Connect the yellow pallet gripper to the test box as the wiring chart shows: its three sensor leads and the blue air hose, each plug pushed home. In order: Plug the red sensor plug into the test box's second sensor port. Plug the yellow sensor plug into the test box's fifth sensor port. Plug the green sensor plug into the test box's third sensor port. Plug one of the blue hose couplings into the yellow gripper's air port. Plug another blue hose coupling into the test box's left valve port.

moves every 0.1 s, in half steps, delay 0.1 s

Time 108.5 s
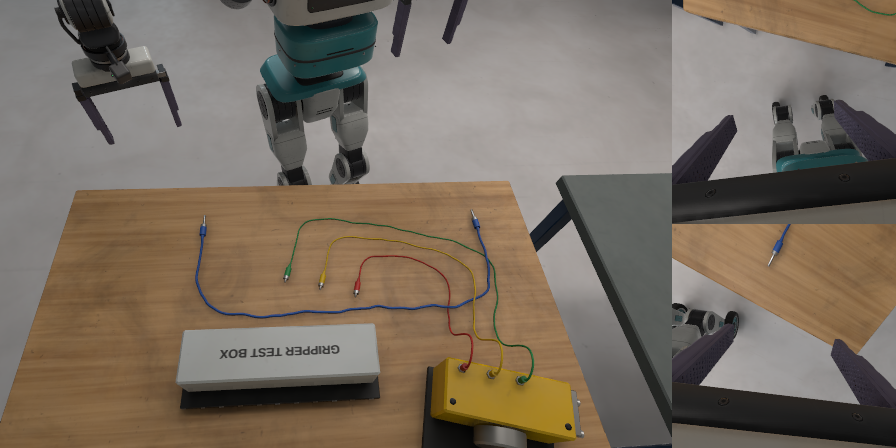C558 R407664402500600500410500456128e378602471 L557638453500600500410500456128e613592498

hold
B503500496
B511500485
B522499470
R500502497 L500502494 B533499456
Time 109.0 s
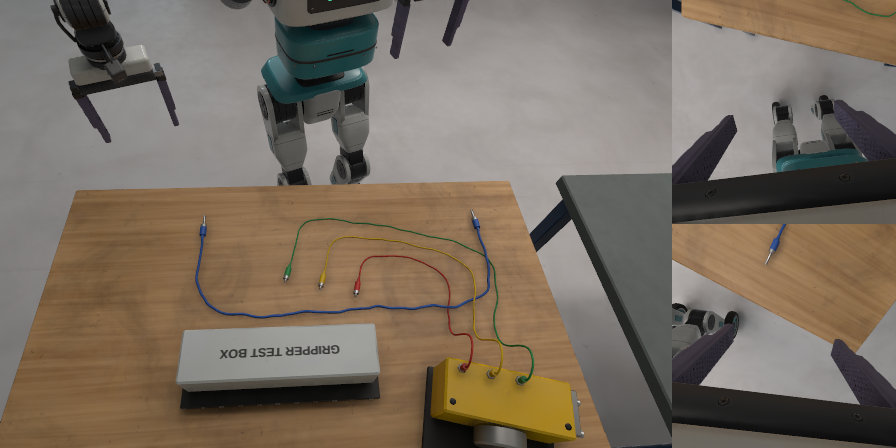C558 R405664403500600500409500459128e378602472 L556638449500600500409500459128e613592494

B542498445
R498502499 B549497437
R497500500 L498500499 B552497431
B553497429
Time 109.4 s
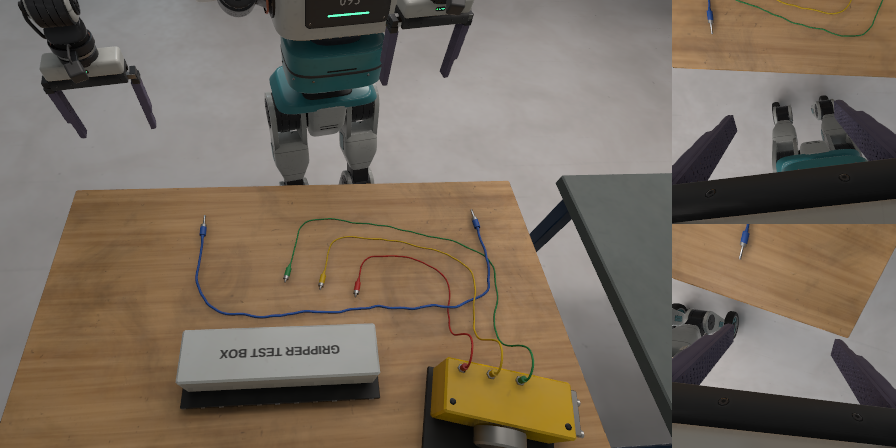C558 R392664403500600500403500476128e377602476 L548638421500600500403500476128e613592460

R499500502 B552497430
B549497434
B544497442
B536498452
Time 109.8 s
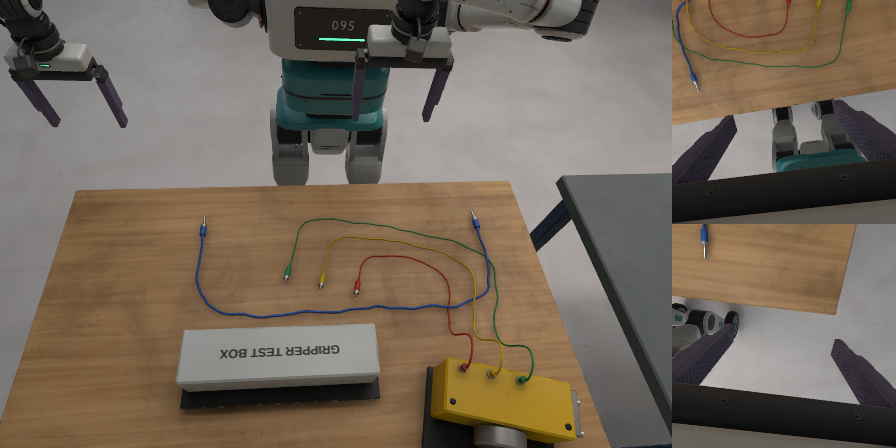C558 R376664406500600500400500497128e378602481 L533638392500600500400500497128e604592416

R502500501 B526499465
B515500479
R502498501
R501498498 L503500503
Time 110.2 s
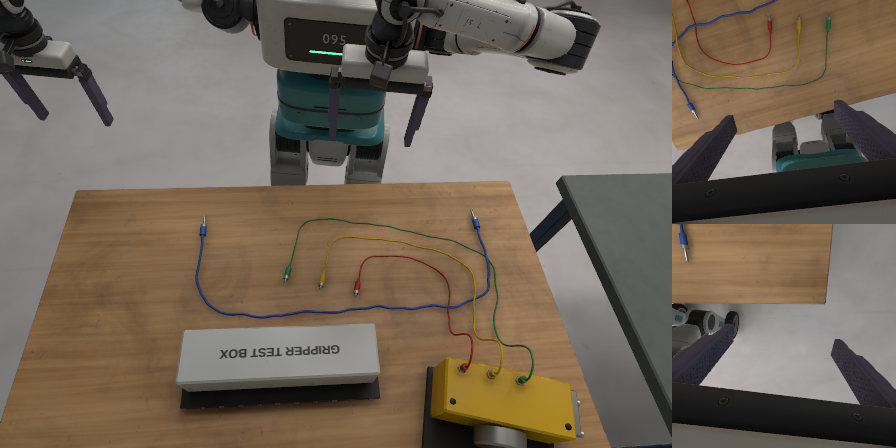C558 R369664409500600500400500506128e378602484 L524638380500600500400500506128e595592393

hold
hold
hold
hold
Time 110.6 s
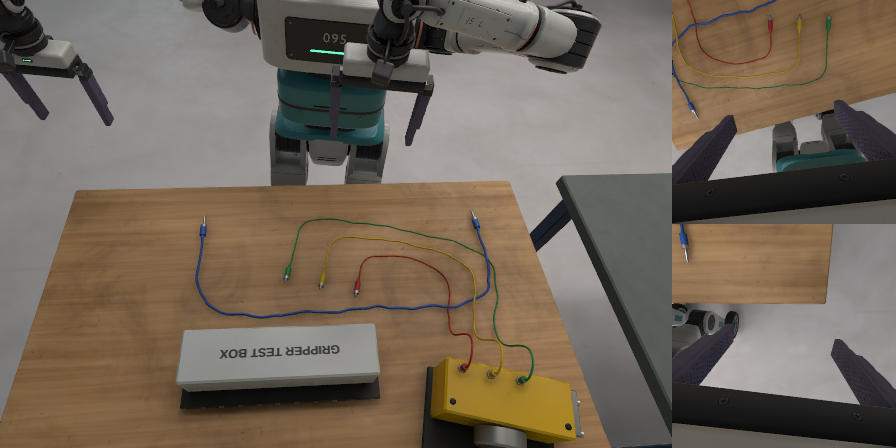C558 R370664409500600500400500506128e378602483 L525638380500600500400500506128e596592393

hold
R525506490497500500496 L508500499
R550514480497502500491 L517500499e516494512
R566518473494502500500 L523500498e521494513
R573520468494502500493 L525500498e522498511
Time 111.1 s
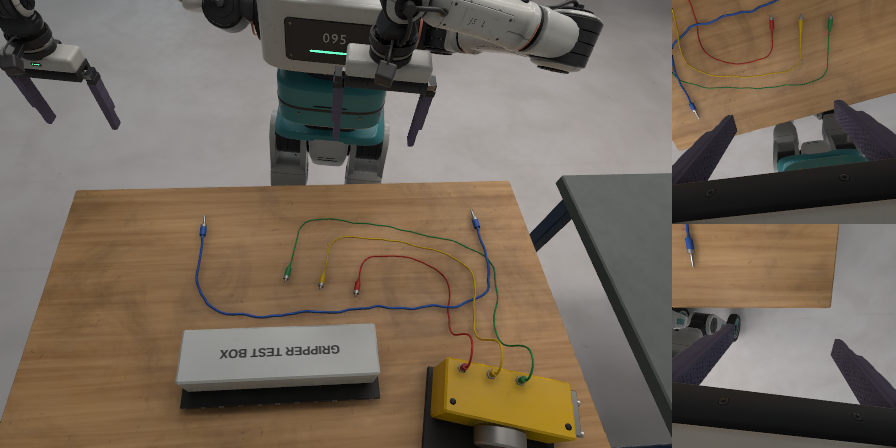C558 R375665407500600499400500506120e377603482 L527638380500600500400500506128e597592394

R583522463493502499500 L530500499e527496515
R590524461493502499494 L534500498e530490524
R587524464493502499500 L537500498e530496521
R583522466493500499494 L537500498e529506515
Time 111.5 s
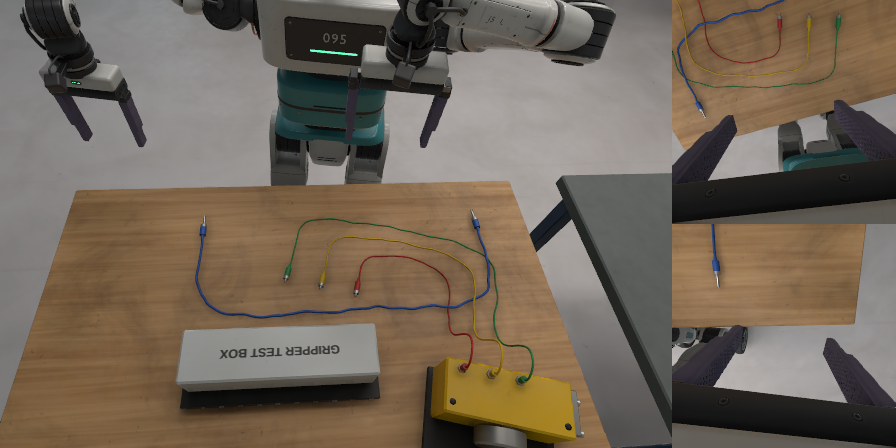C558 R393670399499600494400499508107e374608476 L533638380500600500400500506128e603591398

R568520471493500499500e476624424 L530500497
R549516477496502499500e490648420 L523500498
R540510479496502499500e506612426 L517498499
R541510483e510562443 L517500499
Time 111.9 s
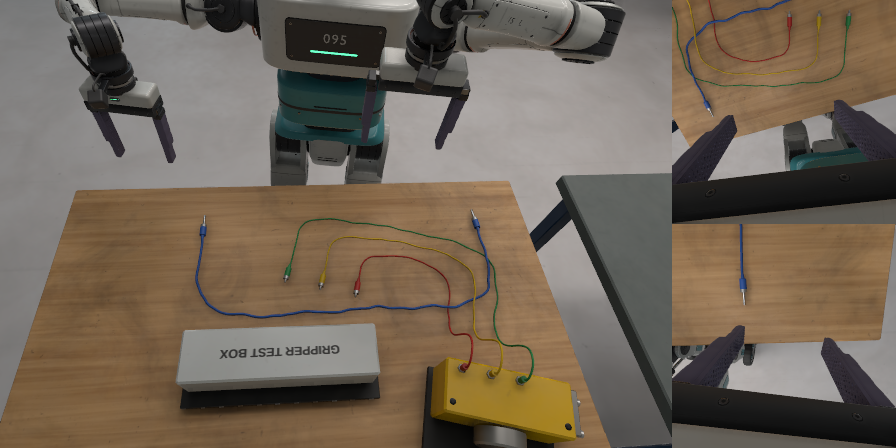C558 R407674394499599490400500509101e370632460 L539638379500600500400500506128e609592401

R543512484497500500494e511536454 L520500499
R559516475494500500500e515532444 L528500498
R580522466494502500494e523530419 L535502499
R592524461493502499500e530520412 L542502497e528506522
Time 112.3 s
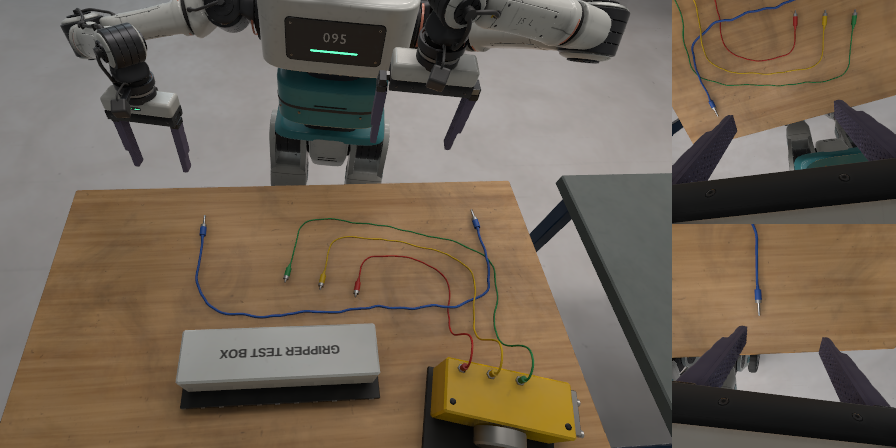C558 R418677389498599486400500510095e373643448 L544638379500600500400500506128e612593402

R594524460492502501494e534510416 L544500496e530496529
R594524460492502501500e537498418 L541498499e529498528
R595526461493502499494e539488419 L541500499
R595526461493502499500e546486420 L542500497
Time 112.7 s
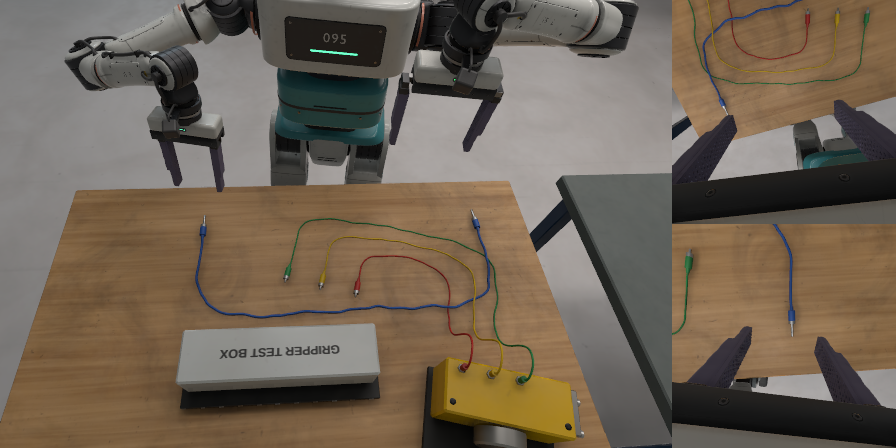C558 R439682380497598481401499512083e381645428 L553638379500600500400500506128e619594408

R594524460491502498494e549480426 L542500497
R592524461491502498500e556488430 L542500497
R592526461493502499493e568488429 L542500497
R595526461493500499500e574494434 L542500497e521508524
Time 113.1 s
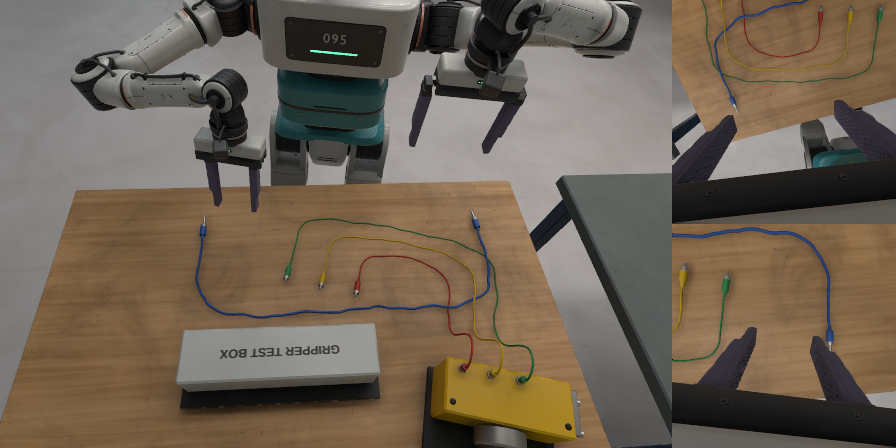C558 R459688371496597476401499514071e393642410 L563638378500600500400500506128e624598412

R594526460492500501494e578506441 L542500497e520500528
R592526461492502501500 L542500497e520504526
R594526463491502498494 L542500497
R595526461491502498500 L540500497
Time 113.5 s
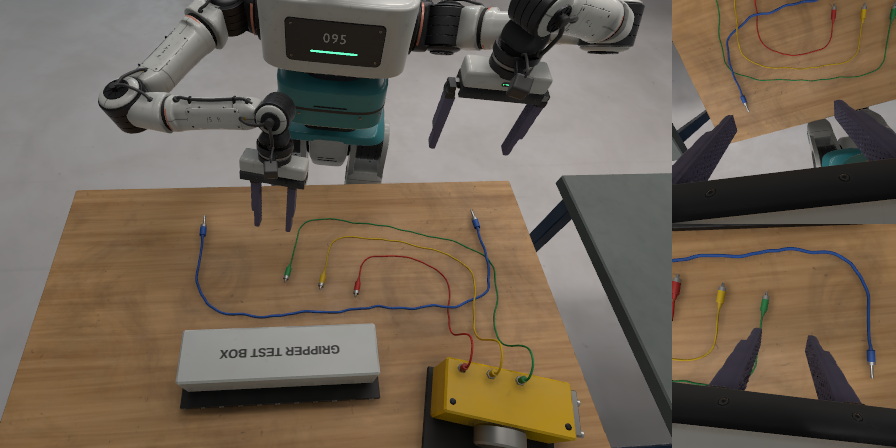C558 R480693363494595470401499515058e411642396 L572638378500600500400500506128e629599418

R594526460493502499494 L540500497
R594526460493502499500 L538500496
R595526461492502501494 L535500499
R594526463492502501500e594504487 L530500499
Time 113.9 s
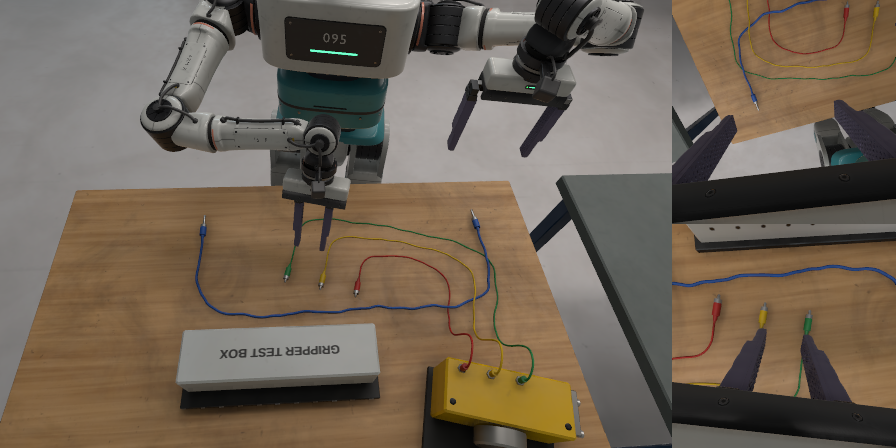C558 R498698355493594466401499517046e431645389 L580638377500600500400500506128e633602421

R592526461493500499496e590502494 L525500498
R584532462493500499500e584508502 L521500497
R572542470494502498500e576518508 L517500499
R550542480e550518509 L516500500
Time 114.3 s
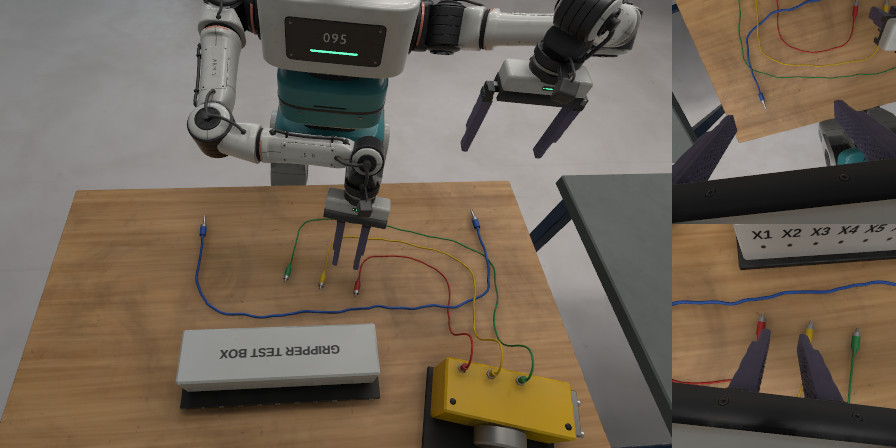C558 R520705346491591460402499518036e453646388 L587638377500600500400500506128e635604424

R528538490 L514498499
R512524495498498499500 L508500499e502494510
R504510498 Le499494504
hold
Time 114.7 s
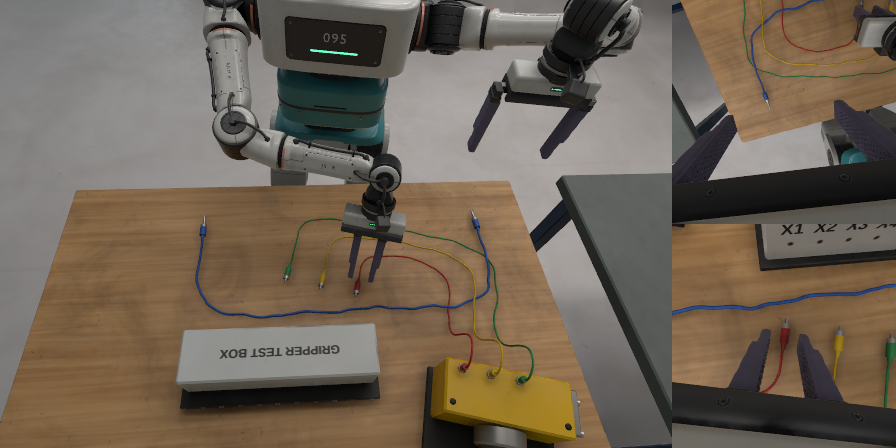C558 R528712342492591458402500519036e461649389 L590638377500600500400500506128e636605425

hold
R498512496501500498497
R497524492501500498494
R494530489
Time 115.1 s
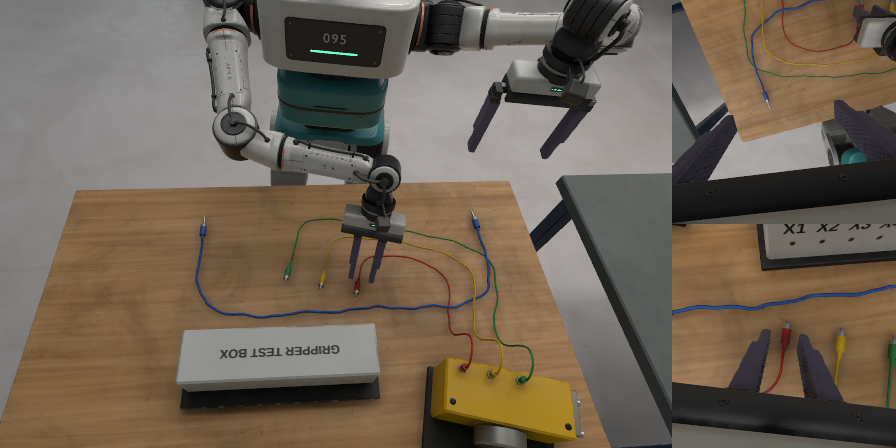C558 R528713342492590458402500518036e461650390 L590638377500600500400500506128e636605425

R494530489500500500491
R495526490
R497522492
hold
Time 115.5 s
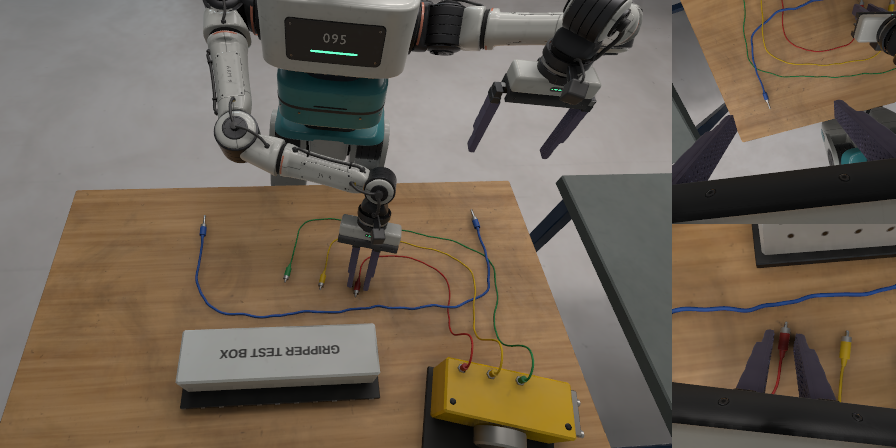C558 R527719340492591459402500518027e461652390 L590638377500600500400500506128e636605425

R500504497
hold
R500500500500500500473
hold
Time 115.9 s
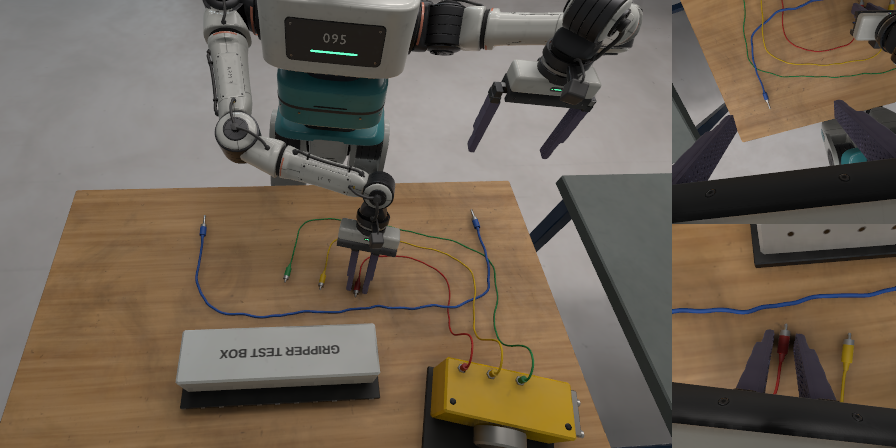C558 R527721339492591459402500518027e461653391 L590638377500600500400500506128e636605426

hold
hold
hold
hold
hold
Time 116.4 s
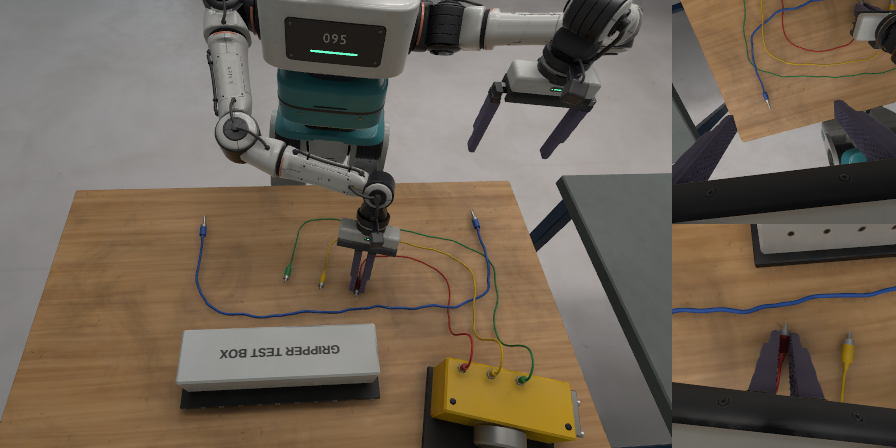C558 R527721339492591459402500518012e461653391 L590638377500600500400500506128e636605426

hold
R500478500
R495456496
R485448481500494500500
R472454465500486500500e467468487
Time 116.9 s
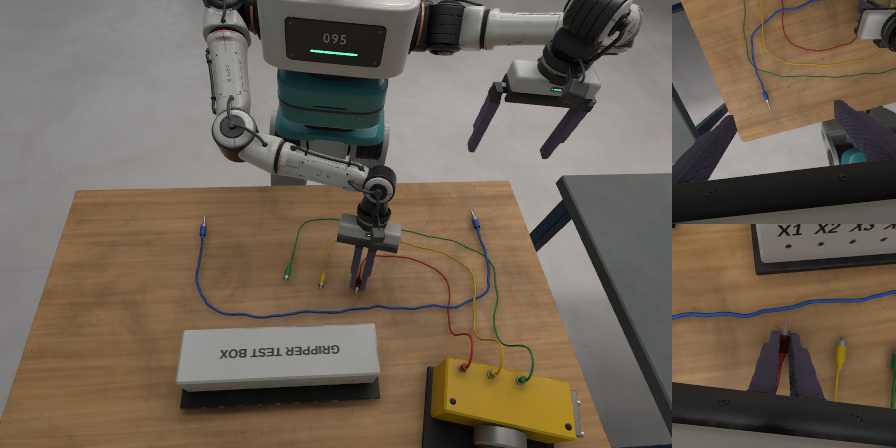C558 R526715338493591458402500518012e460651390 L590638377500600500400500506128e636605426

R458472448500478500500
R449490437500472500500
R455500439500474500500
R468502448500482500500
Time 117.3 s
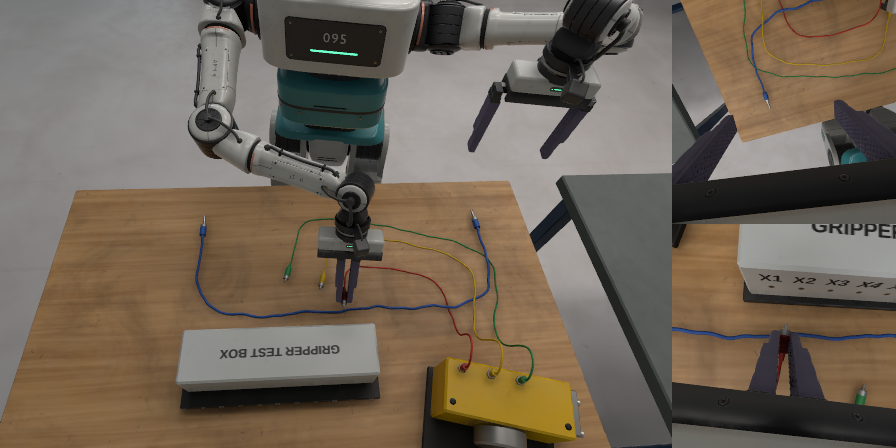C558 R516710327500591458400500500012e450646388 L590638377500600500400500506128e636604426

R484502457500490500500
R494500468
R499500483
hold
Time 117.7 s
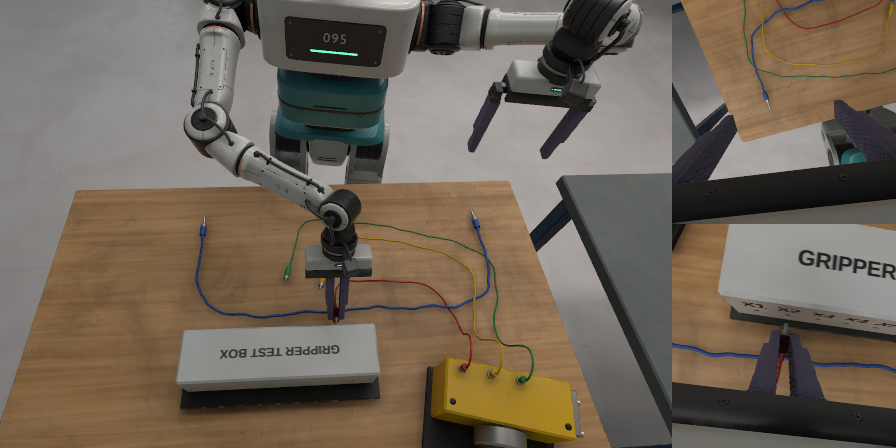C558 R513710318503591459400500494012e448646388 L590638377500600500400500506128e636604426

hold
hold
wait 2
R500500494
R501500487
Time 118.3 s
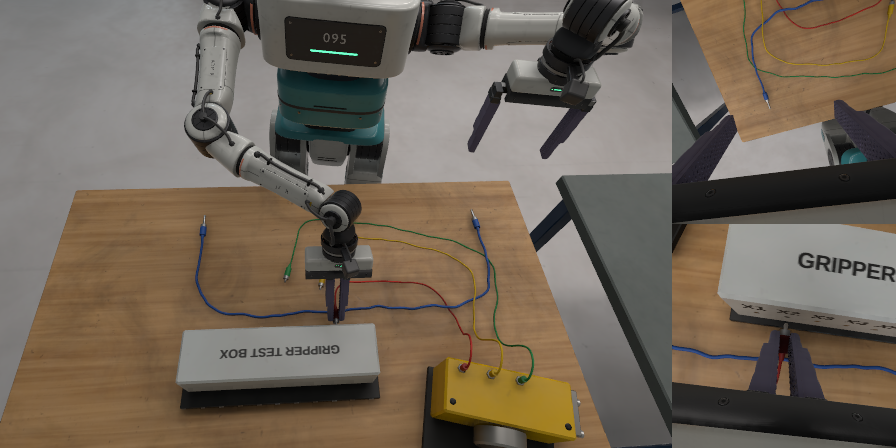C558 R513710318503591458400500494012e449646388 L590638377500600500400500506128e636604426

R503500484
R500500484
R500498484
R500500482
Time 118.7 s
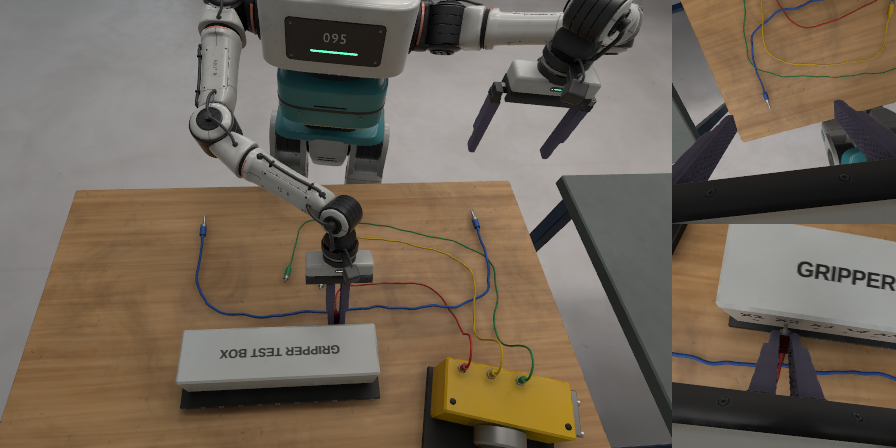C558 R514711315503591459400500494012e451646388 L590638377500600500400500506128e636604426

R501500477 L501500498
R500500476
R502500480
R500500484
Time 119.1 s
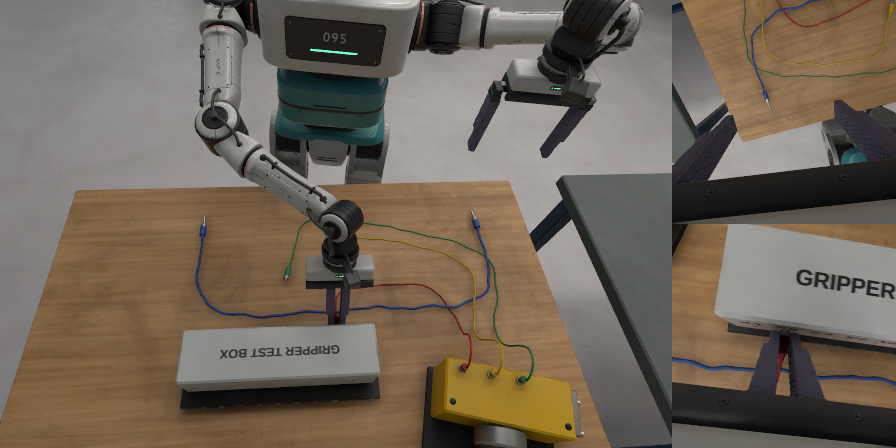C558 R514711314502592460400500494012e454645388 L590638377500600500400500506128e636604426

R500500494
R499500502
R499500504
hold
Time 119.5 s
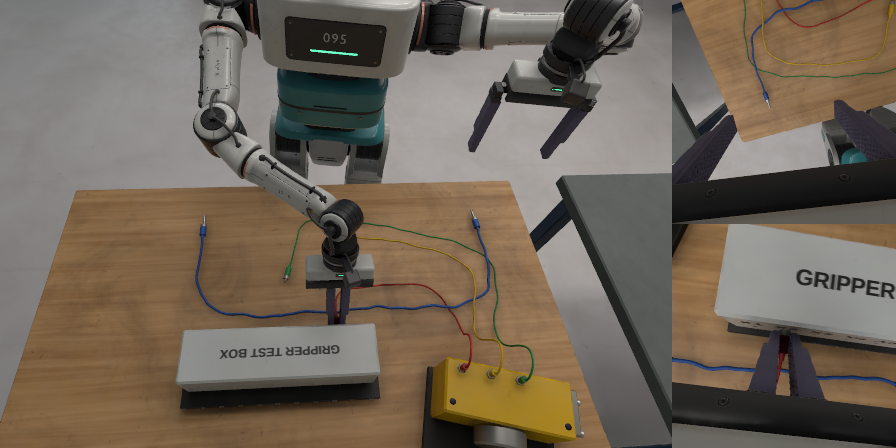C558 R514711314503591459400500494012e453646388 L590638376500600500400500506128e636605426

hold
R500500500500500500500
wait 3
R499500502500500500515
R499500502500500500513
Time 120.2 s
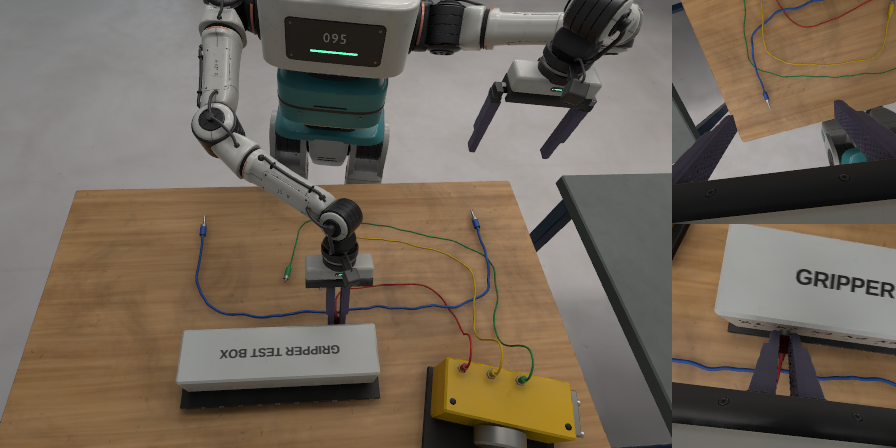C558 R514711314503591458400500494012e452646388 L590638377500600500400500506128e636604426

hold
hold
R502498501
R501480508
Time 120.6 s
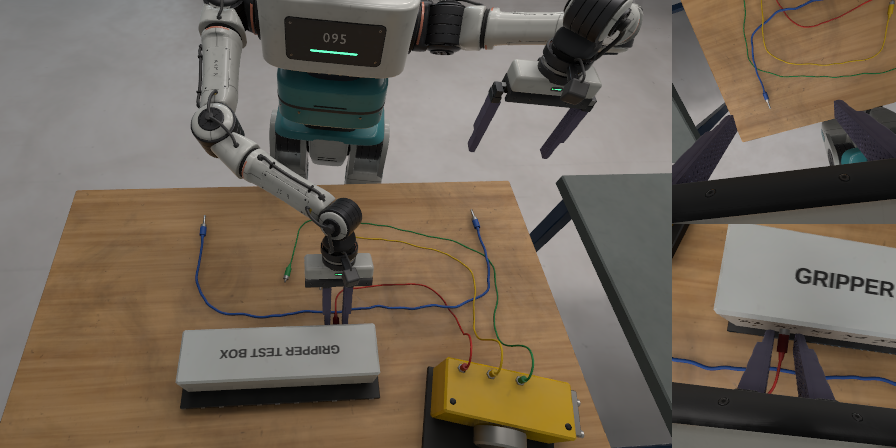C558 R514711314503591458400500494025e452646388 L590638377500600500400500506128e636604426

R500460521500502500503
R492462546500508500500
R484478573502516501508
R479496591502524501500
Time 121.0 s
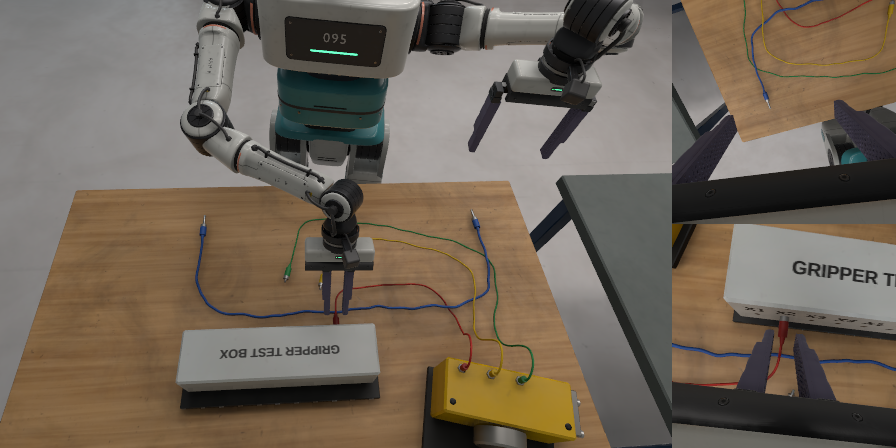C558 R512704321501591458400500498034e448644387 L590638377500600500400500506128e636604426

R478510598500528500500e469514505
R479524588500526500500e476516506
R482534572502520501500
R488540550
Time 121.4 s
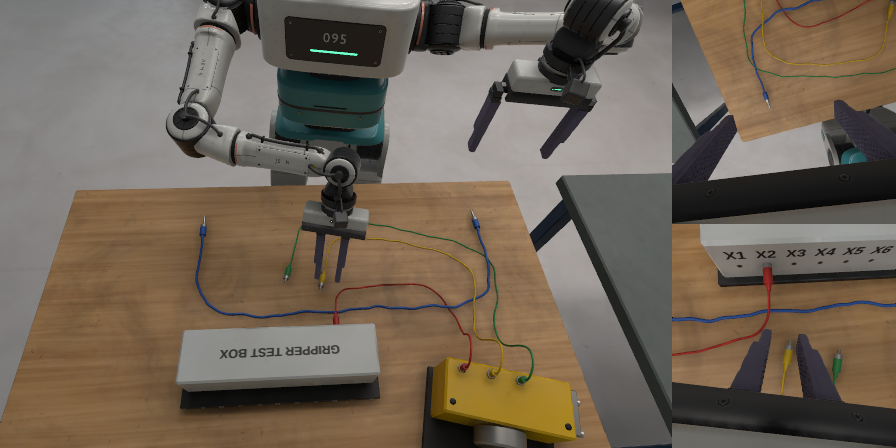C558 R508706341494590457401501516033e440647388 L590638377500600500400500506128e636605426

R495534530503504500503
R497522516
R499508504
hold
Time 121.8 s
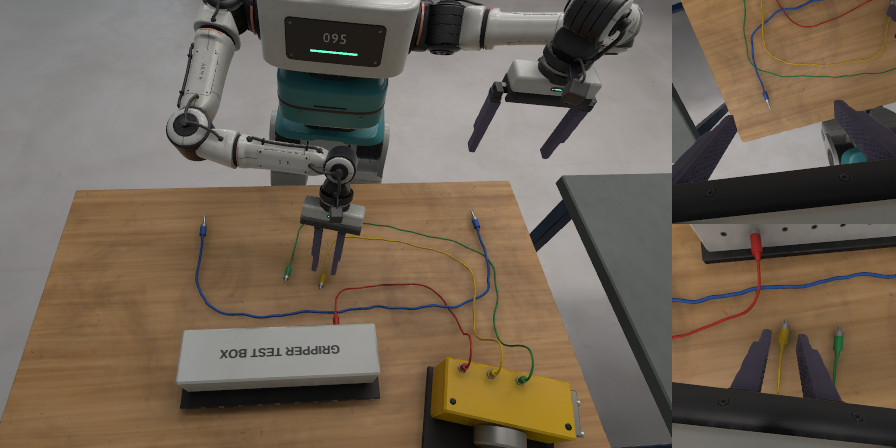C558 R506712346492591459402500520033e438651390 L590638377500600500400500506128e636605426

hold
hold
R500500500
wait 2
R498512496500500500497
R497524492500500500493
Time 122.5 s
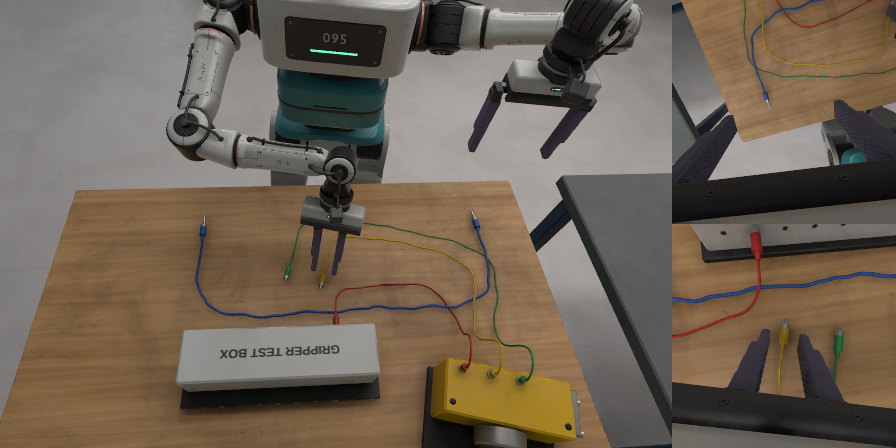C558 R507713346492591459402500519036e438652390 L590638377500600500400500506128e636604426

R498530490500498500500
R498530490499498502497
R498526490
R498522493
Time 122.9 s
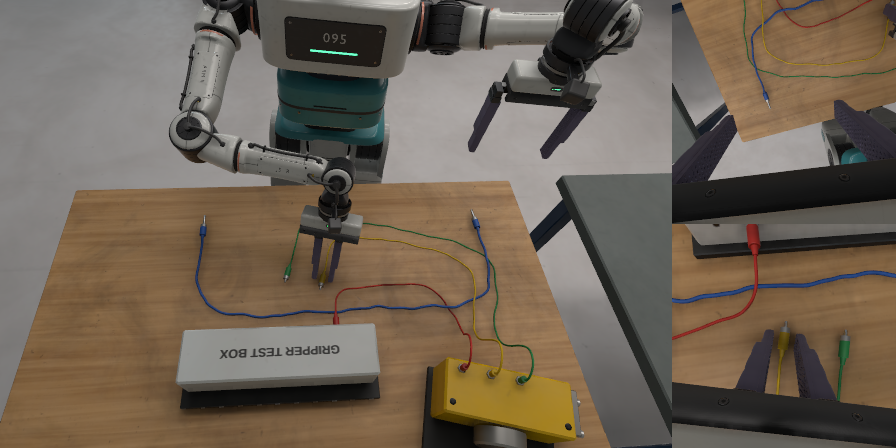C558 R506719344492591458402500519027e439654391 L590638377500600500400500506128e636604426

R500512497
hold
hold
R500500500500500500473
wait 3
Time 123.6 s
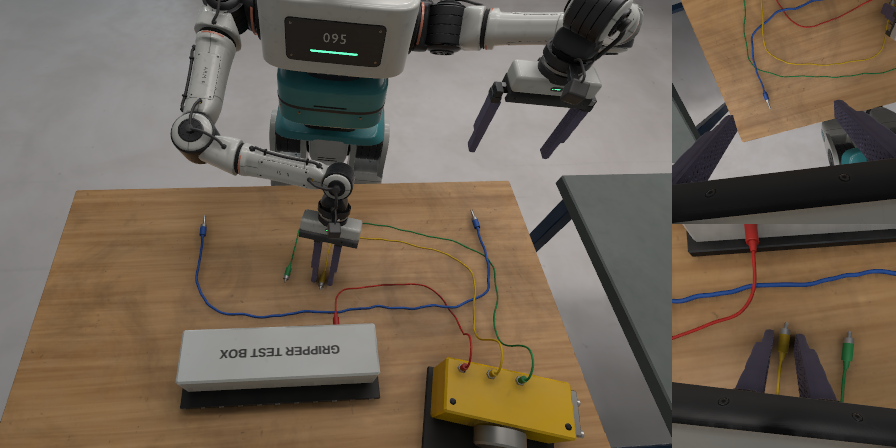C558 R506721344492591458402500519027e439655391 L590638377500600500400500506128e636604426

hold
hold
hold
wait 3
R500476500
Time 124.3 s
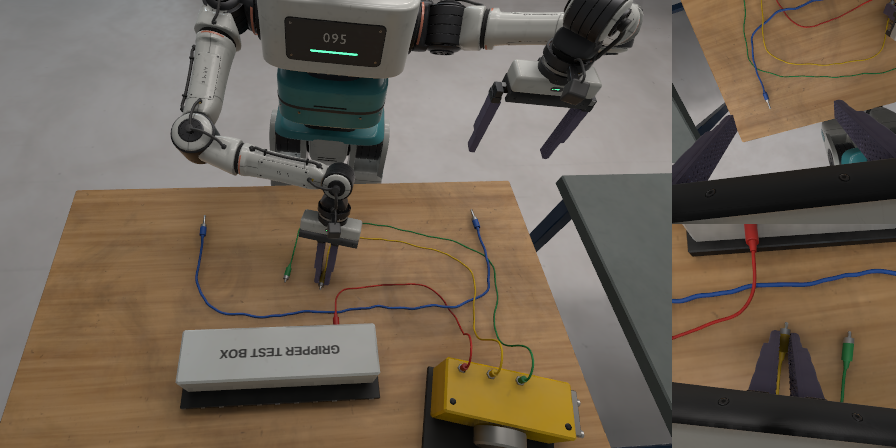C558 R506721344492591458402500519012e439655391 L590638377500600500400500506128e636604426

R498450496
R489430488501498498500e485462490
R476424479501494498500e474454490
R455448458500486500500e453464499
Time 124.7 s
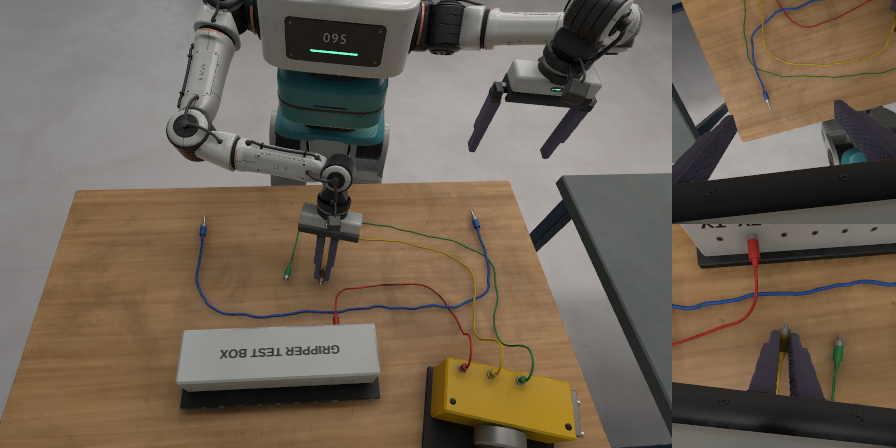C558 R505712342493591458402500518012e437651390 L590638377500600500400500506128e636604426

R438478440500480500500
R430494431500478500500
R430500431500478500500
R445512436497482500500
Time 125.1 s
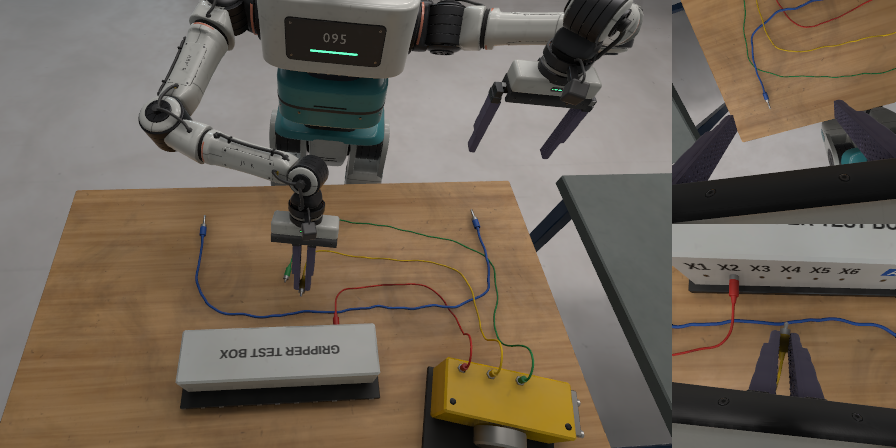C558 R493705331498591458400500505012e426645391 L590638377500600500400500506128e636605426

R459522443497486500500
R479528457
R492526472500498500500
R501516487
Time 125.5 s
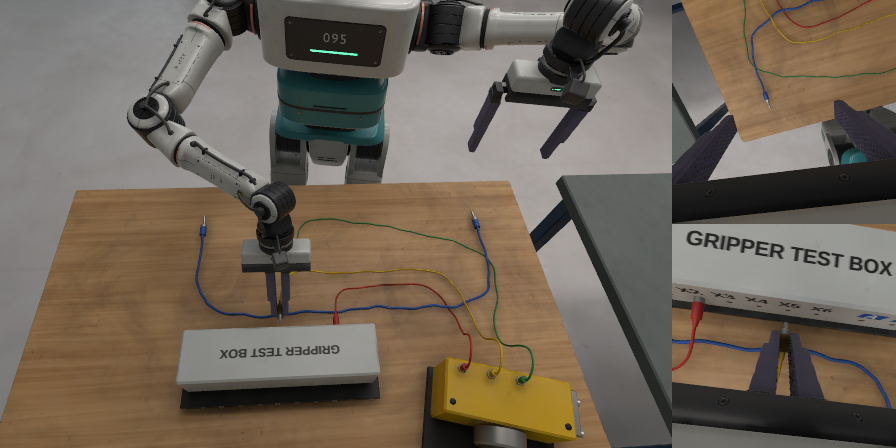C558 R483709318503591458400500494012e422646392 L590638377500600500400500506128e636604426

hold
hold
hold
R501500493
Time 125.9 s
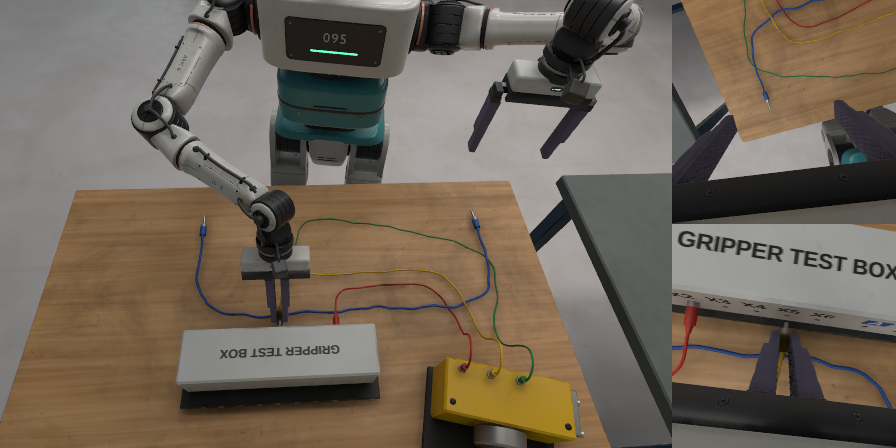C558 R483711317503591458400500494012e423647392 L590638377500600500400500506128e636604426

R501498487
R502498486
R502498486
R503498484
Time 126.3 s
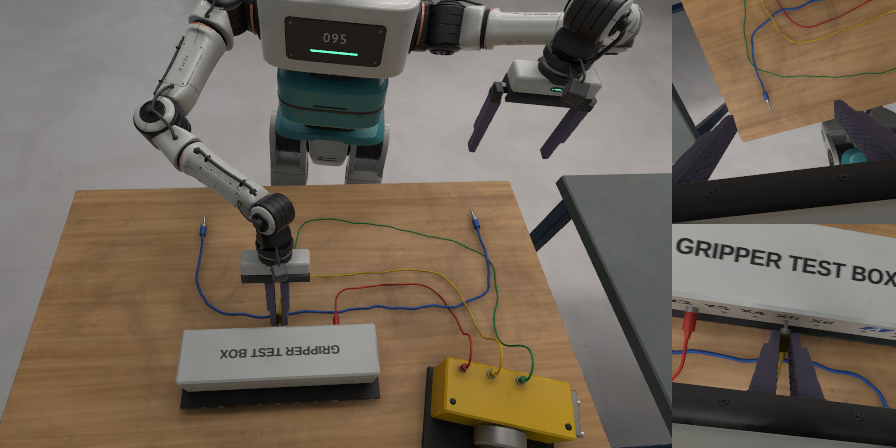C558 R483711314503591458400500494012e424647392 L590638377500600500400500506128e636604426

R500500482
R500500479
R500500476
R502500480
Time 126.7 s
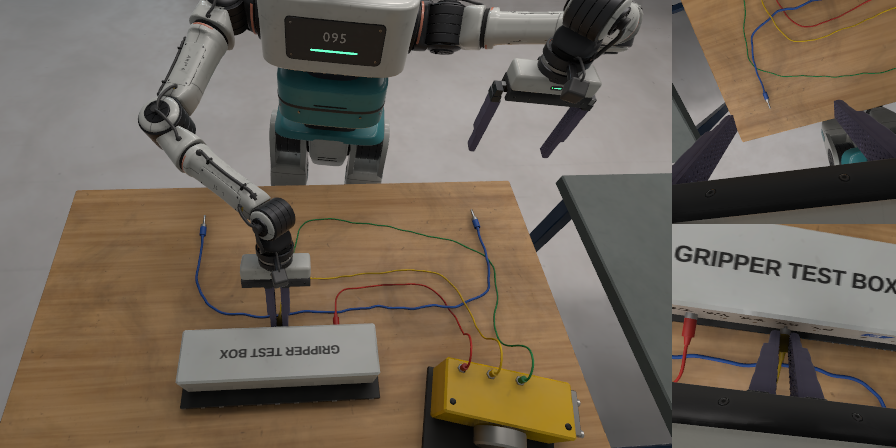C558 R484711313503591459400500494012e427647391 L590638377500600500400500506128e636604426

hold
R500500494e492494501
R499500502
R499498504
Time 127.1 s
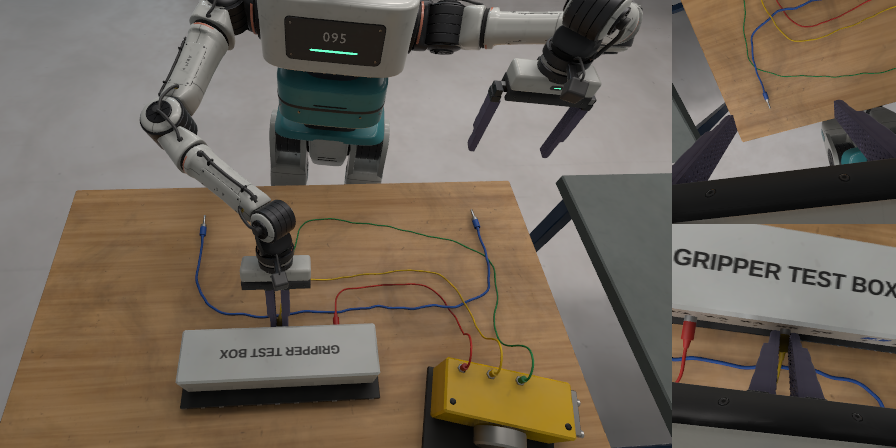C558 R484711312502591459400500494012e427646391 L590638377500600500400500506128e636605426

hold
hold
R500498500
hold
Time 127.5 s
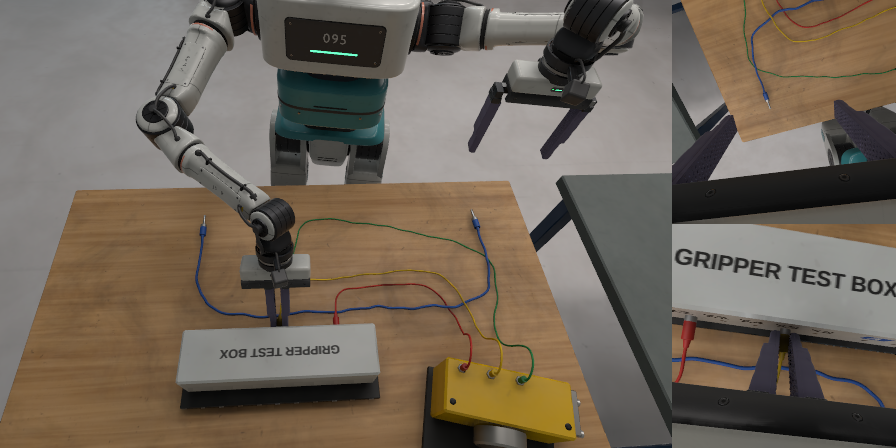C558 R484711312503591458400500494012e426646391 L590638376500600500400500506128e636605426

hold
hold
R499500502500500500514
R499500502500500500513
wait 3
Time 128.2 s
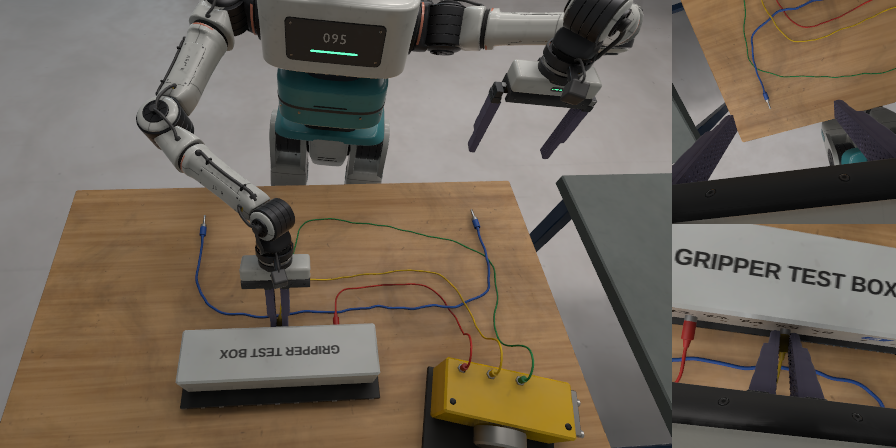C558 R484711312503591458400500494020e426646391 L590638377500600500400500506128e636605426

hold
R502498501
R501484508
R500466516
R500462537500506500503
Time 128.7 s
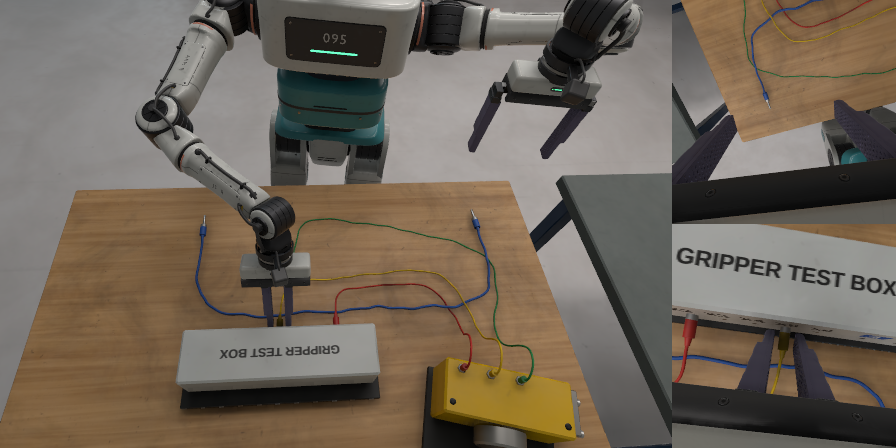C558 R484709313503591458400500494025e425646391 L590638377500600500400500506128e636605426

R503470564500512500506
R504488581500516500500
R506504587502520501509e478504510
R506512590502522501500
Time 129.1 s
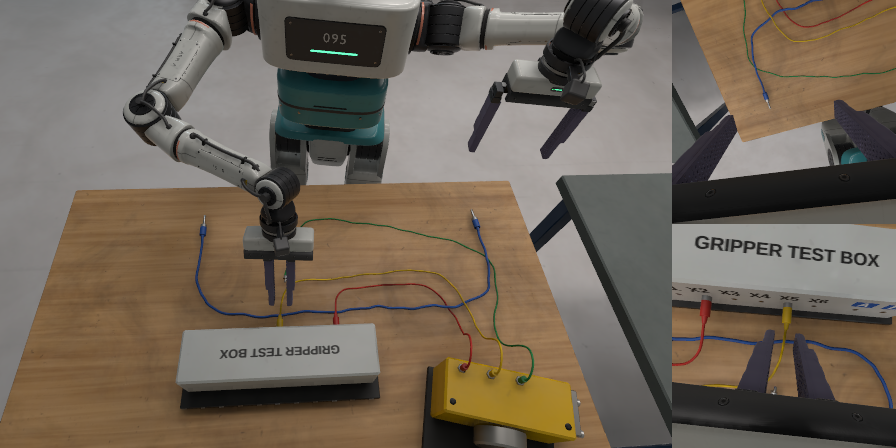C558 R484703325500590457400500501029e420644393 L590638377500600500400500506128e636605426

R505514589502522501500
R504522578503518500500
R504532562503512500500
R503536542
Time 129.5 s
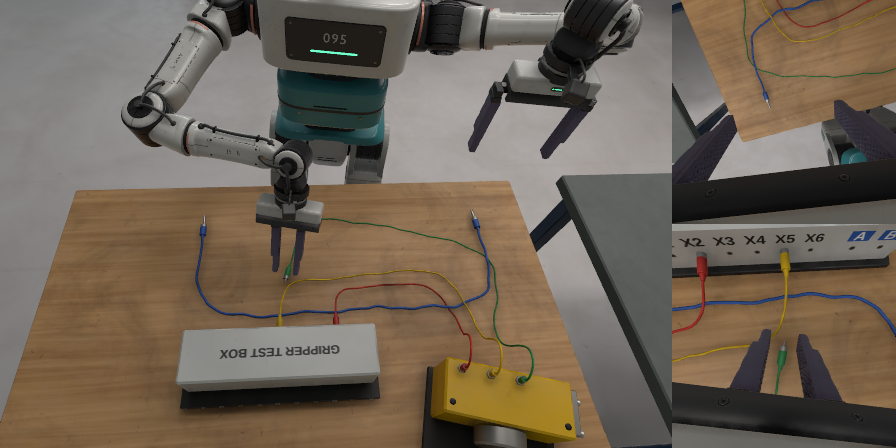C558 R485706344493590458401500517034e418648394 L590638377500600500400500506128e636605426

R503532527500502500500
R502520513
hold
hold
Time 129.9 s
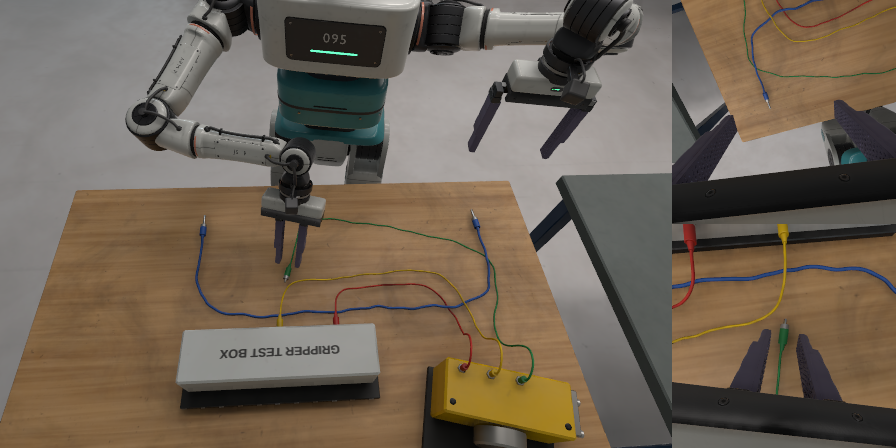C558 R486712350492590458402500519034e418652396 L590638377500600500400500506128e636605426

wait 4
R501500498
hold
hold
R498510496
R497524492500500500495
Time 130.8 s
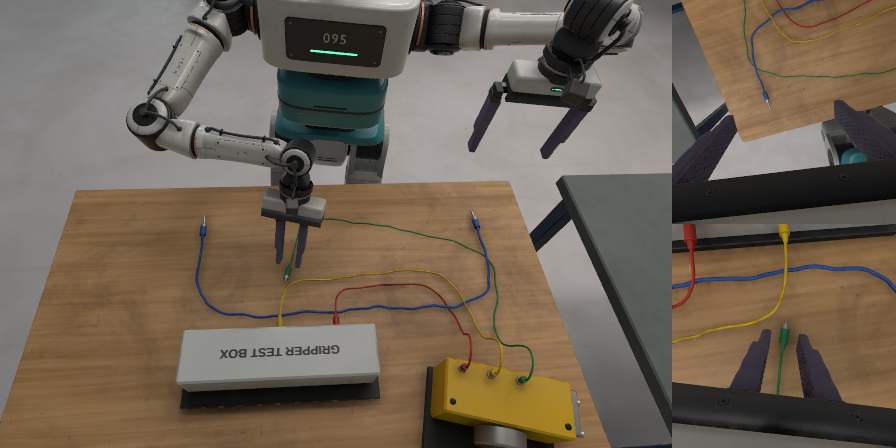C558 R486712350492591458402500519034e418652396 L590638377500600500400500506128e636605426

R498530490e502506501
R498530490500498500493
R498524490
R498522493
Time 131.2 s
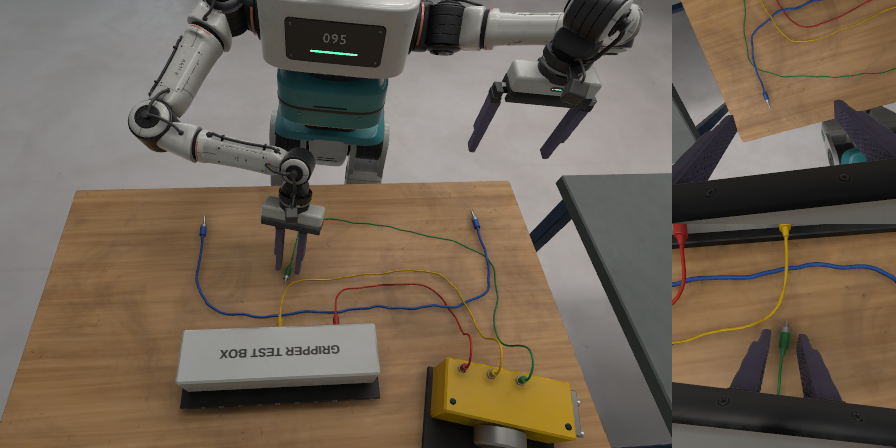C558 R485718348492591458402500519033e418653396 L590638377500600500400500506128e636605426

R498512496
hold
R500500500
R500500500500500500473
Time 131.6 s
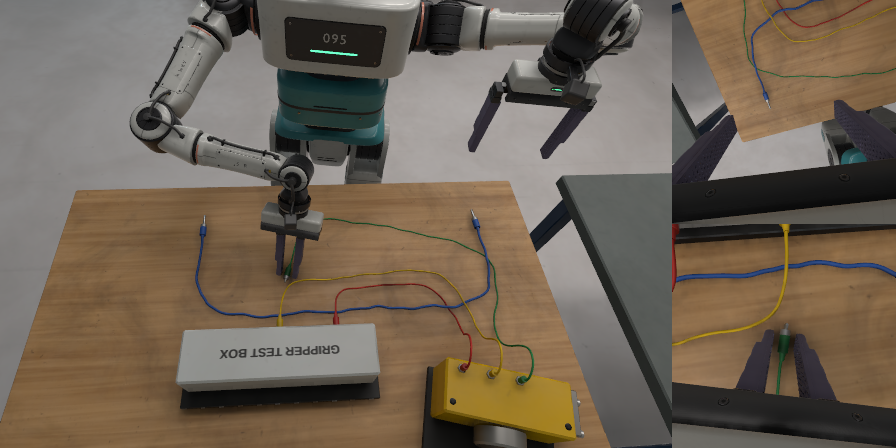C558 R485721347492591458402500519027e418655396 L590638377500600500400500506128e636605426

hold
hold
hold
hold
hold
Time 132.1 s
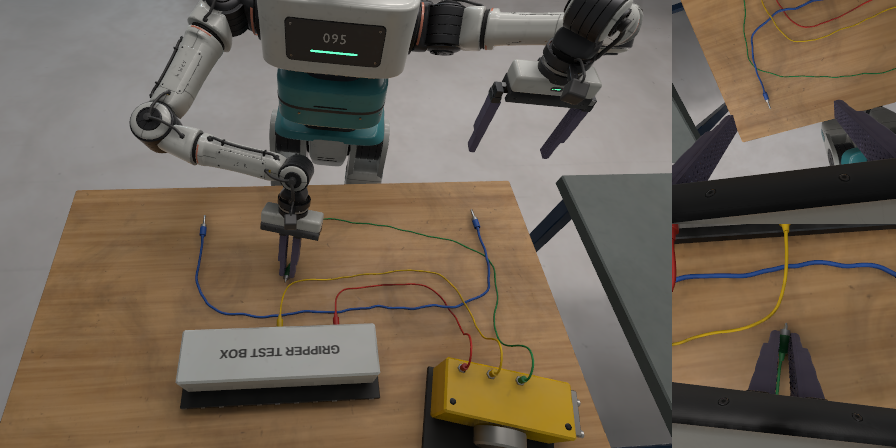C558 R485721347492591458402500519012e418655396 L590638377500600500400500506128e636605426

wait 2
R500476500
R501452498
R508430488
R518424476500496500500e514458481
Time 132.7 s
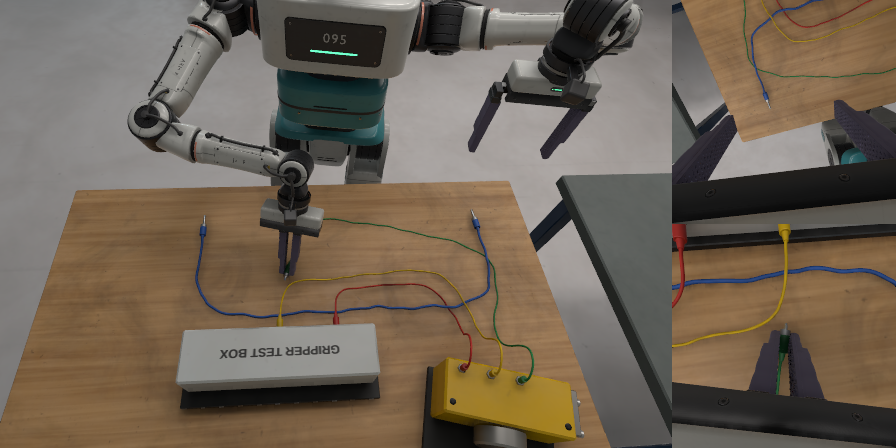C558 R485716347492591458402500518012e418653396 L590638377500600500400500506128e636605426

R535446451502486501500
R551476430500478500500
R559494421500476500500
R557500420498476499500
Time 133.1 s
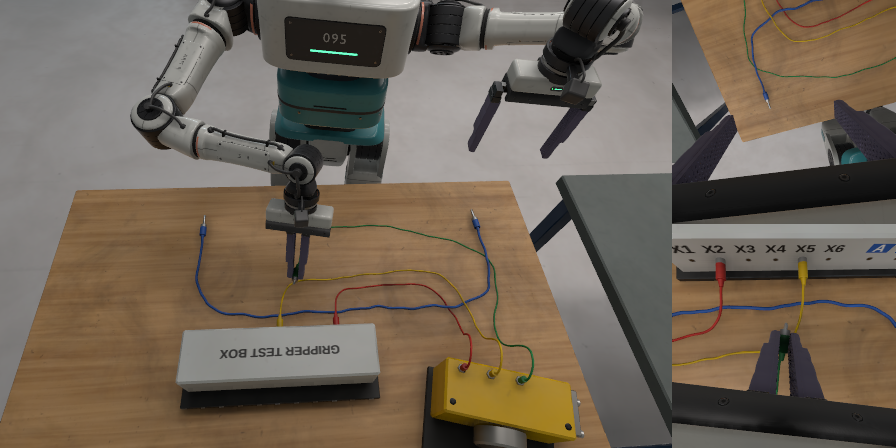C558 R492705337496591459400500509012e425646391 L590638377500600500400500506128e636605426

R546510426498480499500
R533522435496486499500
R520528453
R507526471497498500500
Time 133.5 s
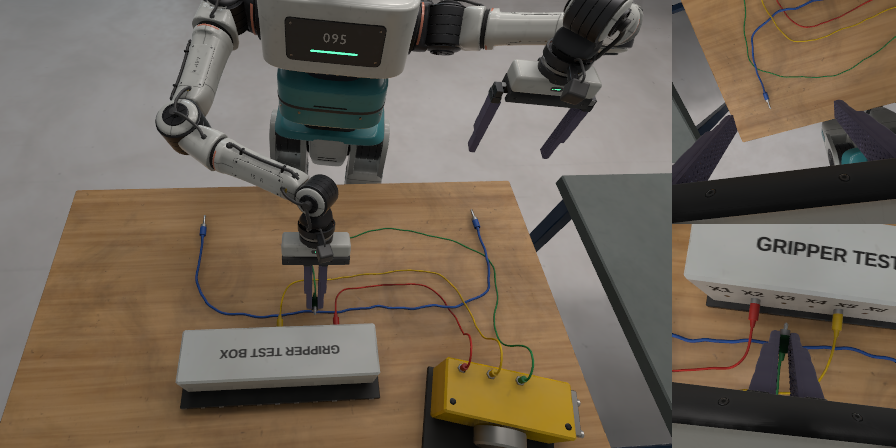C558 R502706323502591459400500496012e437645388 L590638377500600500400500506128e636605426

R500516484
hold
hold
hold
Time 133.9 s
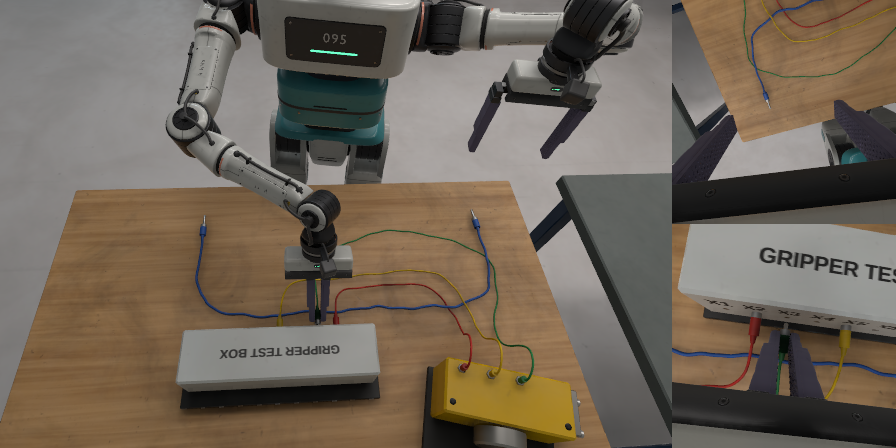C558 R504710317502591458400500494012e440647388 L590638377500600500400500506128e636605426

hold
hold
R501500493
R500500484
R502500480
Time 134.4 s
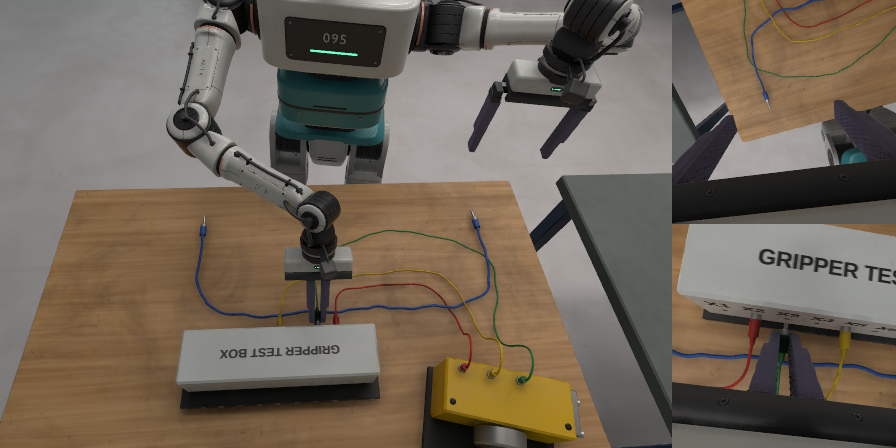C558 R504710317502591458400500494012e440647388 L590638377500600500400500506128e636605426

R502500480
R501500477
R501500474
hold
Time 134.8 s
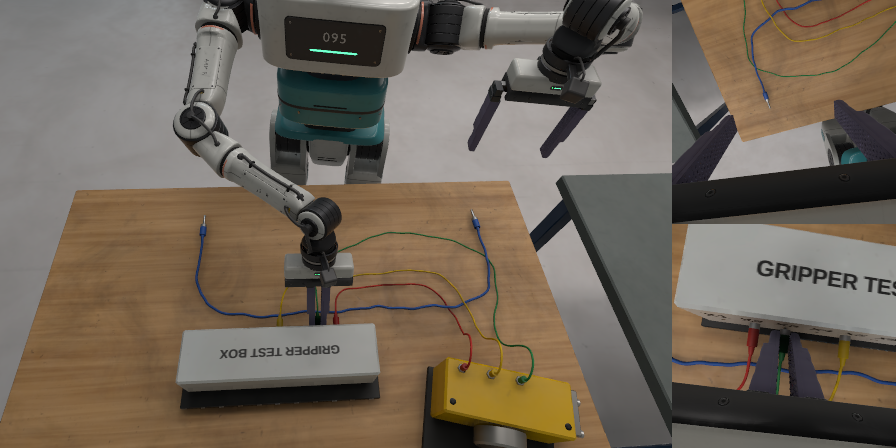C558 R504710313502591459400500494012e444646388 L590638377500600500400500506128e636605426

hold
R500500494e490494499
R500500503
R499500504
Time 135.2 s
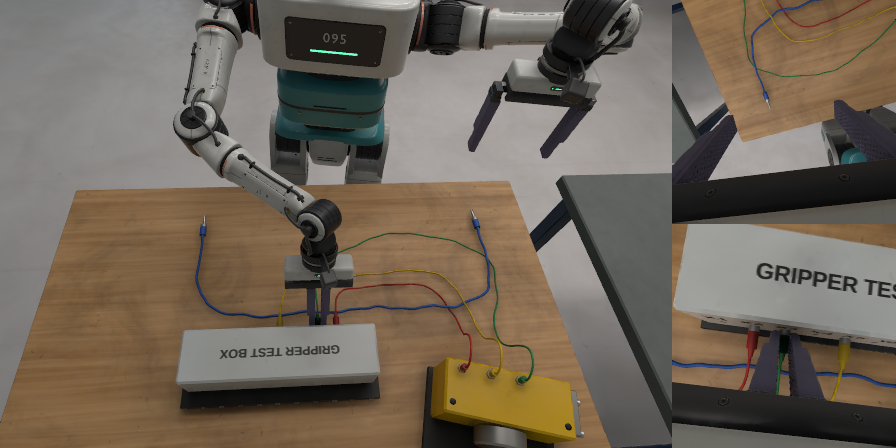C558 R504710313502591458400500494012e444646388 L590638377500600500400500506128e636605426

hold
hold
hold
R499500504503500500515
R499500504503500500513
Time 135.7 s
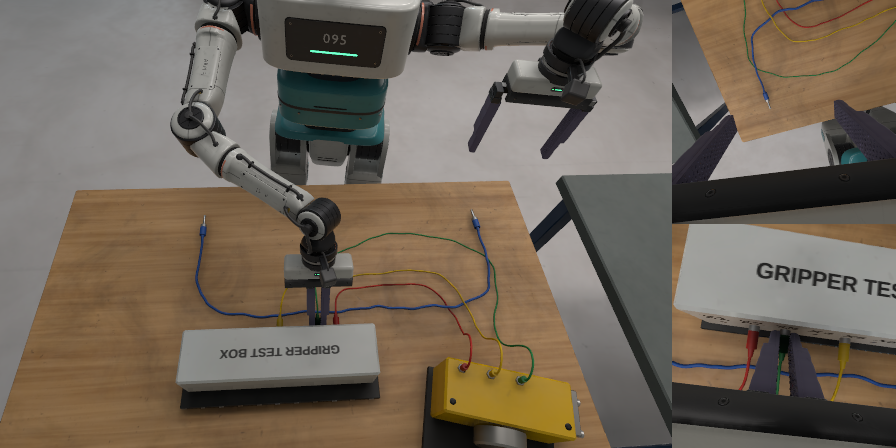C558 R504710313502590457400500494012e442646388 L590638376500600500400500506128e636605425

R499500504500500500500
hold
R499496502 L500502500500500500495
R501478508 L503516503503500500500
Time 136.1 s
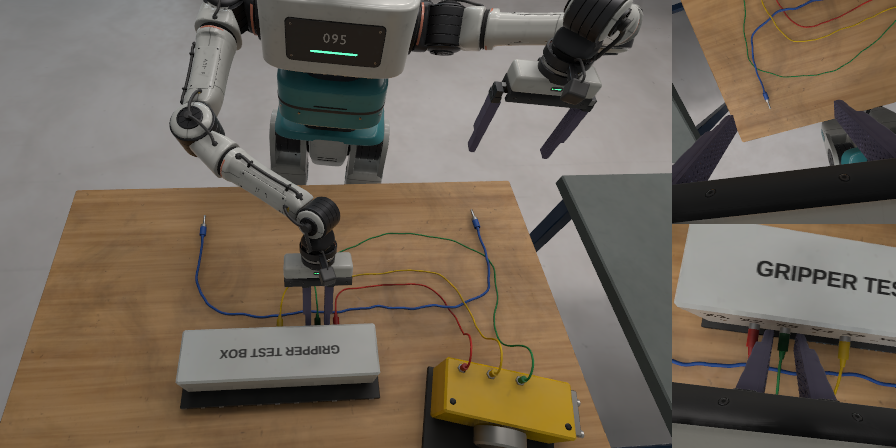C558 R504710314503590457400500494027e442646388 L590638377500600500400500506128e636605426

R497460519503500500500 L506532505508498499484
R478462534510500501500 L512550508514496499500
R455476546520500502500 L515564508517496499473
R435492552527500502500 L516572509518496500500
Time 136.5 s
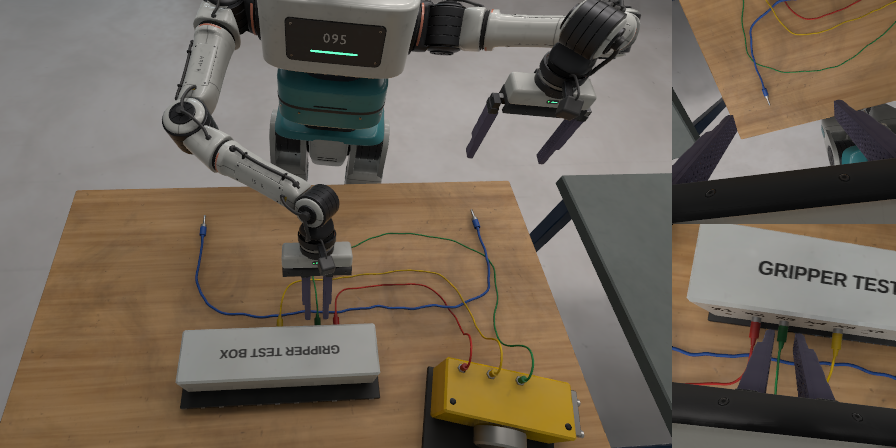C558 R502704318503592460400500494025e438643388 L591645378500600506400500504128e636607425

R425502559533500502503 L518574510518496500462
R421508563536500502500 L518574510520496499500
R421508563537498503505e454494513 L516574509520496499483e503516497
R418508564537498503500e457492513 L516574509518494500500e501514496
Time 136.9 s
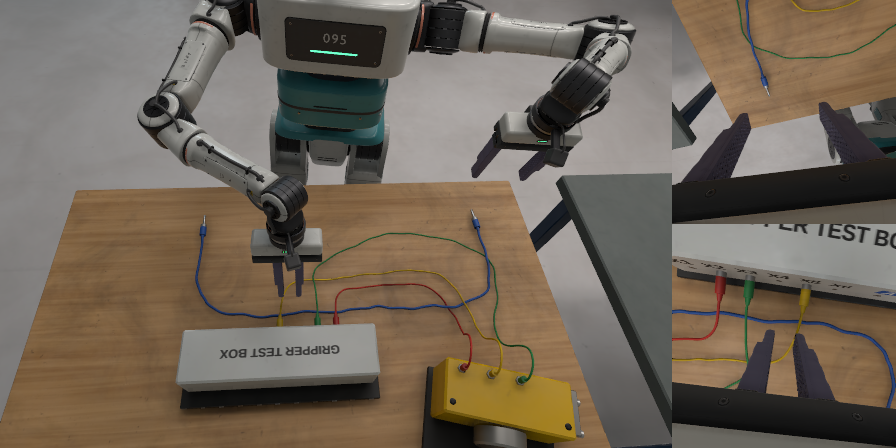C558 R486703330501598481400500494028e427643390 L595661380500598521400500501090e638613425

R418504564537500503500 L518572510518494500488
R419504565537500503500 L516572509518496500500
R419506562537500503503 L516572509518496500489
R419506562537500503500 L516572509518496500500
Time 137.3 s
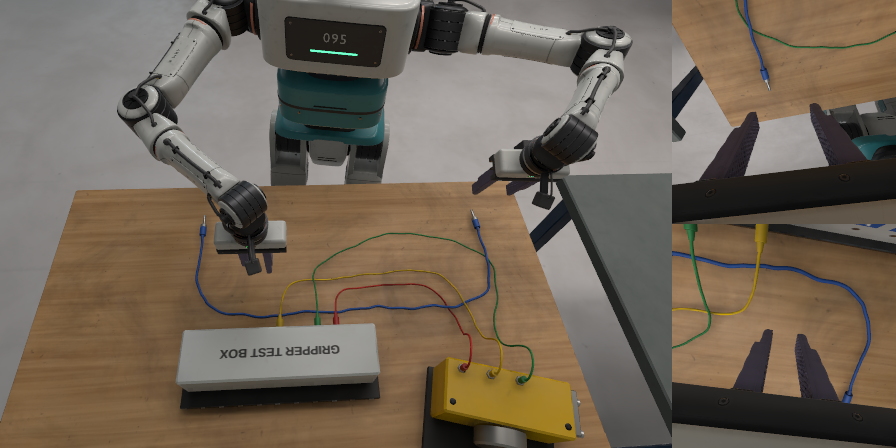C558 R469704344499600508400500493030e417642393 L599677382499594535400500497067e638617423

R419502565537500503500e467492516 L516572509518496500489
R419502565536500502500e465472512 L516574509517496499500
R420502561536500502500e471468512 L516572509516496500494
R426500557536498502500e485472502 L515564508516496500500
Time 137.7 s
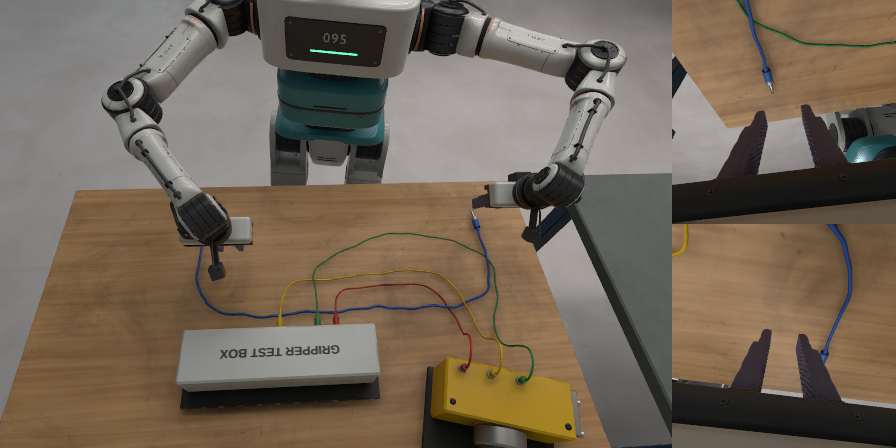C558 R451705358498594534400500493033e410640397 L602693384497587549400500494045e636621418

R434500551534498503503e493476502 L513556506514496502497e484516473
R442512542524500503500e490484505 L516552506
R454524531514500502500e488492508 L516544503
R468532525 L513536503498500499500
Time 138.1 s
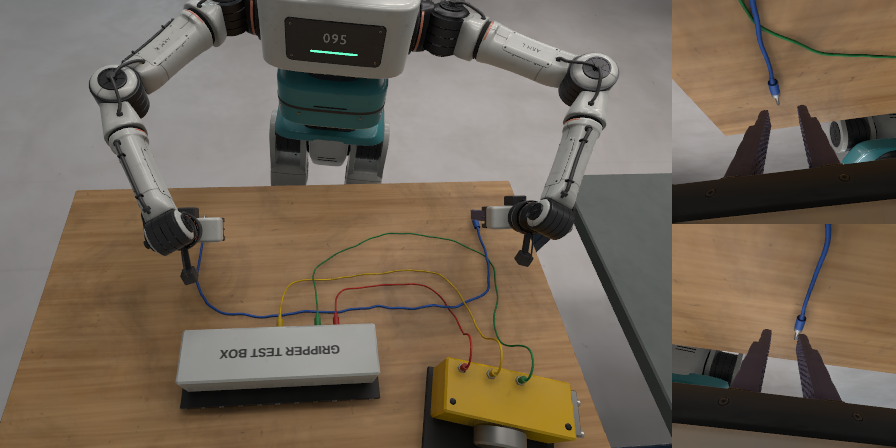C558 R436706369496584555400500492033e406635398 L605706385495582557400499491036e633625413

R481530513 L510526504
R490518505 L506512500500500500500
hold
hold
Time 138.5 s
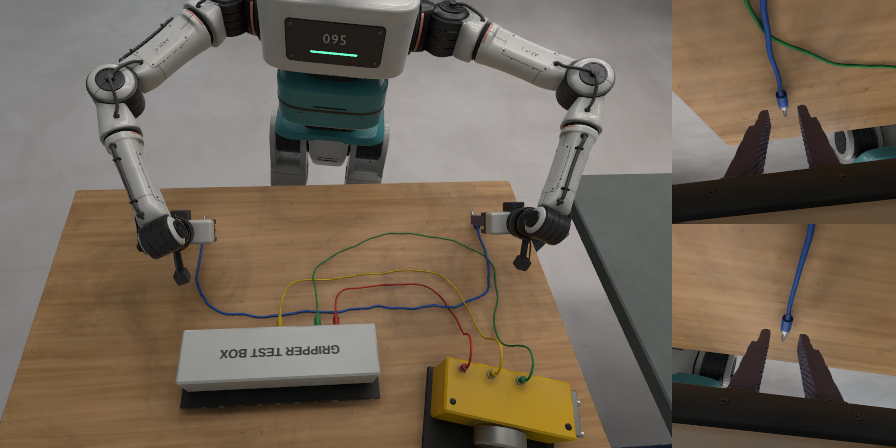C558 R431712372496582557400500492036e404636400 L608712386495582557400500491036e633627413

hold
R500510503500500500497 L499510504500500500497
R499522507500500500495 L501522508500500500495
R499530510 L499530510
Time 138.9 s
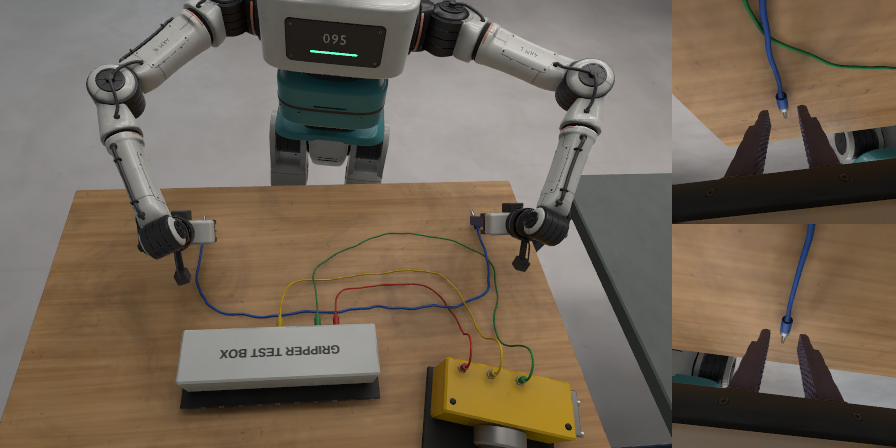C558 R431714373496582557400500492036e404637400 L607714387495582557400500491034e633628413

R498530511 L499530510
R498526509 L499526510
R499520507 L499520507
R499512504 L499512504
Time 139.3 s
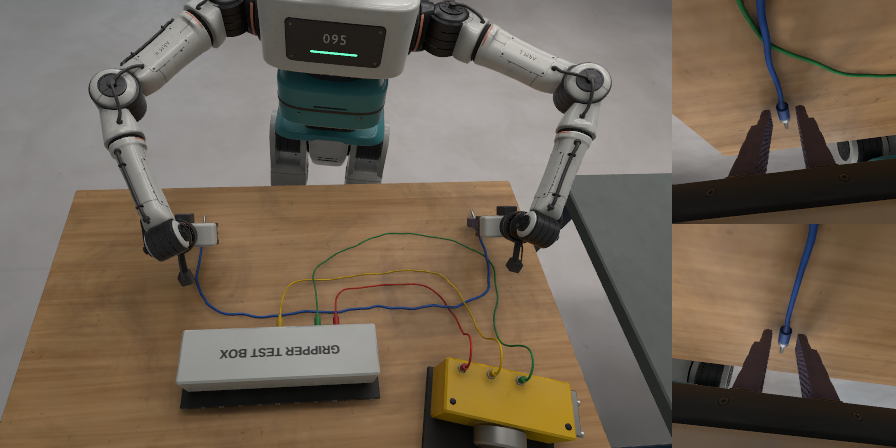C558 R430720375495582557400500492031e403640401 L607720389495582557400500492031e633630413

L500504500500500500497
hold
R501500498500502500469 L500500500
L500500500500500500469
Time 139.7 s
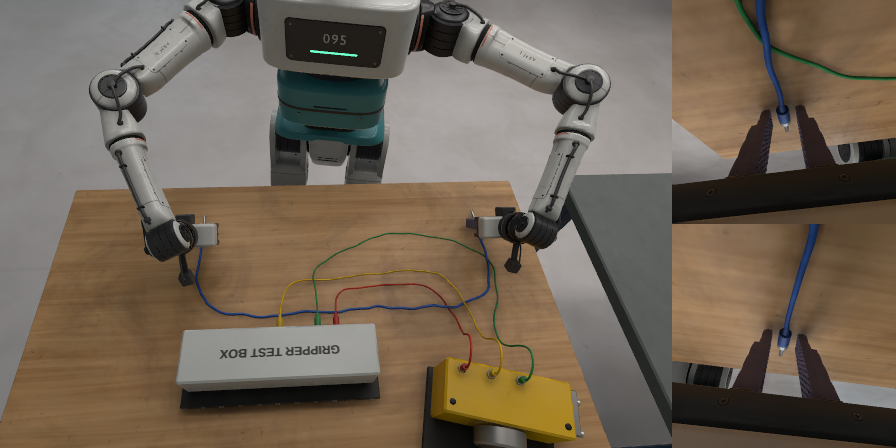C558 R430721375496582557400500492031e403641401 L607721389495582557400500492029e633630413

R502500501500500500500
hold
hold
hold
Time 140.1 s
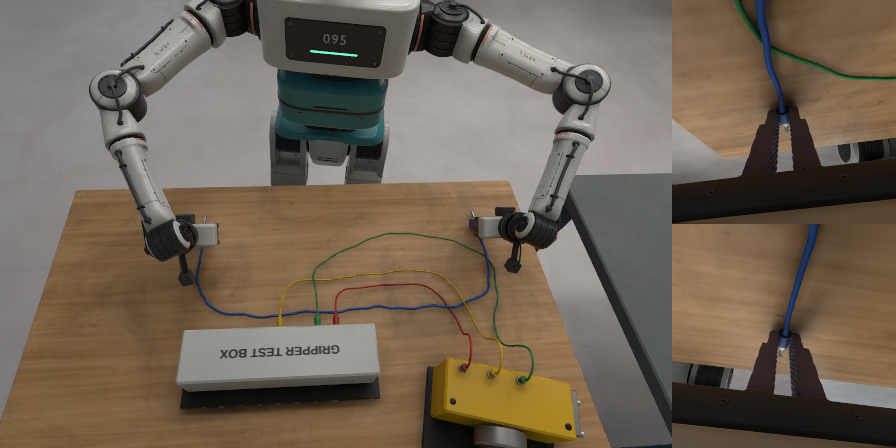C558 R431721375496582557400500493015e403641401 L607721389495582557400500492014e633630413

hold
hold
R498478499 L500474500
R500456497500498500500 L500450497500502500500
R504448493500488500500 L503442487499514502500e498476499
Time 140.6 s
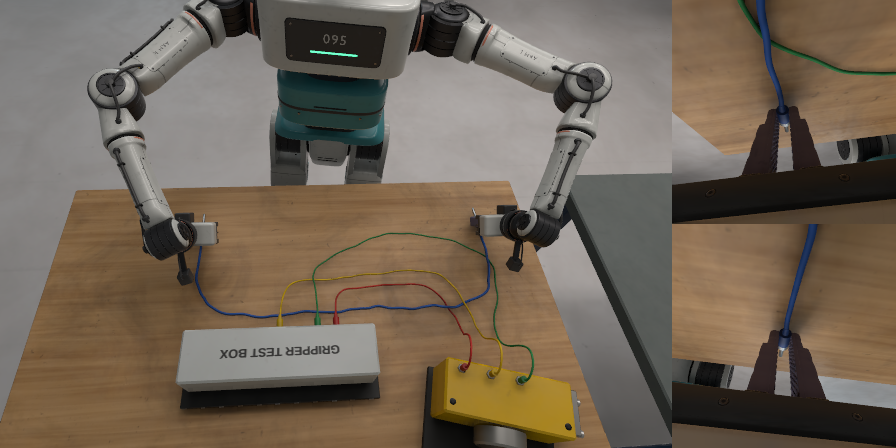C558 R430717375496582557400500493014e403640401 L607717389495582557400500492014e633630413

R506454487500474500500 L507450477500528503500e489476485
R504474480500460500500e531468477 L512470465502544504500e474486466
R503492476502448501500e542472470 L514492459503556505500e467494455
R507498471502442501500e545482473 L514500454502562507500
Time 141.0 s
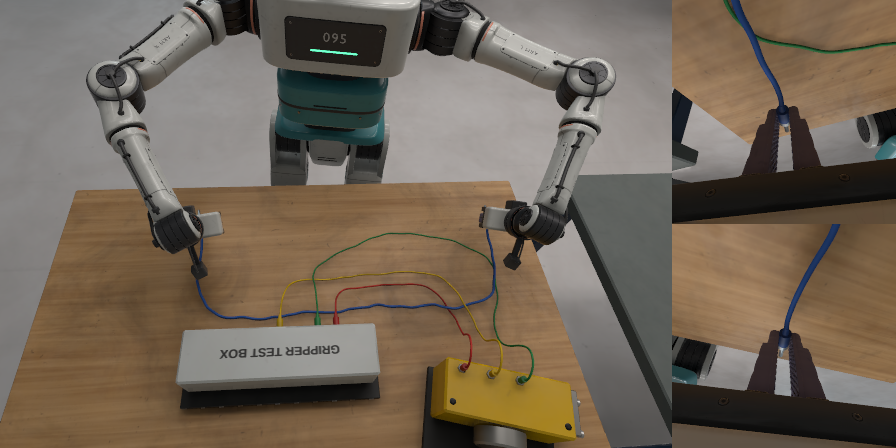C558 R431710372483582554405500470014e406634398 L609708383507582557402497517014e631625411

R508500470500442500500e537492479 L515500449500564506500
R509500468498442499500e533490484 L515498447502562504500e468498467
R508500467500442500500 L515500447503562505500e467492465
R509500465500442500500 L513502445503564505500
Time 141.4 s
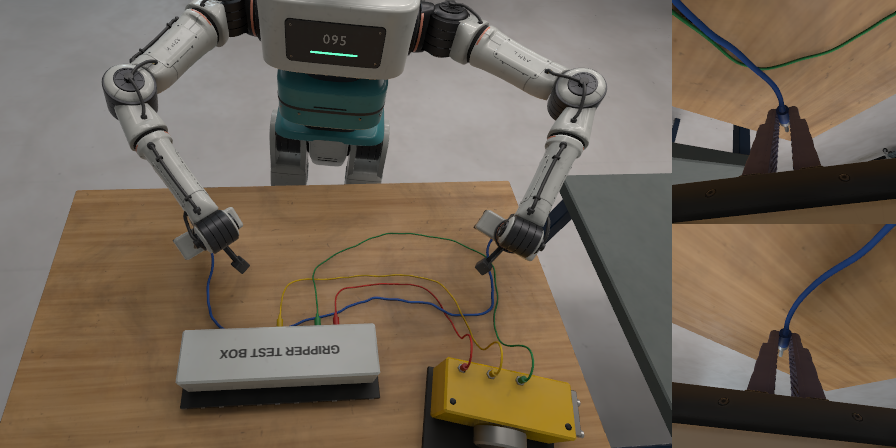C558 R433709365461582542427500431014e414631393 L613708372529581550421492560014e624625402

R511502467500444500500 L513502445505564504500
R512498465498444499500 L511498445505564504500
R513500464498442499500 L513500445506564502500
R515500465498442499500e508480497 L512500444506564502500
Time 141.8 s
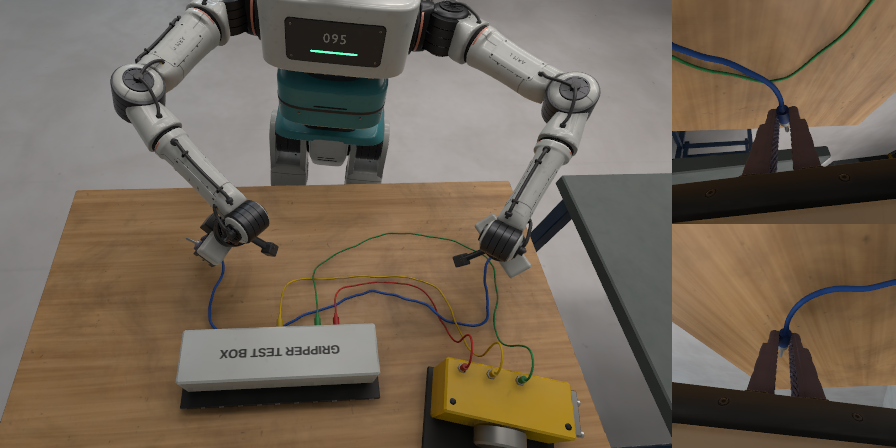C558 R435710357447582521463500407014e419629391 L615709360547581534458486590014e618624397

R516500463499442502500 L510500443506562502500
R516500463500442500500 L510500443507562501500
R516500463498442499500 L508500443506564500500e498490499
R516500463498444499500 L508500443506564500500
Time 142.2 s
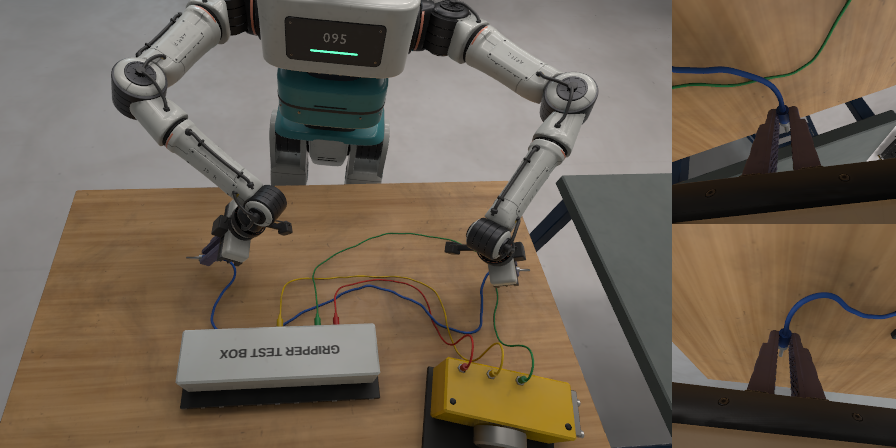C558 R439710349443582496507500400014e420626391 L618709347558580513504481598014e616623395

R519500466500444500500e483498507 L508500443507562498500e514502512
R520500465500442500500 L508500443507562498500e520506517
R520500465498442499500 L503500442505564497500e520498517
R520500465498444499500 L503498442504564495500
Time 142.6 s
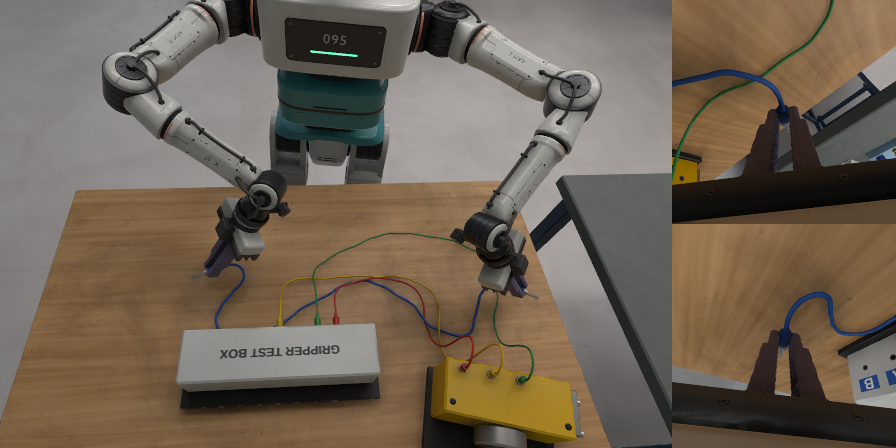C558 R443710342450582472549500413014e417624392 L620709334560579488549475584014e618623397

R522500466500444500500 L503500442504562495500e523502520
R525500466500442500500 L503502442504562495500e529516525
R525498466500442500500 L502500443504564495500e530510529
R524500470501442498500 L501498445502564494500e527500529
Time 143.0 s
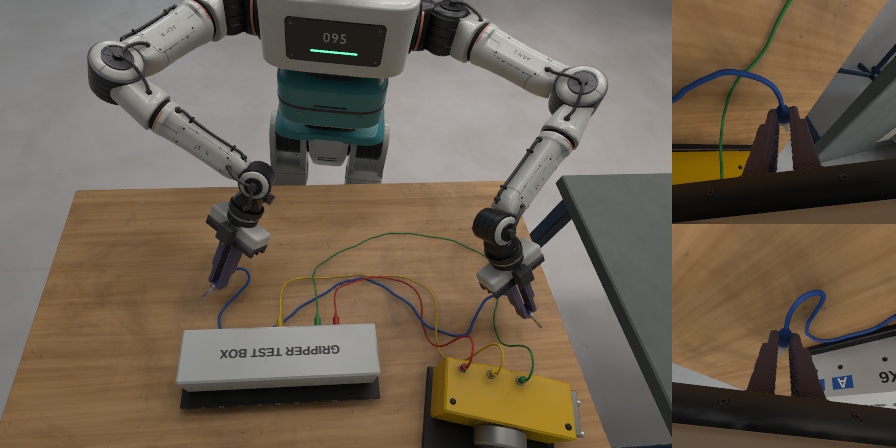C558 R448709334466582453582500442014e411621395 L620709322551578464581470551014e623624401

R525502471500442497500 L499500443502564494500e523500525
R526500470498442499500 L499500443500562494500e523508525
R525500471500444500500 L499500446500562494500e521514524
R521500476500452500500 L497500455500556494500e517512520
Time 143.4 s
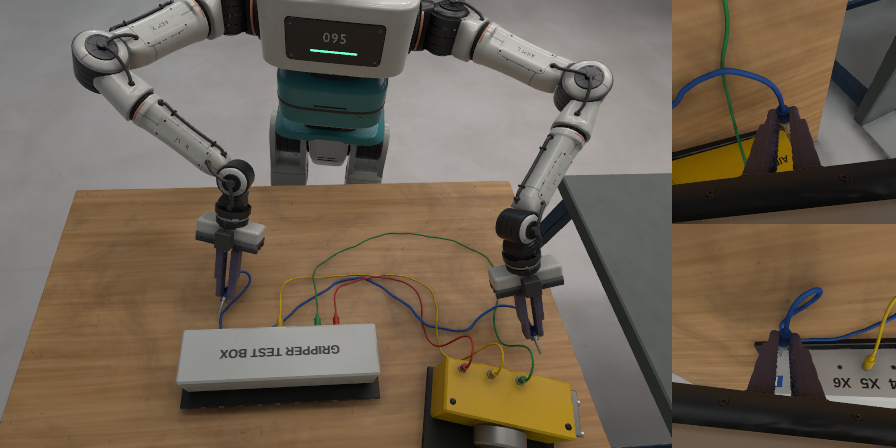C558 R454710328490582443598500483014e404620400 L620709309533577445593465508014e628624406

R514500478498462499500 L496502462498544496500
R511502475498478499500 L496508465498524499500
R505502473 L496512468500508500500
R503502481500498500500 L496510480
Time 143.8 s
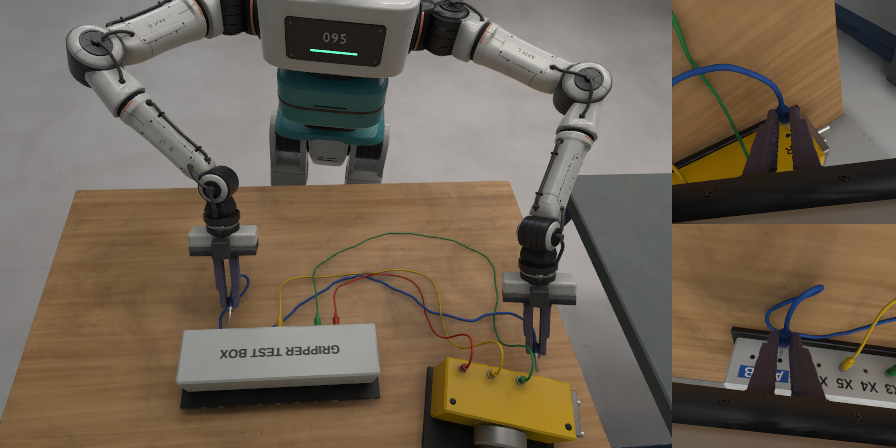C558 R457710322504582442600500506014e401619402 L619710301519576437591463483014e629626408

hold
hold
R500500500
hold
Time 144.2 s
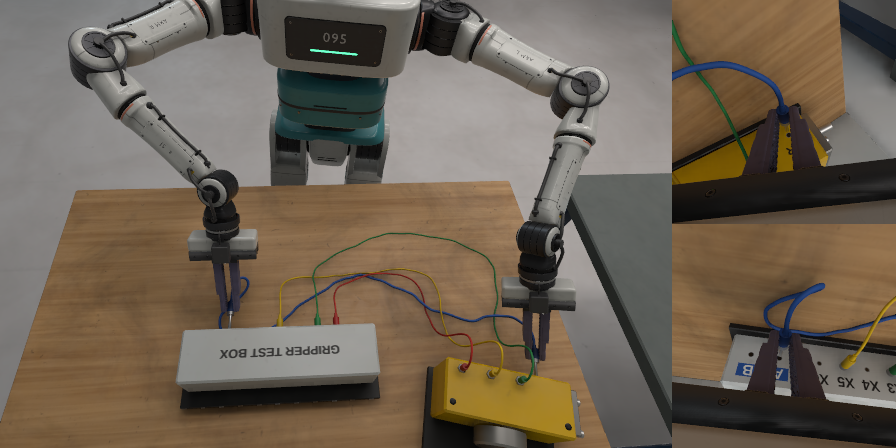C558 R457710321504582442600500507014e403619401 L619711299519576437591463483014e627627406

hold
R501502498
hold
hold
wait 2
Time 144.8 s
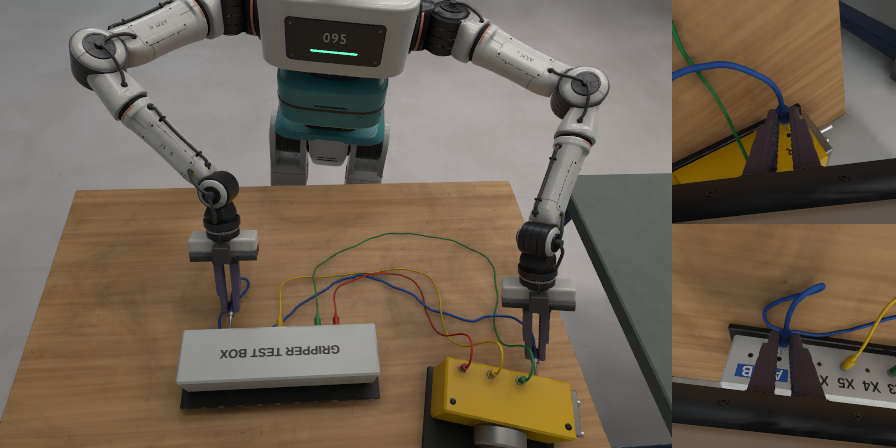C558 R457710321504582442600500507014e403620401 L619711299519576437591463483014e627627406

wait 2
L501500496
L499498492
L499498489
L499500489
L499500489
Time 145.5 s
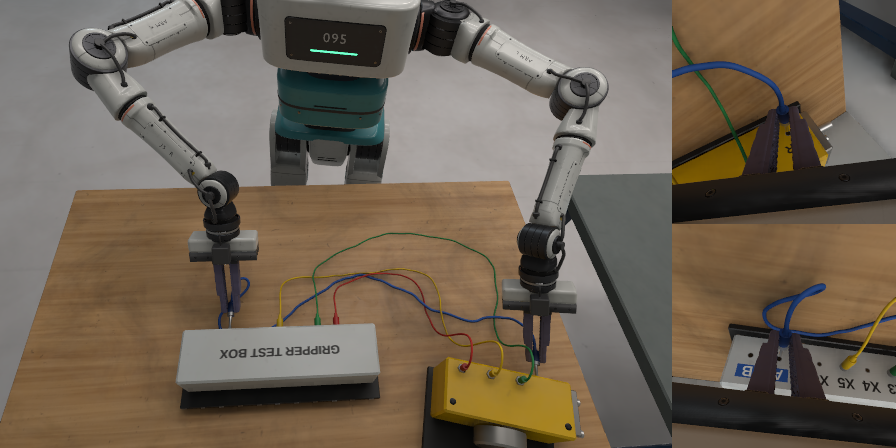C558 R457710321504582442600500506014e403620401 L619710298519576437591463483014e626627405

L499500489
L496500489
L496500489
L499500489
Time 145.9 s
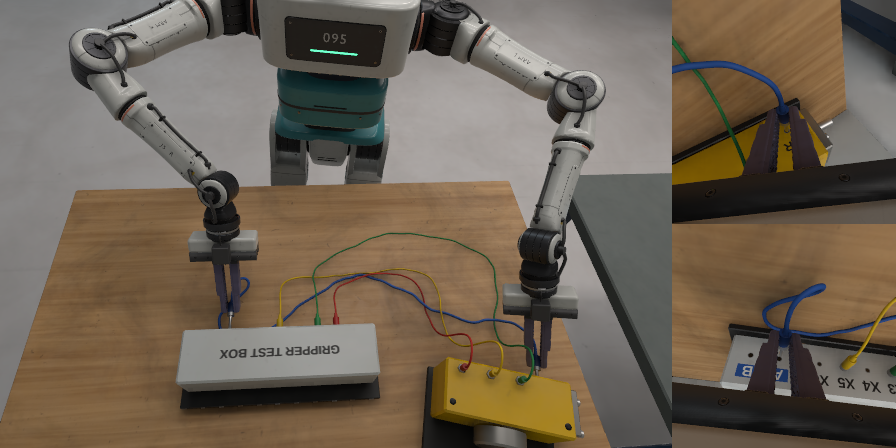C558 R457710321504582442600500506014e403620401 L619710295519576437591463483014e625627403

L499500489
L498500490
L499500489
L499500486
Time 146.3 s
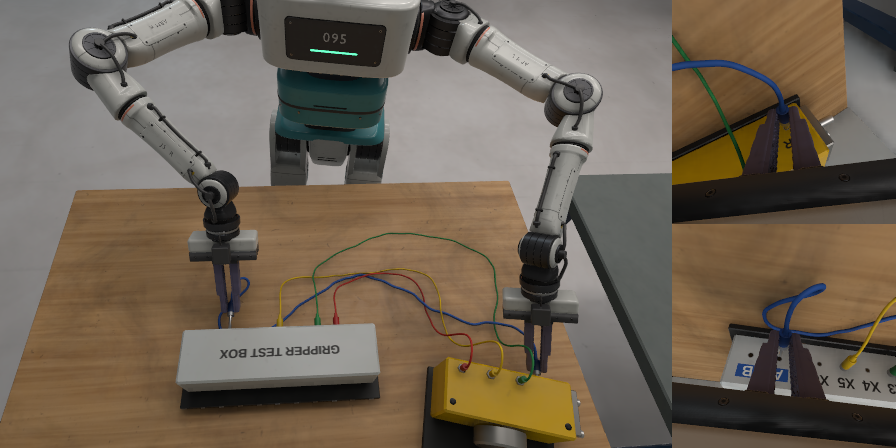C558 R457710321504582442600500506014e403620401 L618710293519576438591463483014e623628401

L498500485
L498500485
L498498485
L496498480
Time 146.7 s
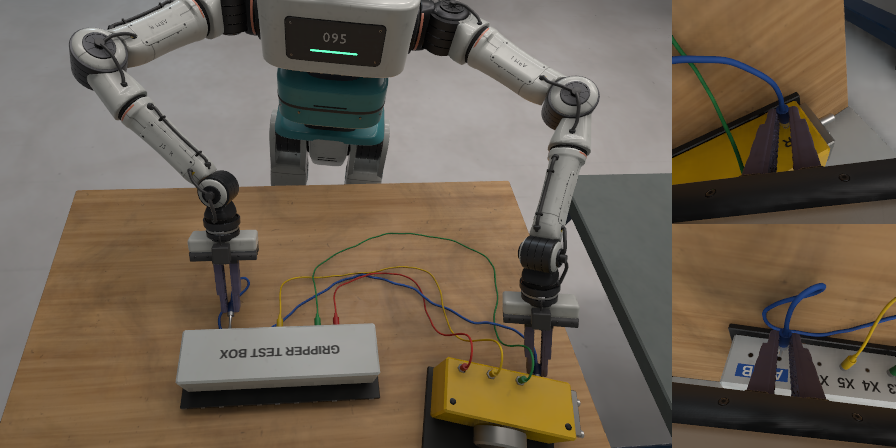C558 R457710321504582442600500507014e403620401 L618711291519576438591463483014e621628399

L496498478
L495498475496500499500
L495498475
L496498478
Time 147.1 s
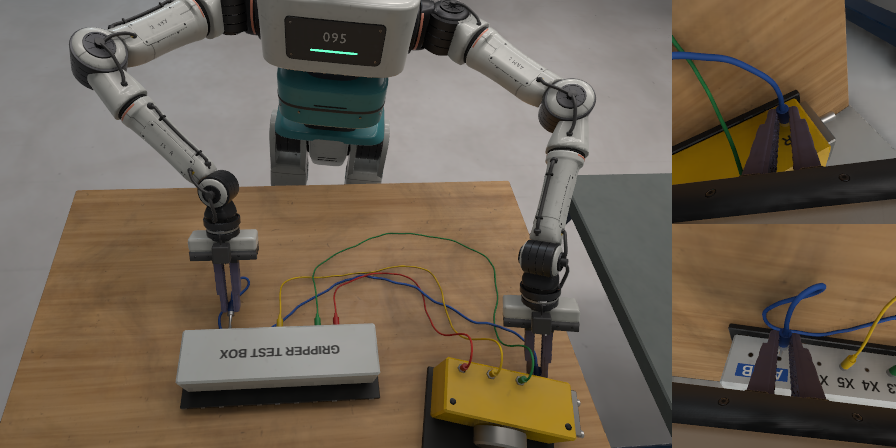C558 R457710321504582442600500507014e403620401 L618711290519577439591463483014e619629398

hold
L496498486
L498498490
L498498496
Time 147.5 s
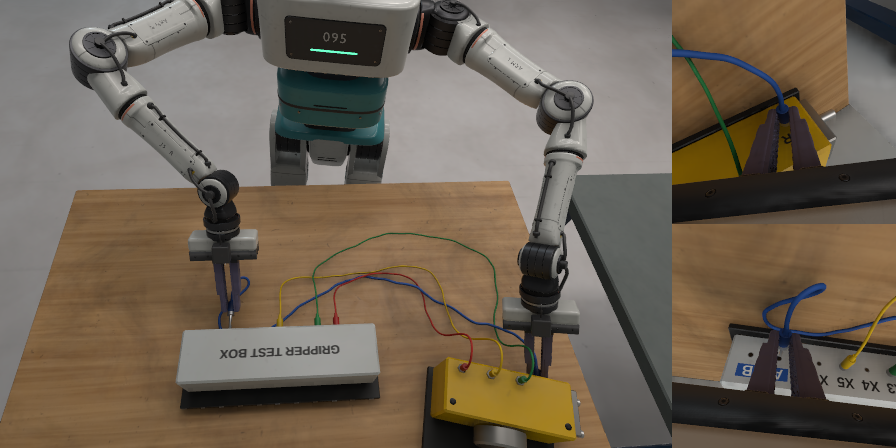C558 R457710321504581442600500507014e403620401 L617711289520577439591462483014e618629397

L500498500
L500498503
hold
L500498503
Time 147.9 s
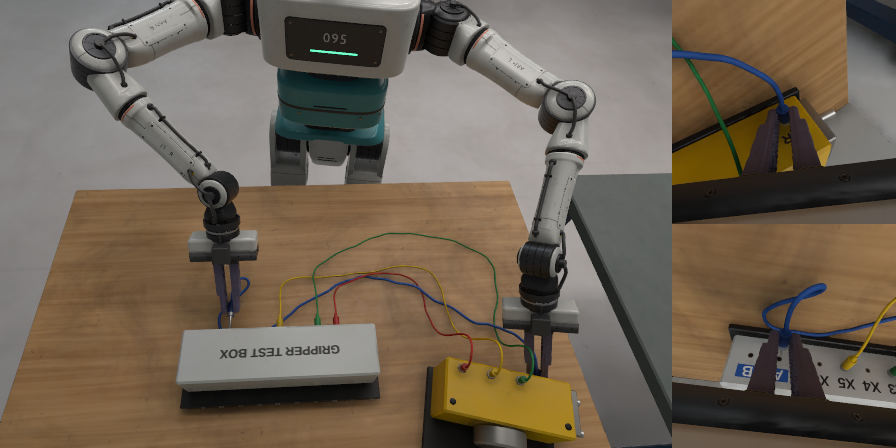C558 R457710321504582442600500506014e403620401 L617711289520576437591462483014e620629398

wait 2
R498498499
R500498494
R499498492500502500500
R501498490
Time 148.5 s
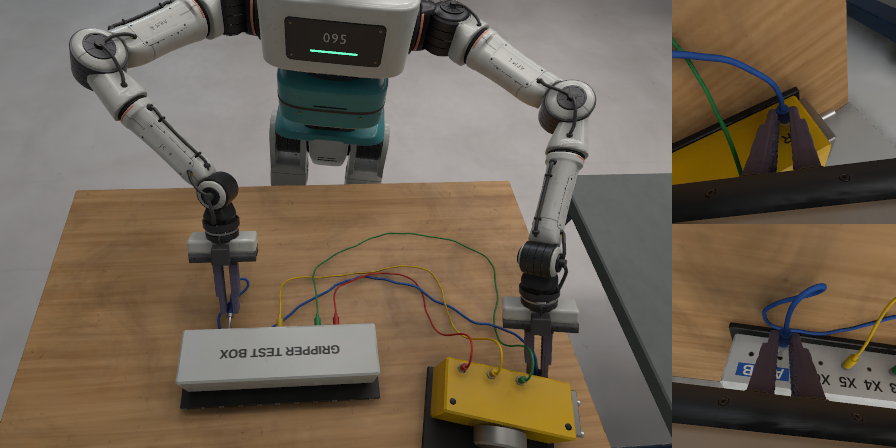C558 R457710320504582442600500506014e403619401 L617711289519575437591462483014e620629398

R501500490
R501500487
R502500489
R501498490
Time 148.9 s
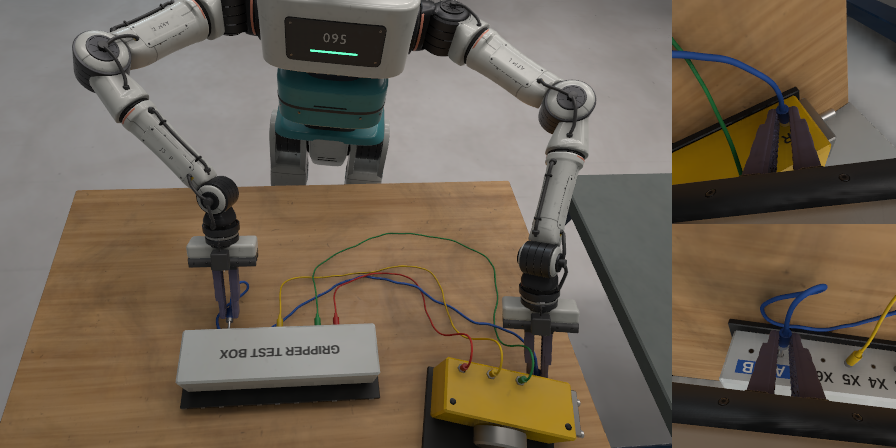C558 R457710317503582443600500506014e404620399 L617711289519575437591462483014e620629398

R499498489
R499498489
R499500489
R501500487
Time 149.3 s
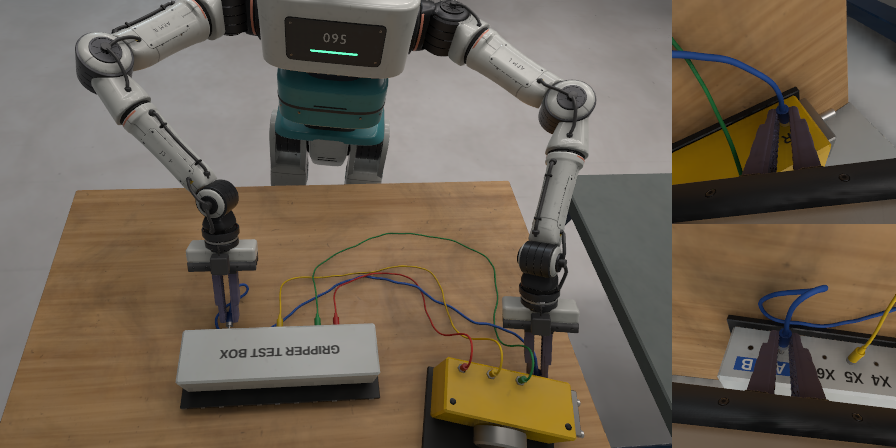C558 R457710315503582443600500506014e406620399 L617711289519575437591462483014e620629398

R499500486
R499500486
R499500486
R500500484
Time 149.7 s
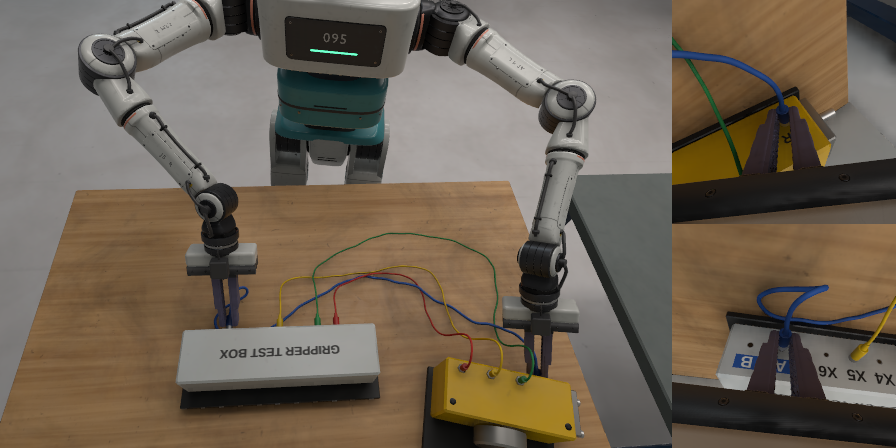C558 R457710313503582443600500506014e407620398 L617710289519575437591462483014e620629398

R502500480
R500498476
R501498477
R500498479
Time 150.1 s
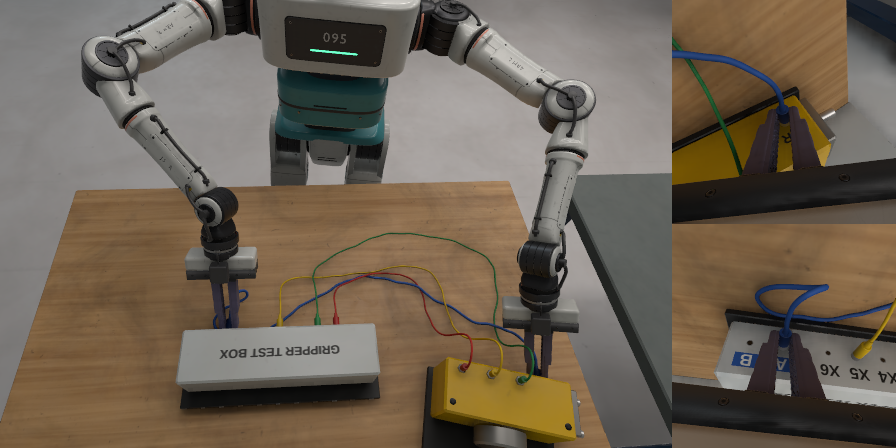C558 R458710311503583444600500506014e408621397 L617710289519575437591462483014e620629398

R500498482
hold
hold
R501498490
R500498494
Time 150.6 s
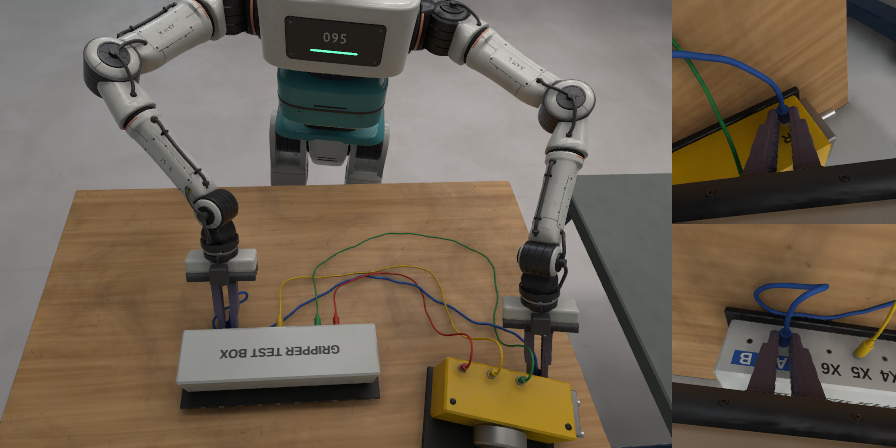C558 R458710310503583444600500506014e409621396 L617710289519575437591462483014e620629398

R500498500
R500498503
hold
hold
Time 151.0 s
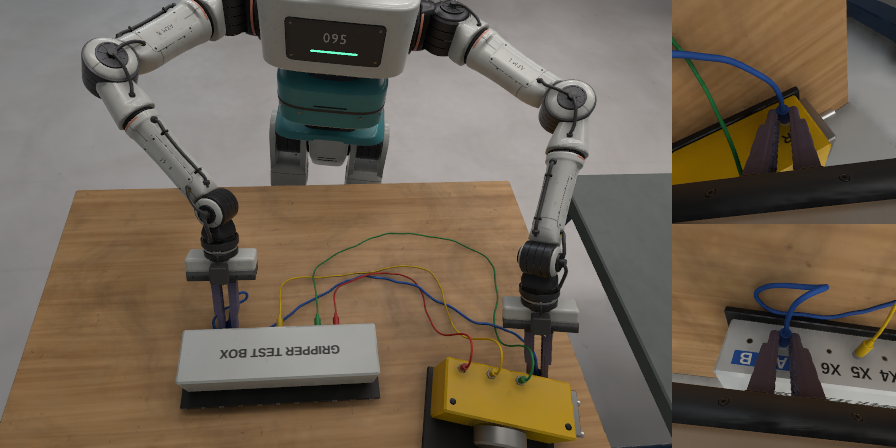C558 R458710310503582443600500506014e408621397 L617710289519575437591463483014e620629398

R500498503500500500515 L502500504500500500514
R500498503500500500513 L502500504500500500513
hold
hold
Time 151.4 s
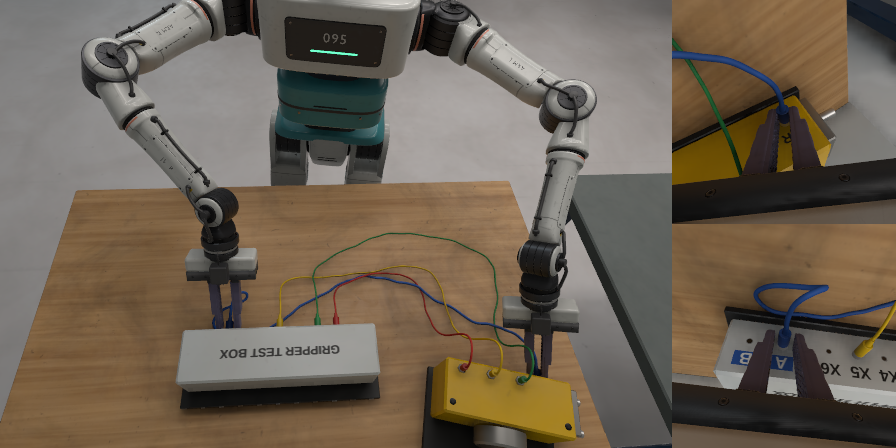C558 R458710311503582442600500506029e408621397 L617711289519575437591463483014e620629398

hold
hold
R500494503 L497492503
R499476510 L492474512
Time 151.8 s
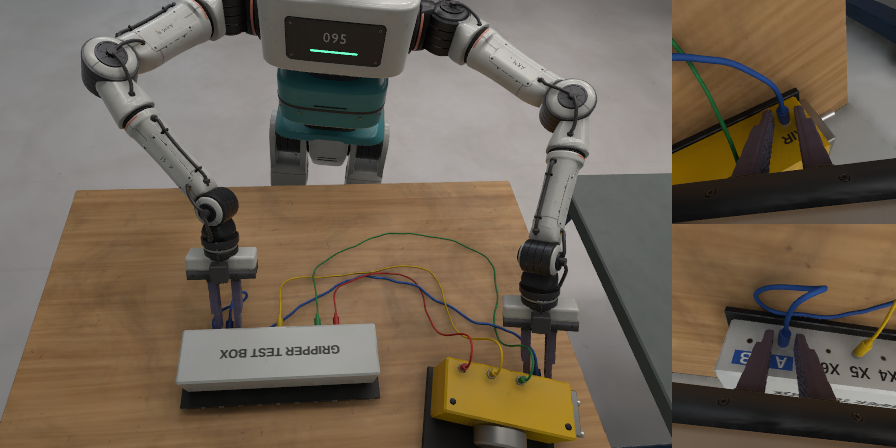C558 R458710311503582442600500506027e408621397 L617710289519575437591463483027e620629398

R497454524500500500508e484466515 L492456525500500500507e520468520
R496440541 L497440543
R497434556500500500520 L505434555503500500519
R497434564 L517434563
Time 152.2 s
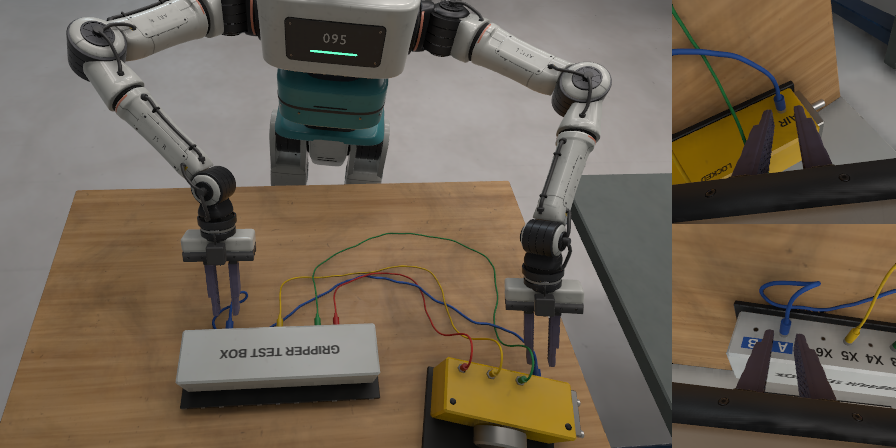C558 R457701316503582442600500506027e404615401 L616702294519575437591462483027e625623404

R497440567503500500529 L521440564502500501510
R497446564 L522446559
R496454553502500501504 L520454550500500500504
R497468537 L514468536
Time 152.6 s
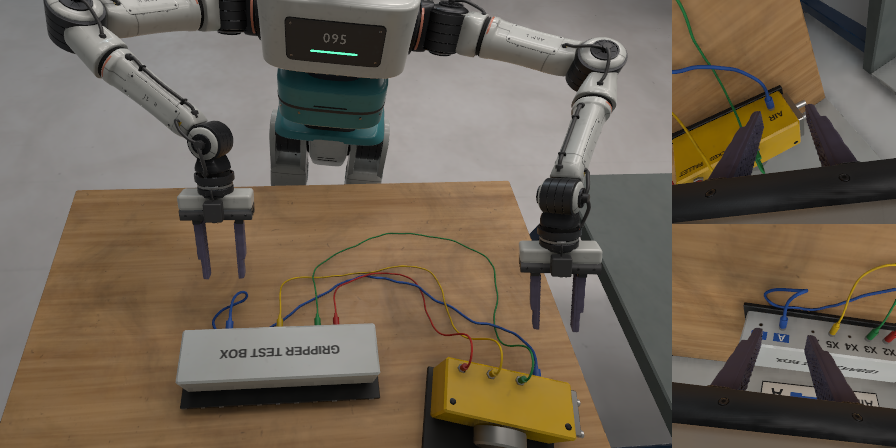C558 R456686331503582442600500506060e396607410 L621687309519575437591463483060e635619418

R499482523 L509480524
R499492510
R500498503
hold
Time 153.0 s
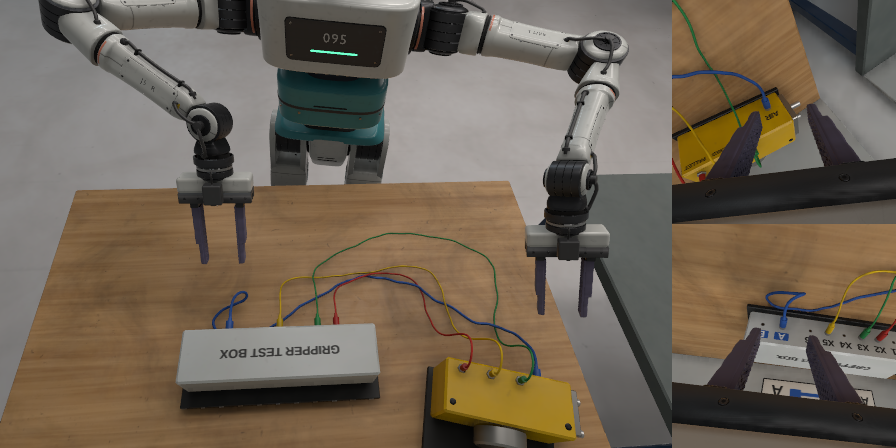C558 R456682336503582442600500506060e393605413 L622683314519575437591463483060e639620424

hold
hold
hold
hold
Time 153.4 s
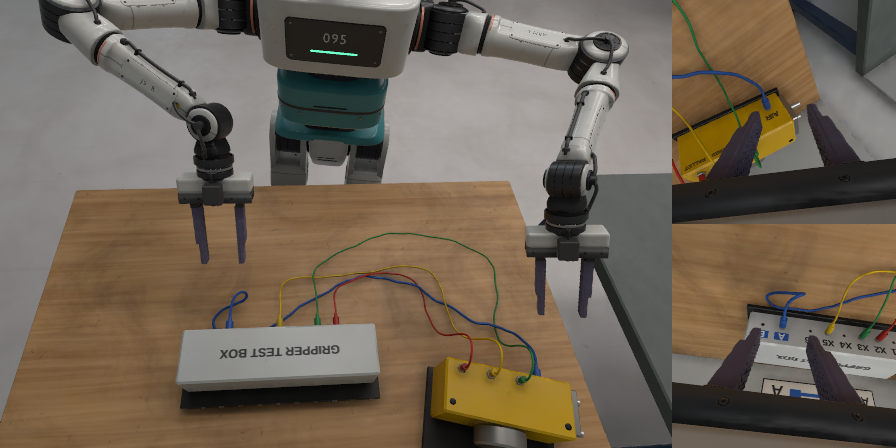C558 R456682336503582443600500506060e393605413 L622683314519575437591463483060e639620424

hold
hold
hold
hold
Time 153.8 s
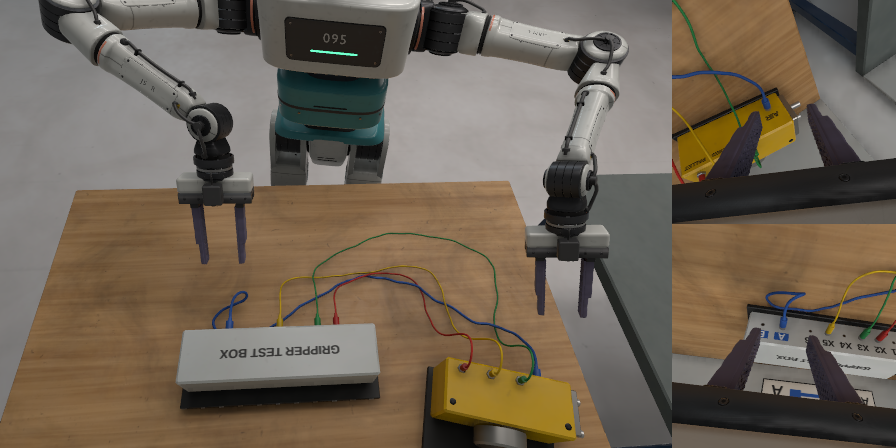C558 R456683336503582443600500506060e393605413 L622683314519576437591463483060e639620424

done
